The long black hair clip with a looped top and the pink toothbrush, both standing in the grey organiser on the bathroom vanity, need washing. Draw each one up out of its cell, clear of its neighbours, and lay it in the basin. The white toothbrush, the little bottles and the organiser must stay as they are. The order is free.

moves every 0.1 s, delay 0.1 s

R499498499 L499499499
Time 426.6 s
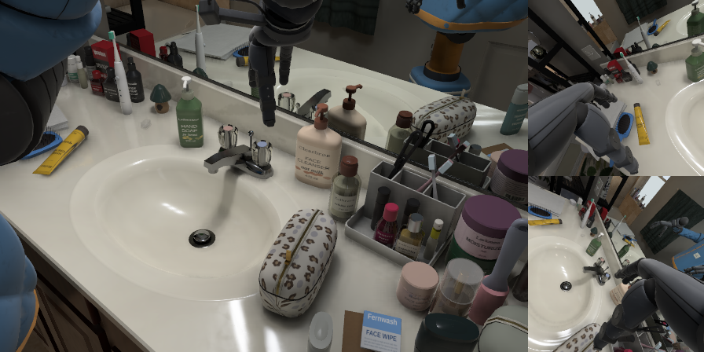C537 R499574400500600500491500600096t517487622i529606624m506607625r482607621e502470323 L384585452500600500509500400096t517513622i529394623m506393625r482393621e320557388

Rm500498500
Rm500481499r501490501 L499498498
R499499498m500456486r504458495
Ri500499500m500444464r505437468
Rm500457457r504447448
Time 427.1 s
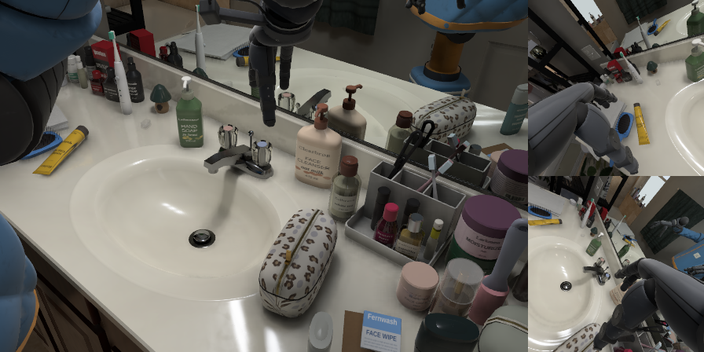C537 R499574400500600500491500600086t517487622i529606624m506575618r484580621e502470323 L384585452500600500509500400096t517513622i529394623m506393625r482393621e320557388

Rm500480468r501475453
L499499499
Rm500498493r500500492
Ri500499501m500500495r500500497
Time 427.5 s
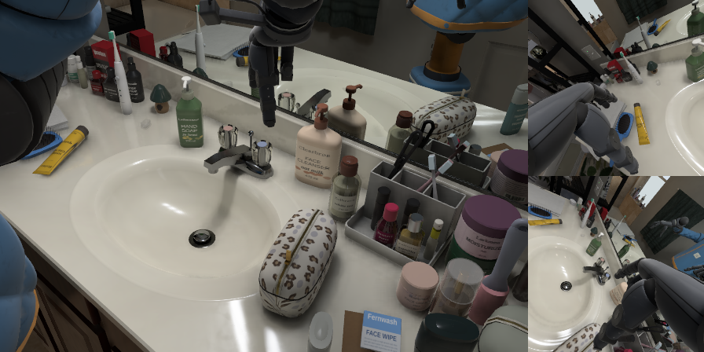C537 R499574400500600500491500600071t517487622i529605624m506544579r487540569e502470323 L384585452500600500509500400096t517513622i529394623m506393625r482393621e320557388

R501498500t500506502i499489502
R504498503t500511502i498483502
R504498503t500512501i499486500
Rt500512500i499491499
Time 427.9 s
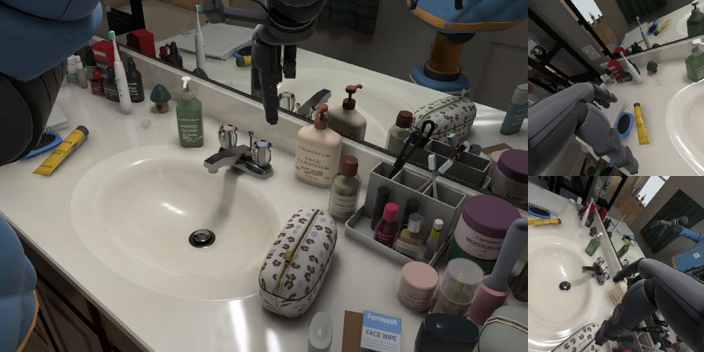C537 R501574401500600500491500600057t517495624i528592626m506544575r487540567e502470323 L384585452500600500509500400096t517513622i529394623m506393625r482393621e321557388

Rt500510500i499491500
Rt500512500i499488500
Rt500513500i499488500
Rt500511500i500494500
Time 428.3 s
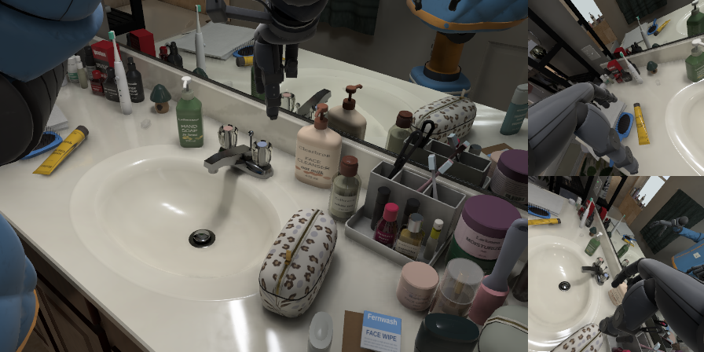C537 R501573401500600500491500600037t517508624i526579625m506544575r487540567e502471323 L384585452500600500509500400096t517513622i529394623m506393625r482393621e321557388

Rt500509500i500495500
R499497498t500500499i500495500
Rt500497500i500498500
R498498498t500501500i500499500
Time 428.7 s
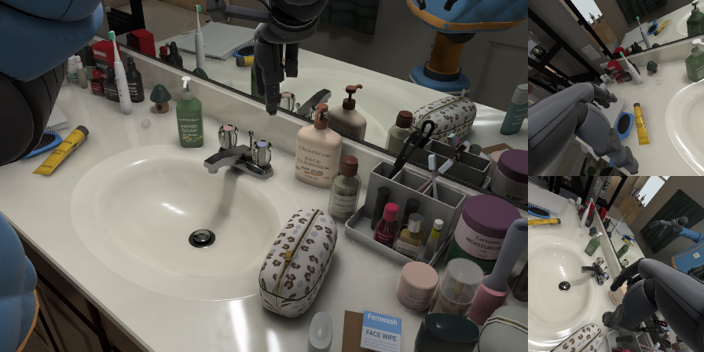C537 R501573401500600500491500600024t517517623i526572625m506544575r487540567e502470323 L384585452500600500509500400096t517513622i529394623m506393625r482393621e321557388

Rt500504500
Rt500505500
Rt500508499i499492498m500500499r500500499
R501498500502500499500t500502500i500501500m500499500r500500501
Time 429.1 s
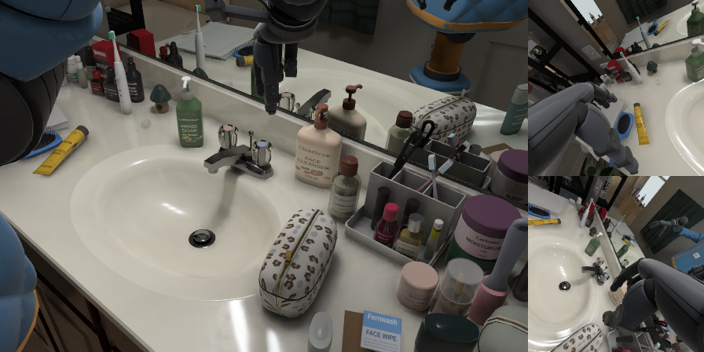C537 R501573401500600500491500600022t517519623i526572625m506544575r487540567e502470323 L384585452500600500509500400096t517513622i529394623m506393625r482393621e321557388

R506498504505500499500i500502500m500500501r500500501
R513498509508501498500m500500501
R521498514512502495500
R528499517515503493500r500500499
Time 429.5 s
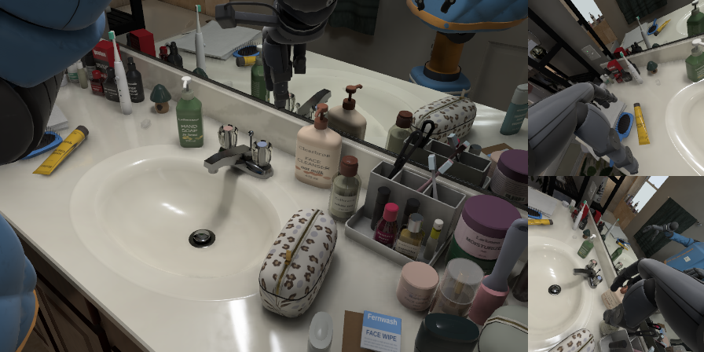C537 R506573404503600509492491599020t517521623i526572625m506544575r487540567e505473321 L384585452500600500509500400096t517513622i529394623m506393625r482393621e321557388

R534500519516505491500e525530491
R539504519516507489500
R542509518515508486500e526541495
R542513517513509484500e525546499
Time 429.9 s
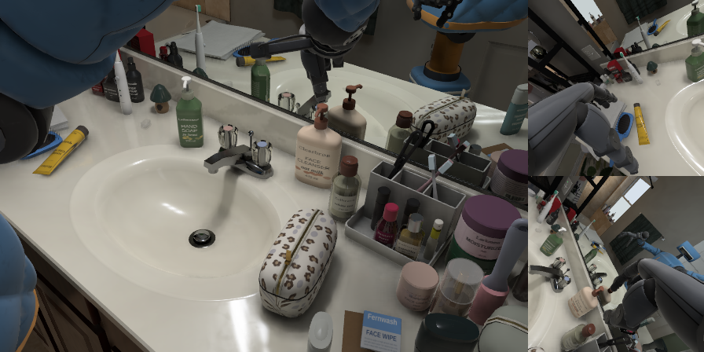C537 R523574414519593532497468595021t517521623i526572625m506544575r487540566e515486317 L384585452500600500509500400096t517513622i529394623m506393625r482393621e321557388

R540518514510511483500e523548504
R535522512506512482500e520549509
R528525510501512482500e516548514
R521526509498511482500e512546517
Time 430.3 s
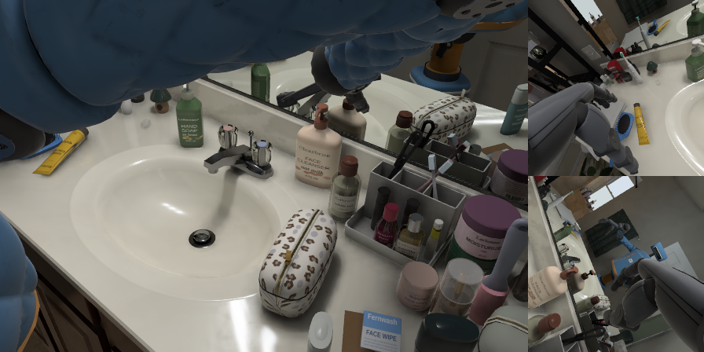C537 R541583421547580537502457590021t517521623i526572625m506544575r487540566e525506318 L384585452500600500509500400096t517513622i529394623m506393625r482393621e320557388

R514525508496510483500e508541520
R508522507494508485500e504535522
R503517506493507487500e502530521
R500513505493505489500
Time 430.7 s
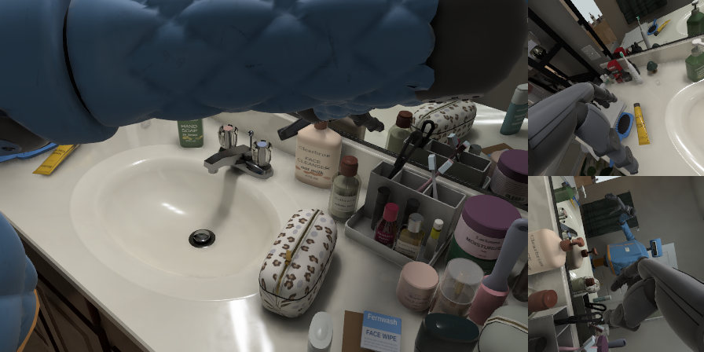C537 R548594425569569523505463593021t517521623i526572625m506544575r487540566e529524326 L384585452500600500509500400096t517513622i529394623m506393625r482393621e320557388

R498508504494504492500
R498505502496503495500
R498501501
R498499499500500499500
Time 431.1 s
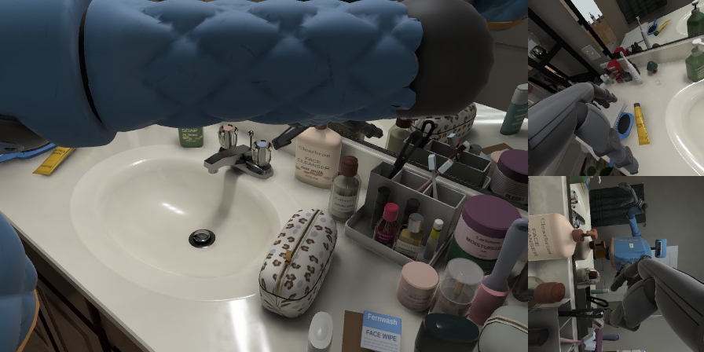C537 R548598427577562514507470595021t517521623i526572625m506544575r487540566e529531332 L384585452500600500509500400096t517513622i529394623m506393625r482393621e320557388

hold
R499498499
hold
R502501500
R510506501499501500500
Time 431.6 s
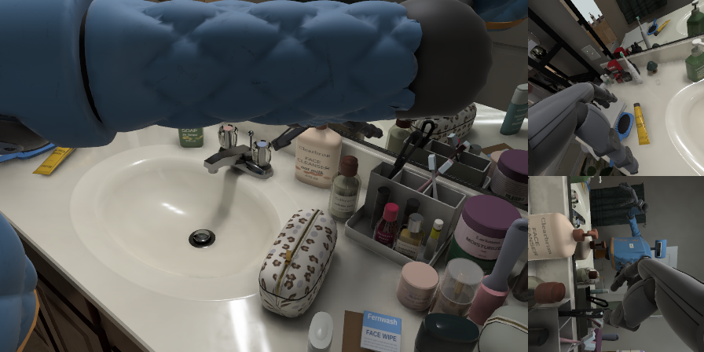C537 R548598427577562514507470595021t517521623i526572625m506544575r487540566e529532333 L384585452500600500509500400096t517513622i529394623m506393625r482393621e320557388

R518513502499502500500
R523517504499502500500
R525519504499502499500
R523517502
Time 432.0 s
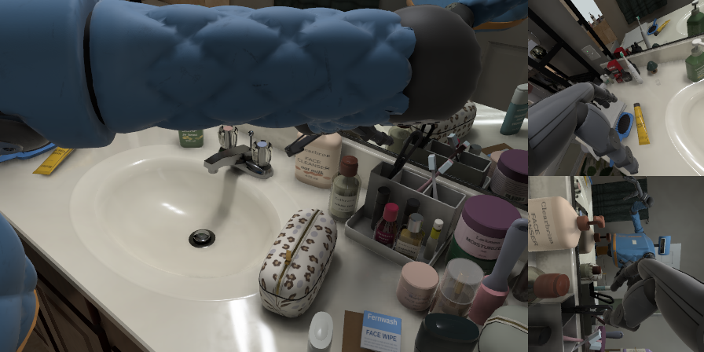C537 R556604428578562511509472595021t517521623i526572625m506544575r487540566e528535336 L384585452500600500509500400096t517513622i529394623m506393625r482393621e320557388

R517513501500500500500
R512509500
R510506499t500505500i500496500
R508505499i499491500
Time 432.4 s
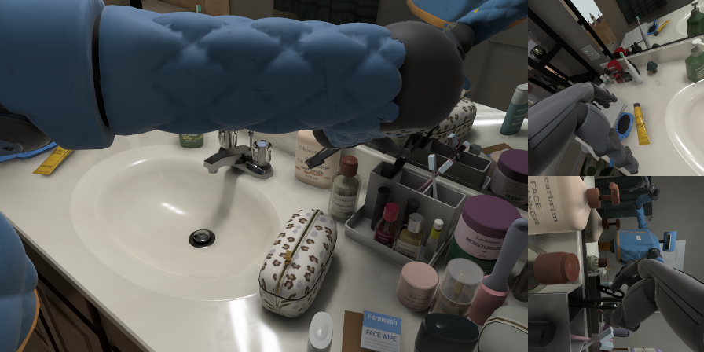C537 R564611429578562510510472596021t517521623i526572625m506544575r487540566e527539339 L384585452500600500509500400096t517513622i529394623m506393625r482393621e320557388

R505503500i500496500
R502500500t500504500i500495500
Rt500504500i500497500
hold
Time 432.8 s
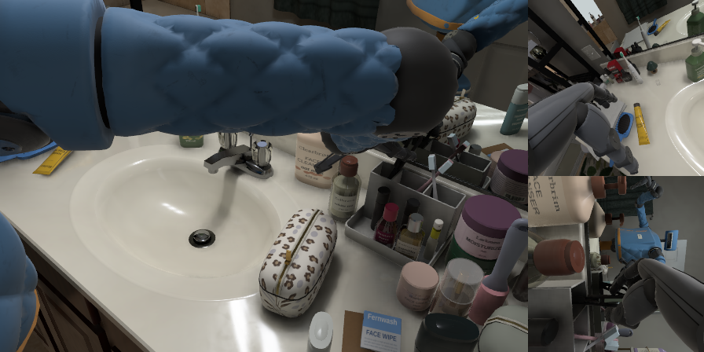C537 R567613430578562510510472596013t517526623i525566625m506544575r487540566e527540340 L384585452500600500509500400096t517513622i529394623m506393625r482393621e320557388

Rt500503499i500496499m500500499
Rt500501500i500499500
Rt500503500i500496500
hold
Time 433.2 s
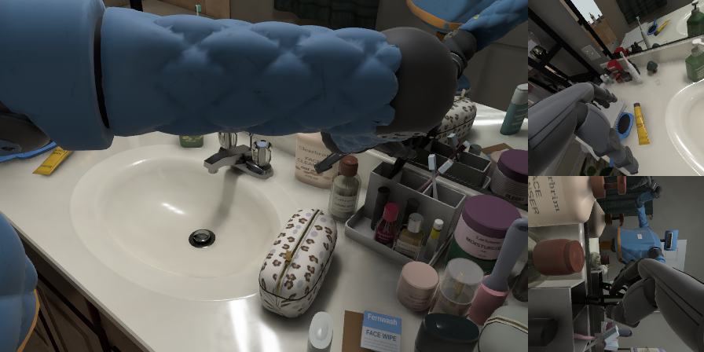C537 R567613430578562510510472596007t517529623i525562625m506544575r487540566e527540340 L384585452500600500509500400096t517513622i529394623m506393625r482393621e320557388

Rt500504500i500496500
Rt500499500i500495500
hold
Ri500495500
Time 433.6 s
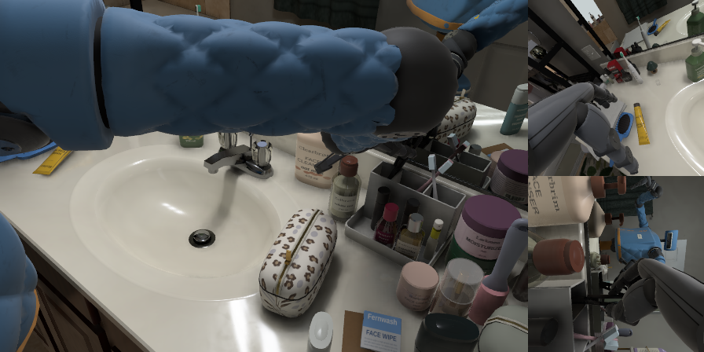C537 R567613430578562510510472596003t517531624i524557625m506544574r487540566e527540340 L384585452500600500509500400096t517513622i529394623m506393625r482393621e320557388

Ri500495500
Ri500495500
Rt500509498i499493497r500500499
Rt500502500i500498500r500500501
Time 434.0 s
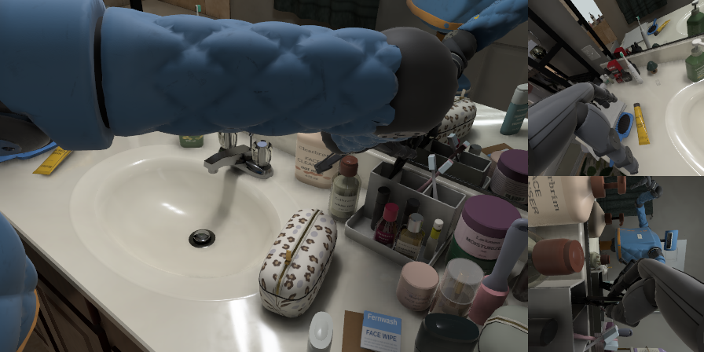C537 R567613430578562510510472596002t517530623i524552625m506544574r487540566e527540340 L384585452500600500509500400096t517513622i529394623m506393625r482393621e320557388

Rt500504500
Rt501504499i500495498r500500499
Rt501512497i499487494m500500497r500500497
Rt501510497i499490496
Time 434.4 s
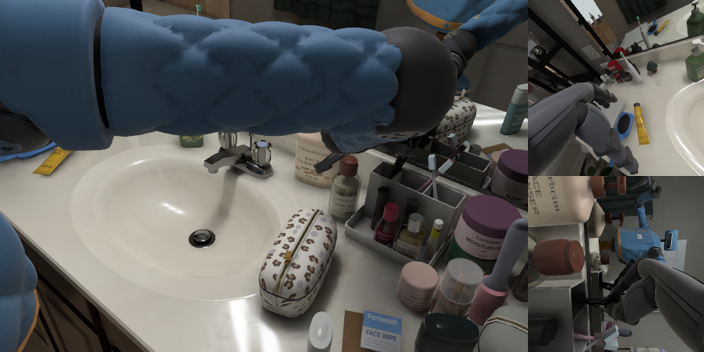C537 R567613430578562510510472596000t517532623i524548624m506544574r487540566e527540340 L384585452500600500509500400096t517513622i529394623m506393625r482393621e320557388

Rt501514496i499491496m500500497r500500497
Rt502515496m500500497r500500497
Rt503516496m500500497r500500497
Rm500500497r500500497
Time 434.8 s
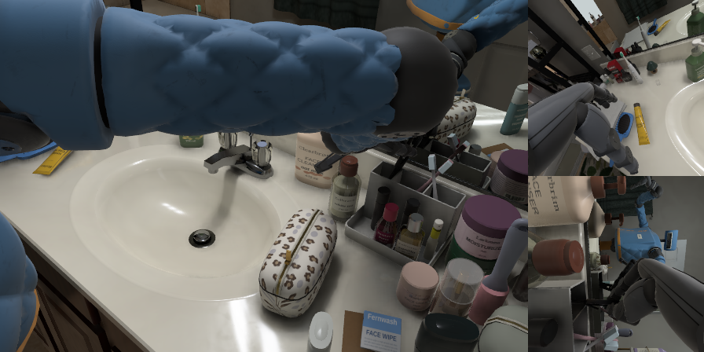C537 R567613430578562510510472596000t516533623i523547624m506544570r487540562e527540340 L384585452500600500509500400096t517513622i529394623m506393625r482393621e320557388

Ri499489495m500500497r500500497
R500495499i499487494m500500497
R501487499500500499500m500500497r500501497
R501479499500500498500i499486494m500500497
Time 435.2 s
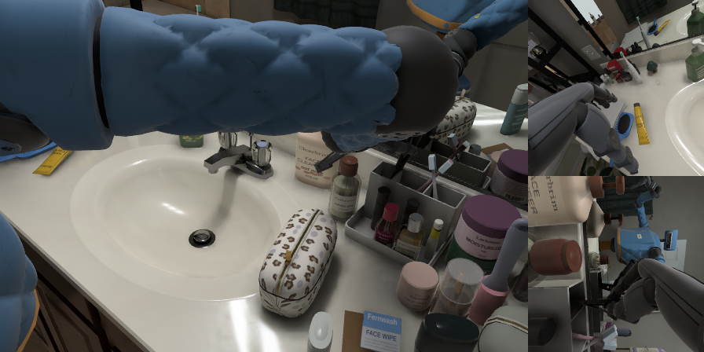C537 R567612430578562510510472596000t516535623i524548624m506544566r487540559e527540340 L384585452500600500509500400096t517513622i529394623m506393625r482393621e320557388

R501474499500500498500t503514495
R501471498500500498500m500501498r500501499
R501468497501500497500t504515495i499486494r500502499
R501465496502500496500t504516495
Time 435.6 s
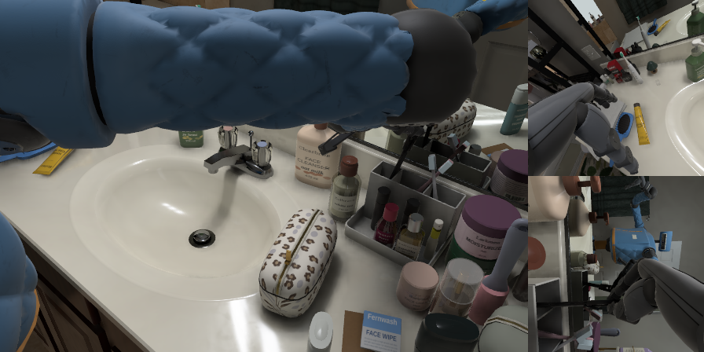C537 R568601430580559510509472595000t515535623i523547624m506545564r487542557e528535336 L384585452500600500509500400096t517513622i529394623m506393625r482393621e320557388

R499461495503500496500t504517494
R496457493503500496500
R491454490502500497500i499486493e501484481
R484457486501500498500t505518494e500485479
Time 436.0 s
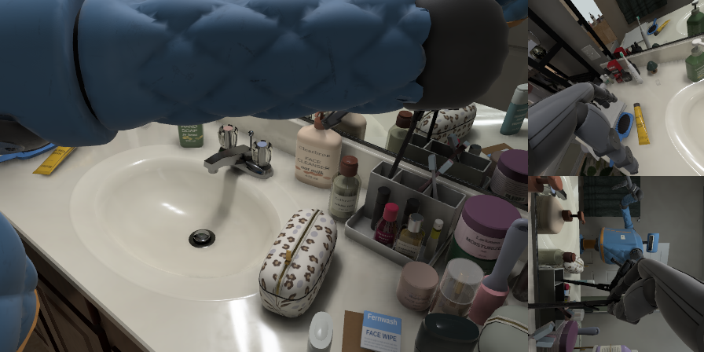C537 R568583428583554513507467594000t515535623i523547624m506545563r486543556e529528330 L384585452500600500509500400096t517513622i529394623m506393625r482393621e320557388

R476464482i499484492e499485480
R474472482t506519493i499483491e499489482
R479481486e499493488
R487489492
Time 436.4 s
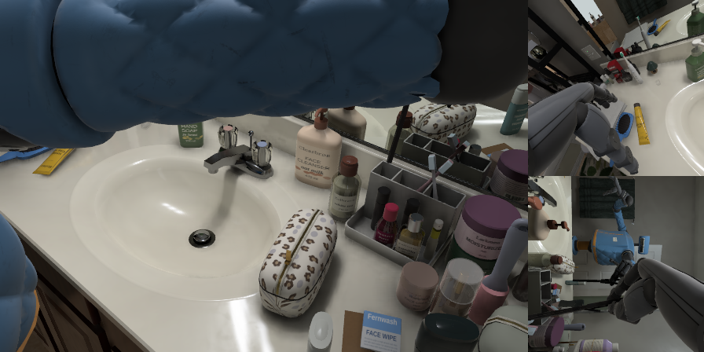C537 R558569421584553513506467594000t515536623i523547624m506545563r486543556e529521320 L384585452500600500509500400096t517513622i529394623m506393625r482393621e320557388

R494494496
hold
hold
hold
R491499500501503503500
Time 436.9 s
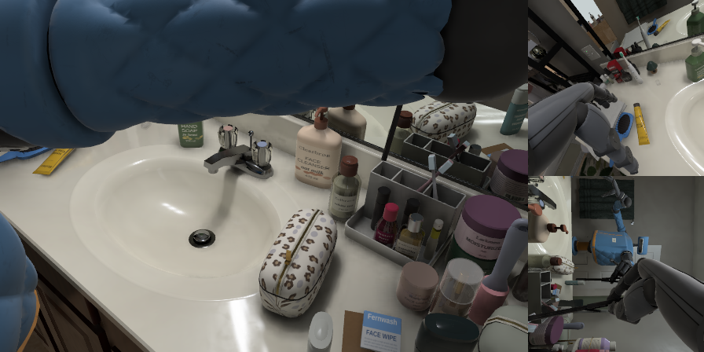C537 R556567420584553513507467594000t515536623i523547624m506545563r486543556e528520318 L384585452500600500509500400096t517513622i529394623m506393625r482393621e321557388

R482501501502506507500
R472504503502508509500
R465507503503510511500
R460514503503511513500
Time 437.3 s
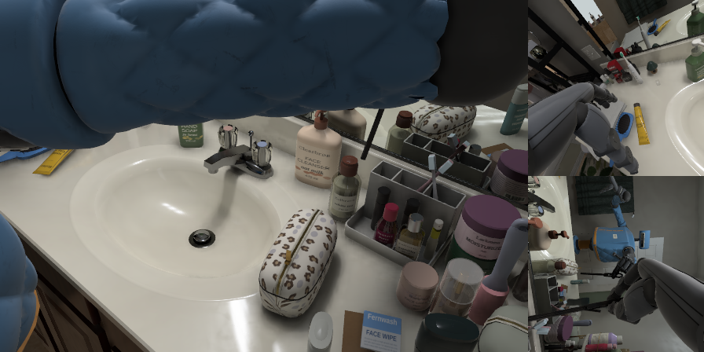C537 R549569420580560508517466592000t515536623i523547624m506545563r486543556e529522322 L384585452500600500509500400096t517513622i529394623m506393625r482393621e320557388

R459519503503511513500
R459524503503511512500
R460528503503510512500t507519493
R462531502503510512500
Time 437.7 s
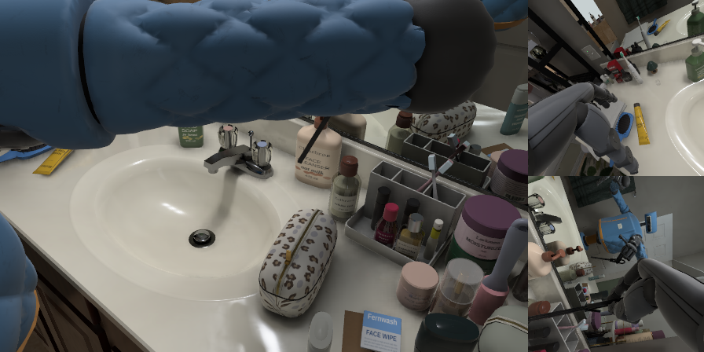C537 R531578422567575499539467586000t515536623i523547624m506545563r486543556e528531334 L384585452500600500509500400096t517513622i529394623m506393625r482393621e320557388

R463533501503510511500
R465536501502509510500
R466537501502508510500
R468538501502508510500
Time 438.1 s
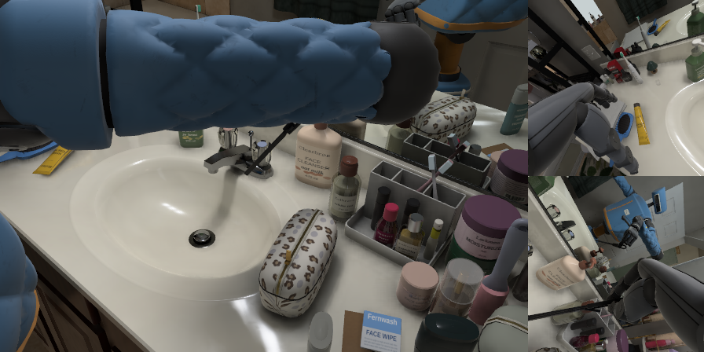C537 R514594423552585493556472578000t515536623i523547624m506545563r486543556e525541347 L384585452500600500509500400096t517513622i529394623m506393625r482393621e320557388

R469538500502508509500e486521523
R470539500503508509500
R472539501503508509500
R473542500502508510500
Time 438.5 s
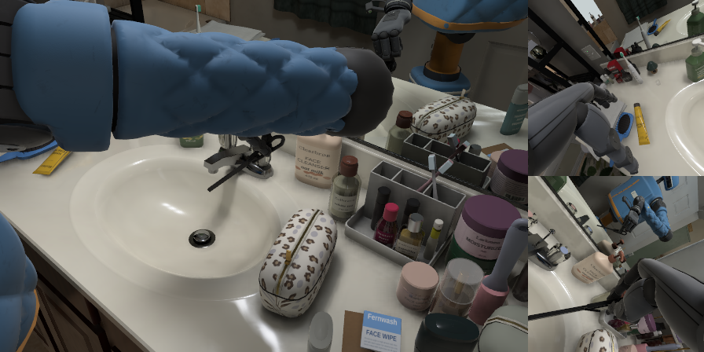C537 R500612424538592491569478569000t515536623i523547624m506545563r486543556e519552357 L384585452500600500509500400096t517513622i529394623m506393625r482393621e320557388

R474542500502508510500
R475543500503508509500t508520493i499484492
R476543500503508509500
R477543499503508510500
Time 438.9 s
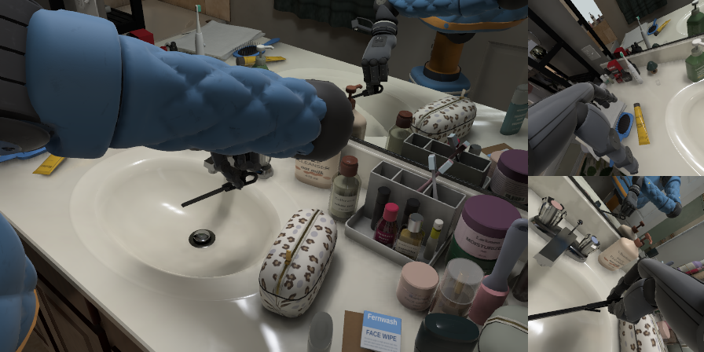C537 R488633424523597490580487558000t515536623i523547624m506545563r486543556e511563362 L384585452500600500509500400096t517513622i529394623m506393625r482393621e320557388

R479544499503508511500e483522504
R481546499503509512500e483521503
R484545499504510512500e482521501
R488541499504510512500e485519498
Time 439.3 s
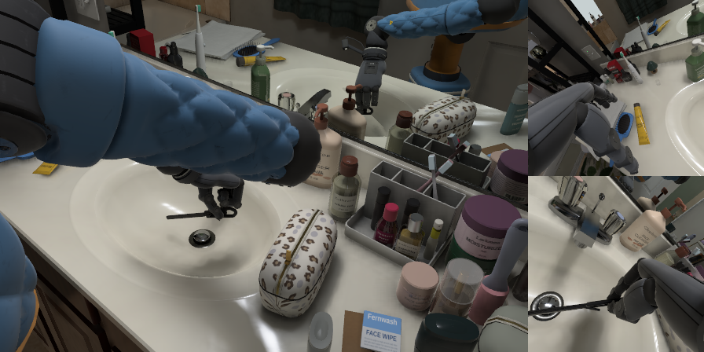C537 R478654425505600492589499547000t516537623i524548624m506545563r486543556e503574364 L384585452500600500509500400096t517513622i529394623m506393625r482393621e321557388

R491536498503509511500e487516497
R495527498502507508500
R498517499502504505500
R499513499
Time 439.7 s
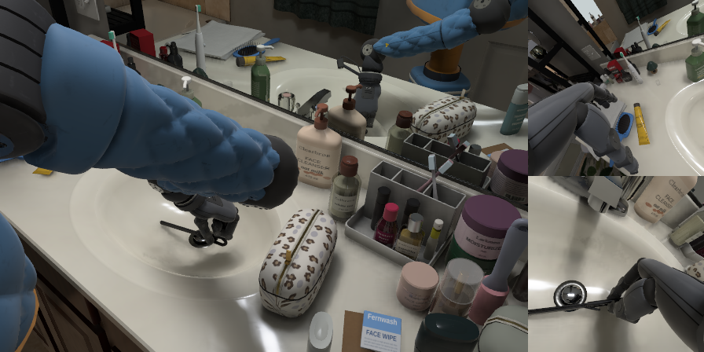C537 R474670425488599497593512534000t516537623i524548624m506545563r486543556e498581363 L384585452500600500509500400096t517513622i529394623m506393625r482393621e321557388

R499510499
R499505499
hold
hold
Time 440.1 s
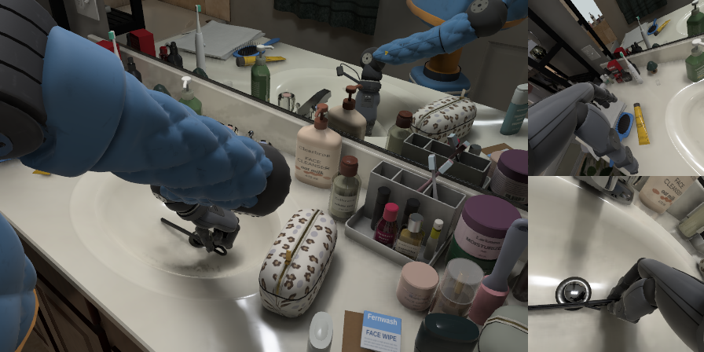C537 R474675425486599498593514533000t516537623i524548624m506545563r486543556e496583362 L384585452500600500509500400096t517513622i529394623m506393625r482393621e321557388

Rt506515495i499487494
Rt502505498i500495498
Rt500499500i500501500
Rt500499500i500501500
Rt500499500i500502500
Rt500498500i500502500
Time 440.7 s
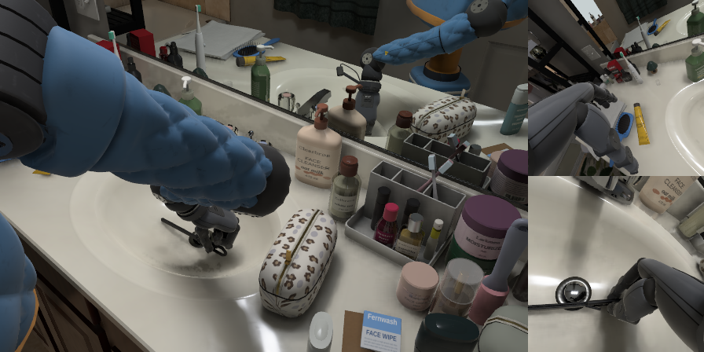C537 R474675425486599498593514533000t515534623i524550624m506545563r486543556e496583362 L384585452500600500509500400096t517513622i529394623m506393625r482393621e321557388

Rt501494500i501507500m500500502r500499502
Rt501490500i501514500m500499506r500499505
Rt501493500m500498507r500499505
Rt501498500m500499507r500499505
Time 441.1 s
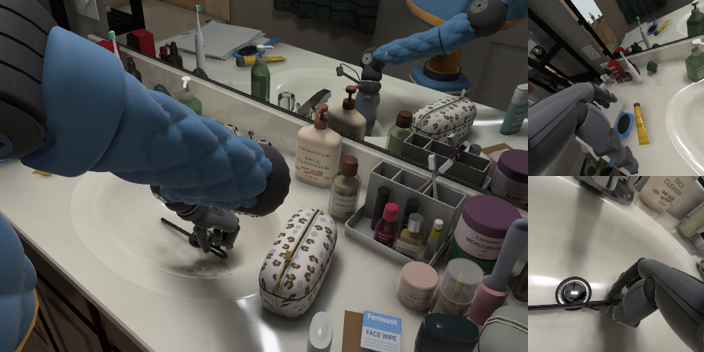C537 R474675425487599498593513533007t516528623i525559624m506544567r487542559e495583362 L384585452500600500509500400096t517513622i529394623m506393625r482393621e321557388

Rt501502500m500500506r500499505
Rr500499504
Rr500499504
Rm500500501
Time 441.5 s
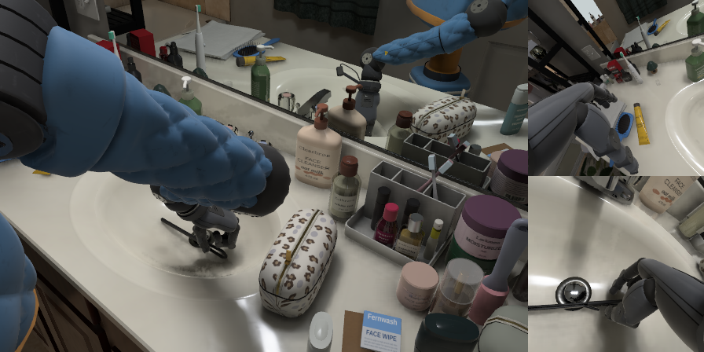C537 R474675425487599498593513533009t517528623i525564624m506544574r487541565e495583362 L384585452500600500509500400096t517513622i529394623m506393625r482393621e321557388

hold
R499496499t500496500i500504500
R500486499500499498500
R500474499499496496500t500496500
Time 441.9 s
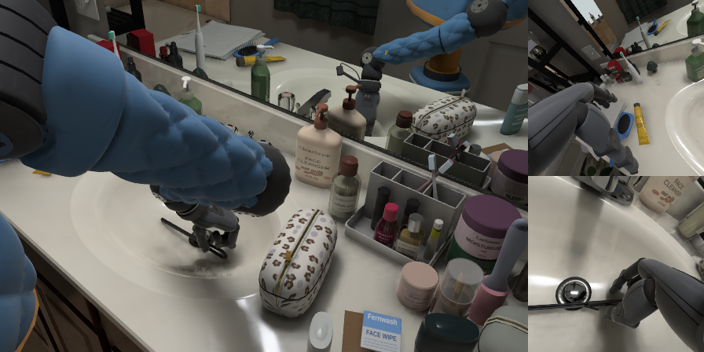C537 R474674425487599498593513533012t517527623i525566624m506544574r487540567e496583362 L384585452500600500509500400096t517513622i529394623m506393625r482393621e321557388

R502461498498493494500
R504452496497492493500e518478504
R508448495496491492500
R512448493496490491500
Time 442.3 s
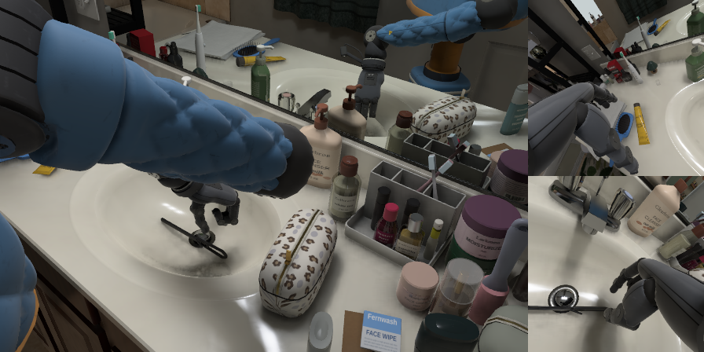C537 R476657424497600494590506543015t517524623i525568624m506544574r487540567e502576363 L384585452500600500509500400096t517513622i529394623m506393625r482393621e321557388

R516449491496490491500
R519451490496490491500
R523453489496490491500
R527456489496490491500
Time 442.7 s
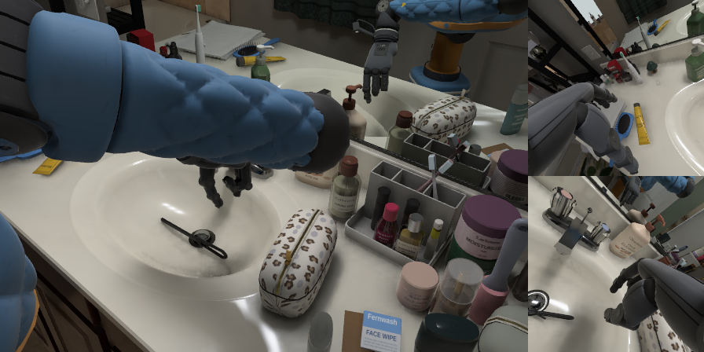C537 R484635420512599489582496556015t517524623i525568624m506544574r487540567e511565360 L384585452500600500509500400096t517513622i529394623m506393625r482393621e321557388

R531459489496490491500
R534461489496491491500
R537465489496491491500
R539468490497490491500
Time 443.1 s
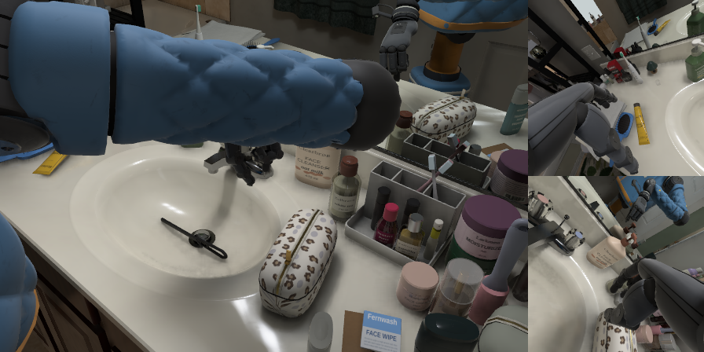C537 R500617415527595486572489569015t517524623i525568624m506544574r487540567e521552352 L384585452500600500509500400096t517513622i529394623m506393625r482393621e321557388

R542471492497490491500
R544474493497491492500
R546478495497491492500
R547481497497491492500
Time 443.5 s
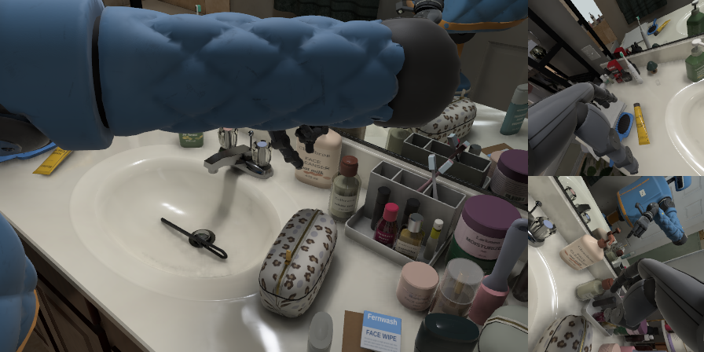C537 R520605412542590487559484579015t517524623i525568624m506544574r487540567e527538340 L384585452500600500509500400096t517513622i529394623m506393625r482393621e320557388

R549484499497492492500
R550487501497492492500
R550490503497492493500
R549493505498492493500
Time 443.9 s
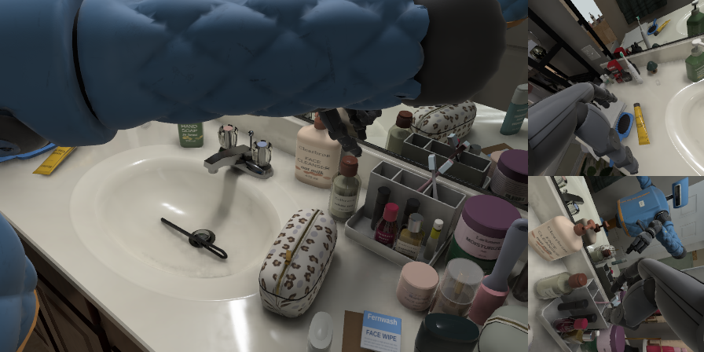C537 R543599413554584488546482587015t517524623i525568624m506544574r487540567e529528331 L384585452500600500509500400096t517513622i529394623m506393625r482393621e320557388

R547495507498493493500
R544497507498493494500
R534498507499495496500
R522498504500497497500
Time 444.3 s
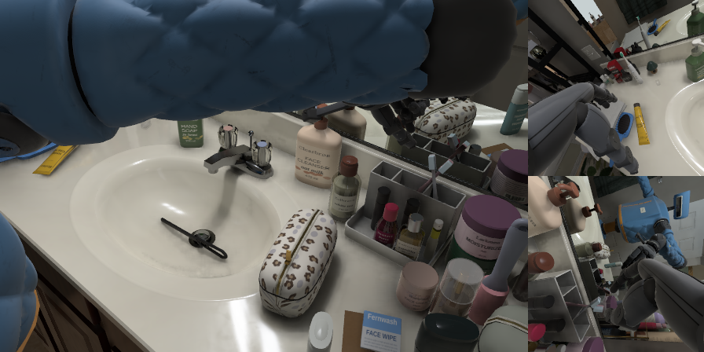C537 R564598416562578492535482592015t517524623i525568624m506544574r487540567e529525329 L384585452500600500509500400096t517513622i529394623m506393625r482393621e320557388

R510498502500498498500
hold
hold
hold
R507508499500501500500
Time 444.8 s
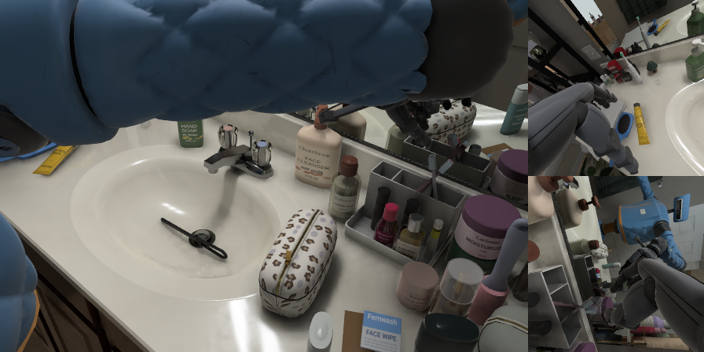C537 R568598418564576493532482593015t517524623i525568624m506544574r487540567e529526329 L384585452500600500509500400096t517513622i529394623m506393625r482393621e320557388

R515517499499503500500
R518522498499503500500
R519522498500502500500
R516517497
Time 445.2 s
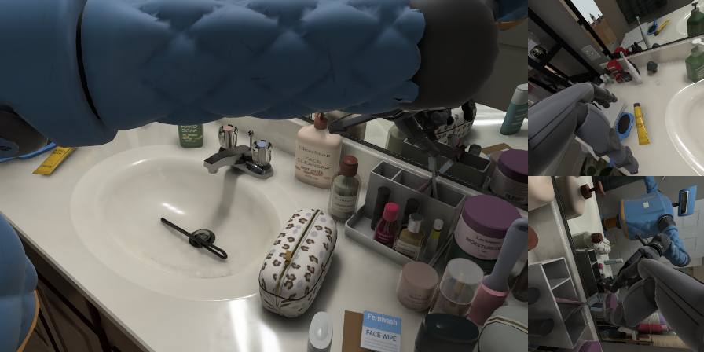C537 R574605418564576490535483592015t517524623i525568624m506544574r487540567e529530333 L384585452500600500509500400096t517513622i529394623m506393625r482393621e320557388

R511513496t500502500i500499500
R508509496500500499500t500504500i500497500
R505507497t500504500
R503502498t500504500i500497500
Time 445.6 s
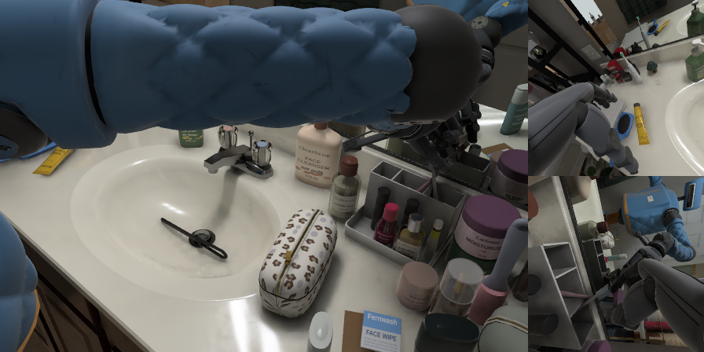C537 R580612417564576489536483592013t517525623i525567624m506544574r487540567e528534335 L384585452500600500509500400096t517513622i529394623m506393625r482393621e320557388

Rt500503500i500497500
R499498499t500503500i500497500
Rt500503500i500497500
Rt500503500i500497500
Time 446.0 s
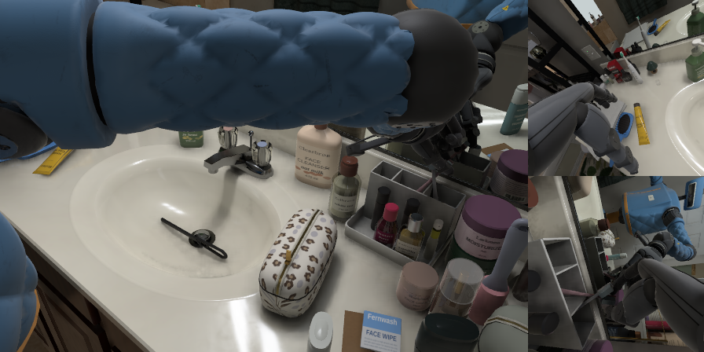C537 R581613417564576489536483592007t517530623i525564624m506544574r487540567e528535336 L384585452500600500509500400096t517513622i529394623m506393625r482393621e320557388

Rt500503500i500497500
Rt500503500i500496500
Ri500498499
Rt501509497i499492497m500500498r500500498
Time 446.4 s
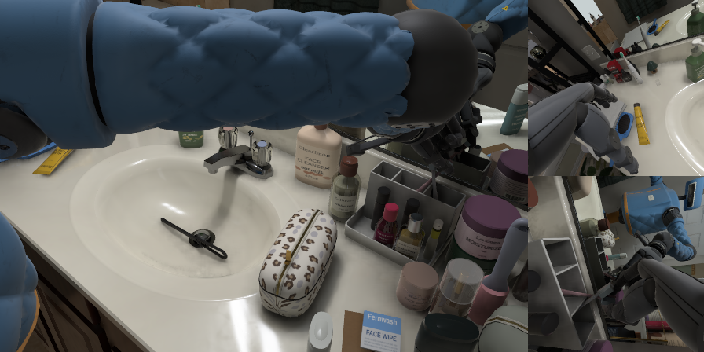C537 R581613417564576489536483592004t517532623i525561625m506544574r487540567e528535336 L384585452500600500509500400096t517513622i529394623m506393625r482393621e320557388

Rt502516494i499485494m500500497r500500497
Rt502518494i499484494
Ri499484494m500500497r500500497
Rm500500497r500500497
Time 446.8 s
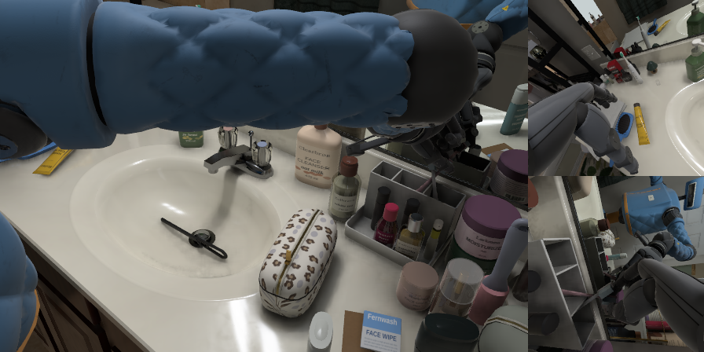C537 R581613417564576489536483592001t516534623i525559624m506544572r487540564e528535336 L384585452500600500509500400096t517513622i529394623m506393625r482393621e320557388

Rm500500497
Rt504517494m500500497r500500497
hold
Rm500500497r500500497
R500496498502497500500
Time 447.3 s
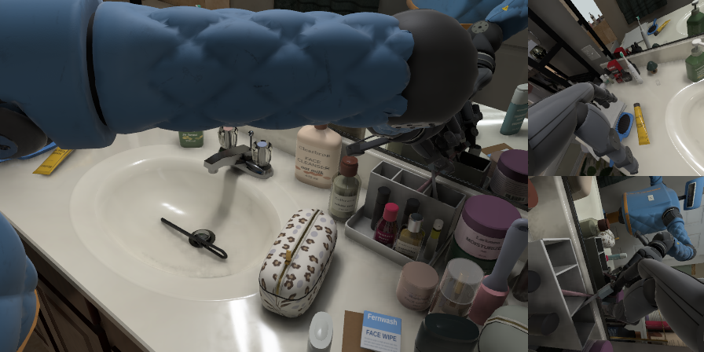C537 R581613417564576489536483592001t516534623i525559624m506544568r487540560e528535336 L384585452500600500509500400096t517513622i529394623m506393625r482393621e320557388

R502493497503494500500m500500497r500501498
R504491497504493500500
R504491497505493500500
R503491497505492500500m500501499r500501499
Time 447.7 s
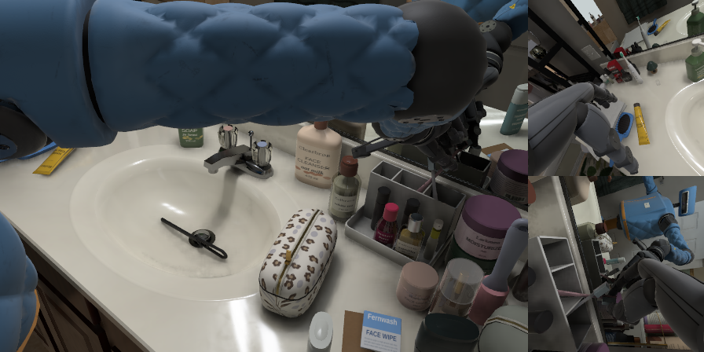C537 R583611417564576497529479593001t516534623i525559624m506544564r487541558e529532334 L384585452500600500509500400096t517513622i529394623m506393625r482393621e320557388

R503491497504492500500
R502491498504492499500
R499491500503492498500
R494492503499493496500
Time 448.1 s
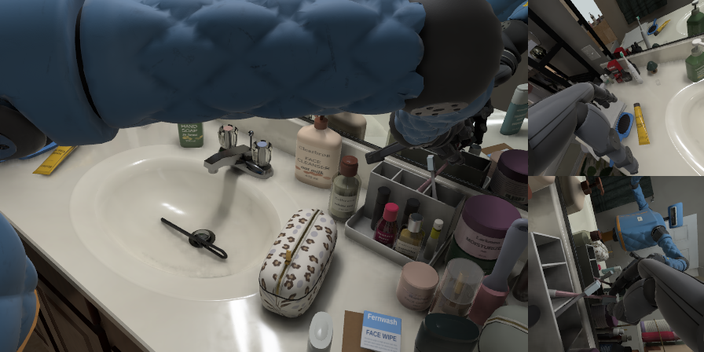C537 R584608417564576510518472595001t516534623i525559624m506545564r487542557e529529331 L384585452500600500509500400096t517513622i529394623m506393625r482393621e320557388

R489492508497494494500
R487492510496495493500
R486492510495495493500
R486492510495494493500
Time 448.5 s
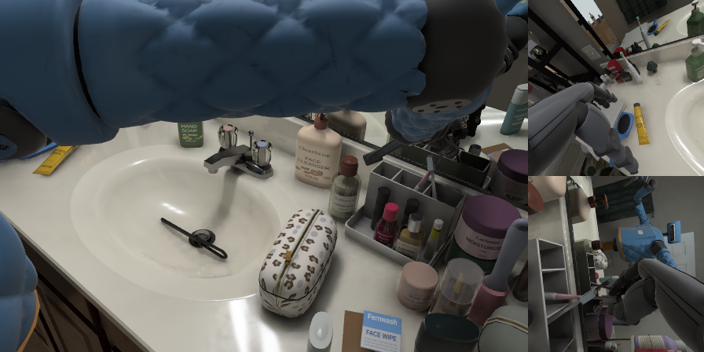C537 R581605420569571514506475597001t515534623i525559624m506545563r487542557e529528330 L384585452500600500509500400096t517513622i529394623m506393625r482393621e320557388

R487491509496494492500
R489483505498497492500
R491474499500500493500e501494492
R493464493503502494500
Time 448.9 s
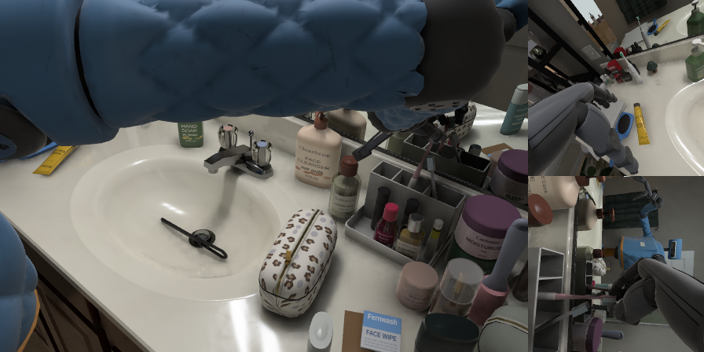C537 R576601424576563515497481598001t515534623i525559624m506545563r487542557e529528331 L384585452500600500509500400096t517513622i529394623m506393625r482393621e320557388

R494457489505504495500
R493453486504504496500t506517494i499484494r500501499
R490451485504504498500
R483456482502505501500
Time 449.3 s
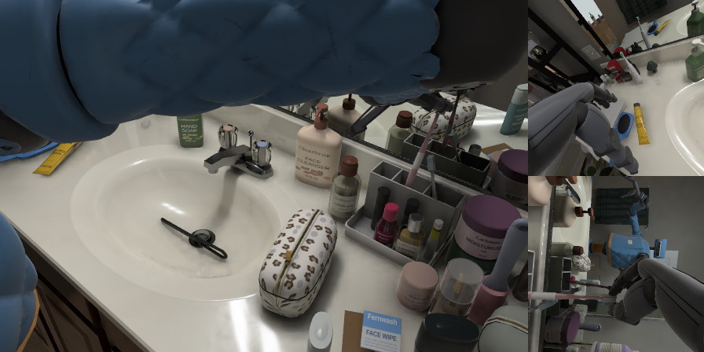C537 R573583420581556515499476597001t515534623i525559624m506545563r486542557e529519323 L384585452500600500509500400096t517513622i529394623m506393625r482393621e320557388

R478464481501506504500
R480474484500506504500
R486482489500505503500
R492491494
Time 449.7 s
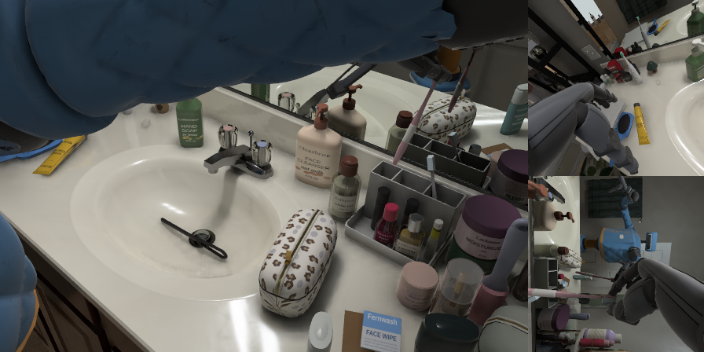C537 R565567413580559509508474596001t516534623i525559624m506545563r486543556e526509314 L384585452500600500509500400096t517513622i529394623m506393625r482393621e320557388

hold
hold
hold
R490498498500502503500
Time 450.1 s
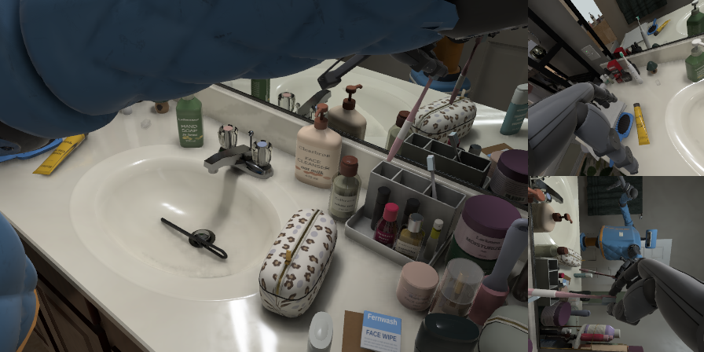C537 R564565412580560507511474596001t516534623i525559624m506545563r486543556e525508313 L385585452500600500509500400096t517513622i529394623m506393625r482393621e321557388

R479499498501505507500
R467504499502508511500
R459509500502509513500
R455515500502509513500
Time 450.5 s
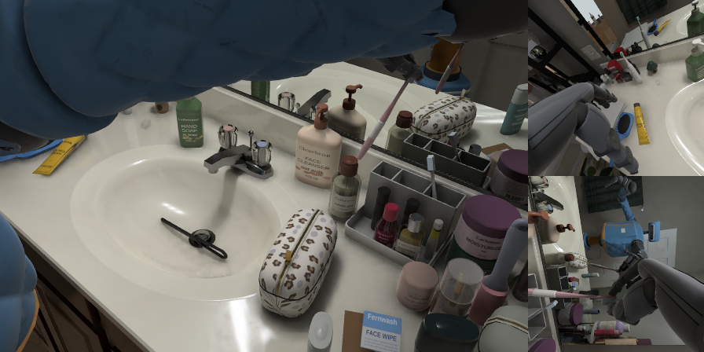C537 R553567411572570502523474594001t516534623i525559624m506545563r486543556e526509315 L384585452500600500509500400096t517513622i529394623m506393625r482393621e320557388

R454520500502509513500
R455525500502509512500
R457527500501508511500
R459529500501507510500
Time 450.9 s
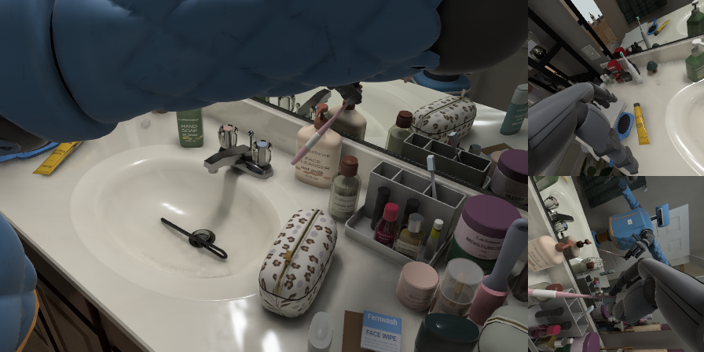C537 R532578412557582496540477589001t516534623i525559624m506545563r486543556e528517323 L384585452500600500509500400096t517513622i529394623m506393625r482393621e320557388

R460531500502507510500
R461534500502507510500
R462535501501506509500
R463536501501506509500
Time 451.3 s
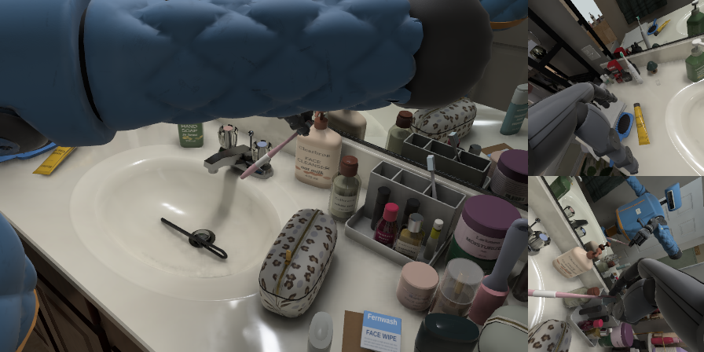C537 R515593412543590492552482584001t516534623i525559624m506545563r486543556e529530334 L384585452500600500509500400096t517513622i529394623m506393625r482393621e320557388

R465537501501506509500
R467538500501506509500
R468539500502506509500
R469541501502506509500
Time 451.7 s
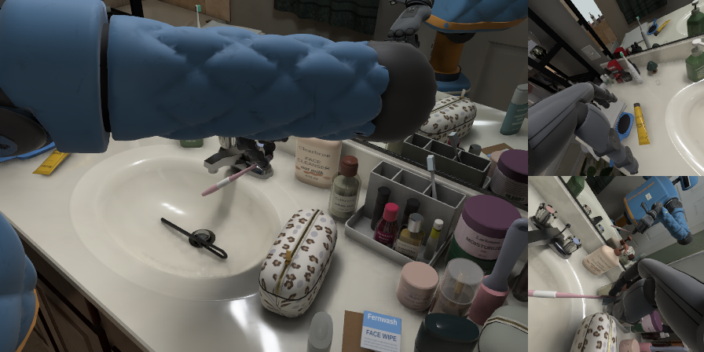C537 R499611413529595490562489578001t516534623i525559624m506545563r486543556e525544344 L384585452500600500509500400096t517513622i529394623m506393625r482393621e320557388

R470542500501506509500
R472542500502506509500
R474543500502506510500e485527511
R476545500502507510500e485525509
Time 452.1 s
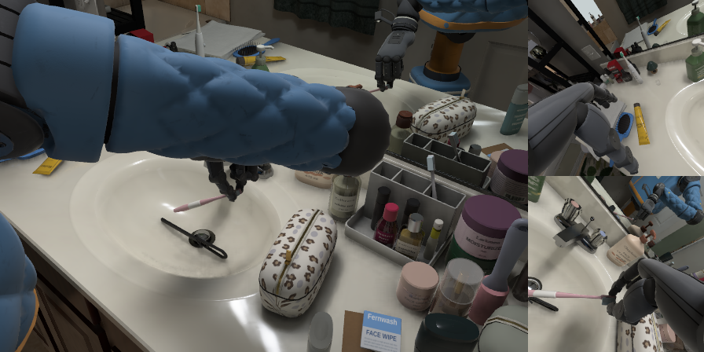C537 R486631414514599491570497571001t516534623i525559624m506545563r486543556e519559351 L384585452500600500509500400096t517513622i529394623m506393625r482393621e320557388

R478545500502507510500
R480546499502507511500
R483547499502508512500
R488546499503509512500
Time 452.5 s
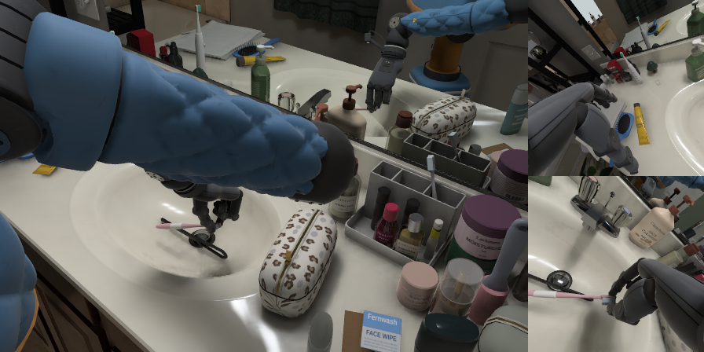C537 R476653414497600492577508563001t516534623i525559624m506545563r486543556e512570353 L384585452500600500509500400096t517513622i529394623m506393625r482393621e321557388

R492543499503508512500
R496533499502506509500e491513499
R498522499501504506500e494508501
R499516499501502503500
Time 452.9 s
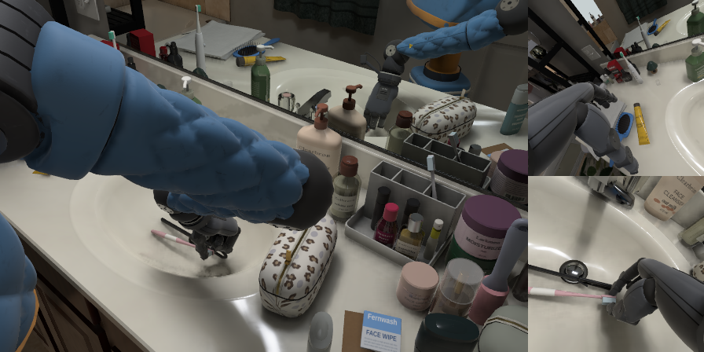C537 R472670414480598496582519554001t516534623i525559624m506545563r486543556e507579352 L384585452500600500509500400096t517513622i529394623m506393625r482393621e321557388

R500512498
R499505499
hold
hold
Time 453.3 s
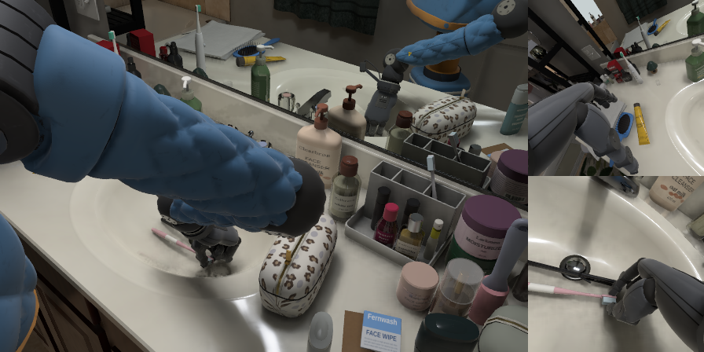C537 R472675414479598496582520554001t516534623i525559624m506545563r486543556e505581351 L384585452500600500509500400096t517513622i529394623m506393625r482393621e321557388

R500498499
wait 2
Rt503509497i499492497
Rt499500500i500499500
Rt500499500i500501500
Rt500499500i500502500
Rt501499500i500502500
Rt501498500i500503500
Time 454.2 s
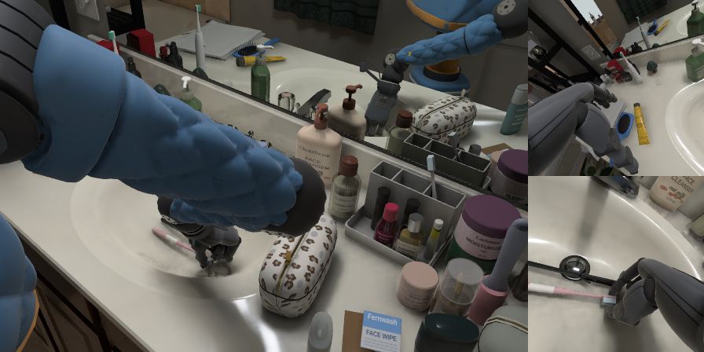C537 R472675414479598497582520554004t516532623i525560625m506545563r486543556e505581351 L384585452500600500509500400096t517513622i529394623m506393625r482393621e321557388

Rt501494500i501506500m500499504r500498504
Rm500499507r500497506
Rm500499509r500498508
Rm500500506
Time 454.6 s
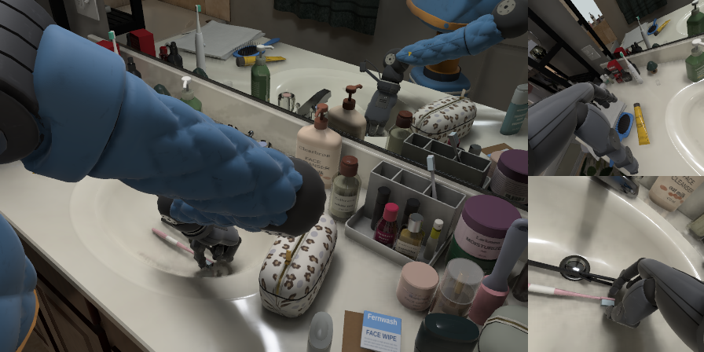C537 R472675414479598497582520554011t517527623i525566624m506544567r487541559e505581351 L384585452500600500509500400096t517513622i529394623m506393625r482393621e321557388

Rm500500504r500500505
Rm500500502
Rm500500502
hold
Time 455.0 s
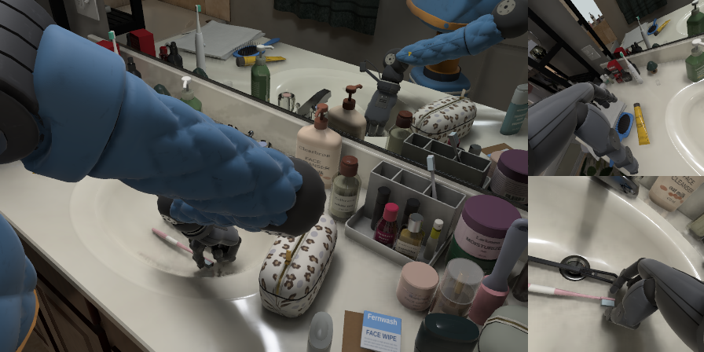C537 R472675414479598497582520554013t517526623i525567624m506543574r487540566e505581351 L384585452500600500509500400096t517513622i529394623m506393625r482393621e321557388

hold
R499488499
R499477499t500496500i500504500
R499470499t500490500i501510500
R499467499t500485500i501514500
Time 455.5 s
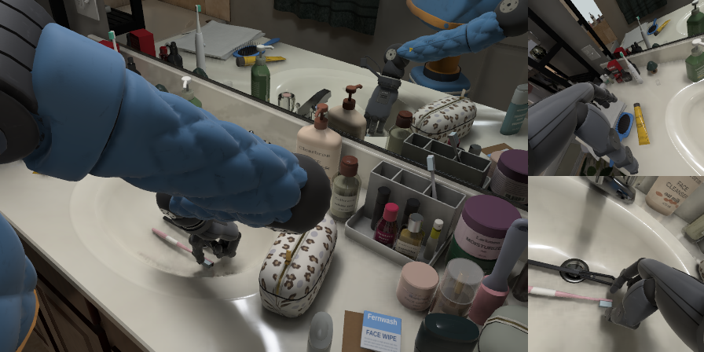C537 R472670414479598497582520554014t517525623i525568624m506543575r487540566e507579351 L384585452500600500509500400096t517513622i529394623m506393625r482393621e321557388

R499461499t500482500i501517500
R499455499t500482500i502517500e514478502
R499452499t501484501i502518500e514476502
R499451499t501485500i502517500e512477501
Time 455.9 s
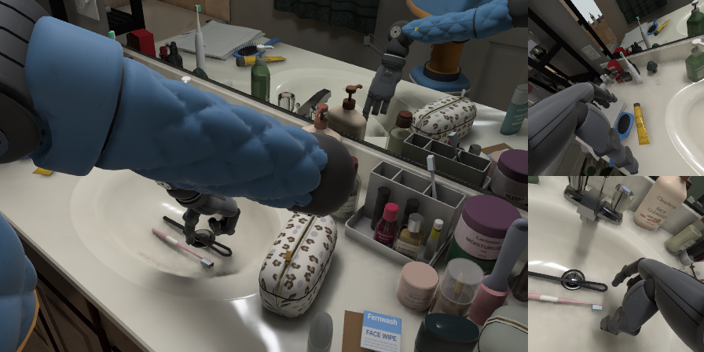C537 R472654414479598497582519554042t517506623i527587625m506543575r487540567e513571351 L384585452500600500509500400096t517513622i529394623m506393625r482393621e321557388

R499453499t500486498i501513499
R499457499
R499467499
R499478499
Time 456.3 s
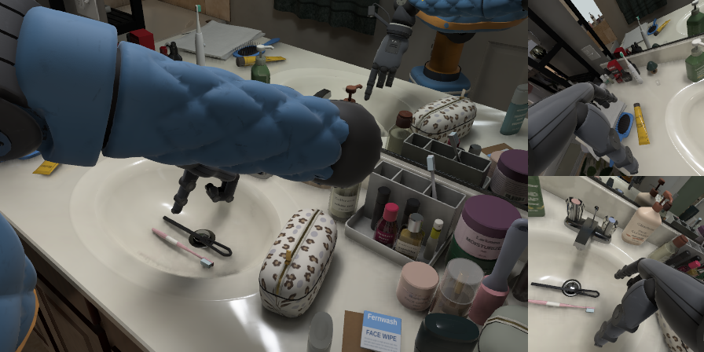C537 R472633414479598497582519554069t517489622i529605624m506543575r487540567e518561351 L384585452500600500509500400096t517513622i529394623m506393625r482393621e321557388

R499488499
hold
hold
hold
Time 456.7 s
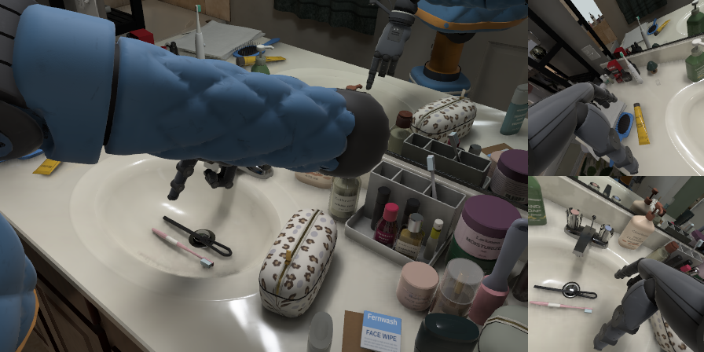C537 R472628414479598497582520554071t517487622i529605624m506543575r487540567e519559351 L384585452500600500509500400096t517513622i529394623m506393625r482393621e321557388

hold
hold
hold
hold
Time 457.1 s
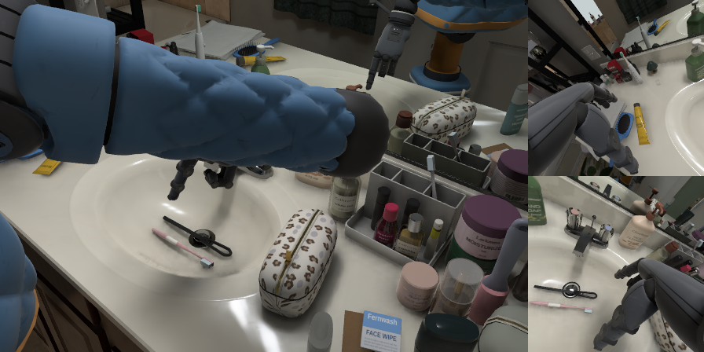C537 R472628414479598497582520554071t517487622i529605624m506543575r487540567e519559351 L384585452500600500509500400096t517513622i529394623m506393625r482393621e321557388

hold
hold
hold
hold
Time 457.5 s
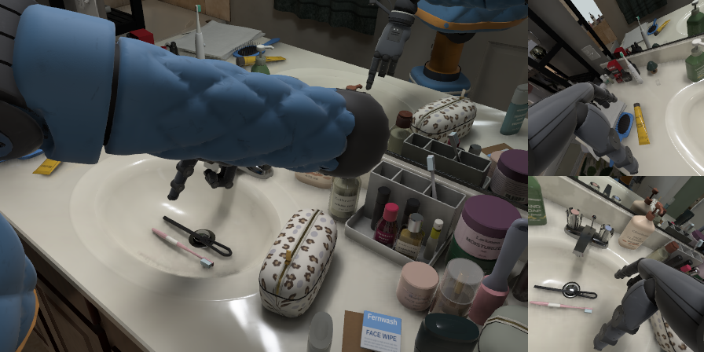C537 R472628414479598497582520554071t517487622i529605624m506543575r487540567e519559351 L384585452500600500509500400096t517513622i529394623m506393625r482393621e321557388

done
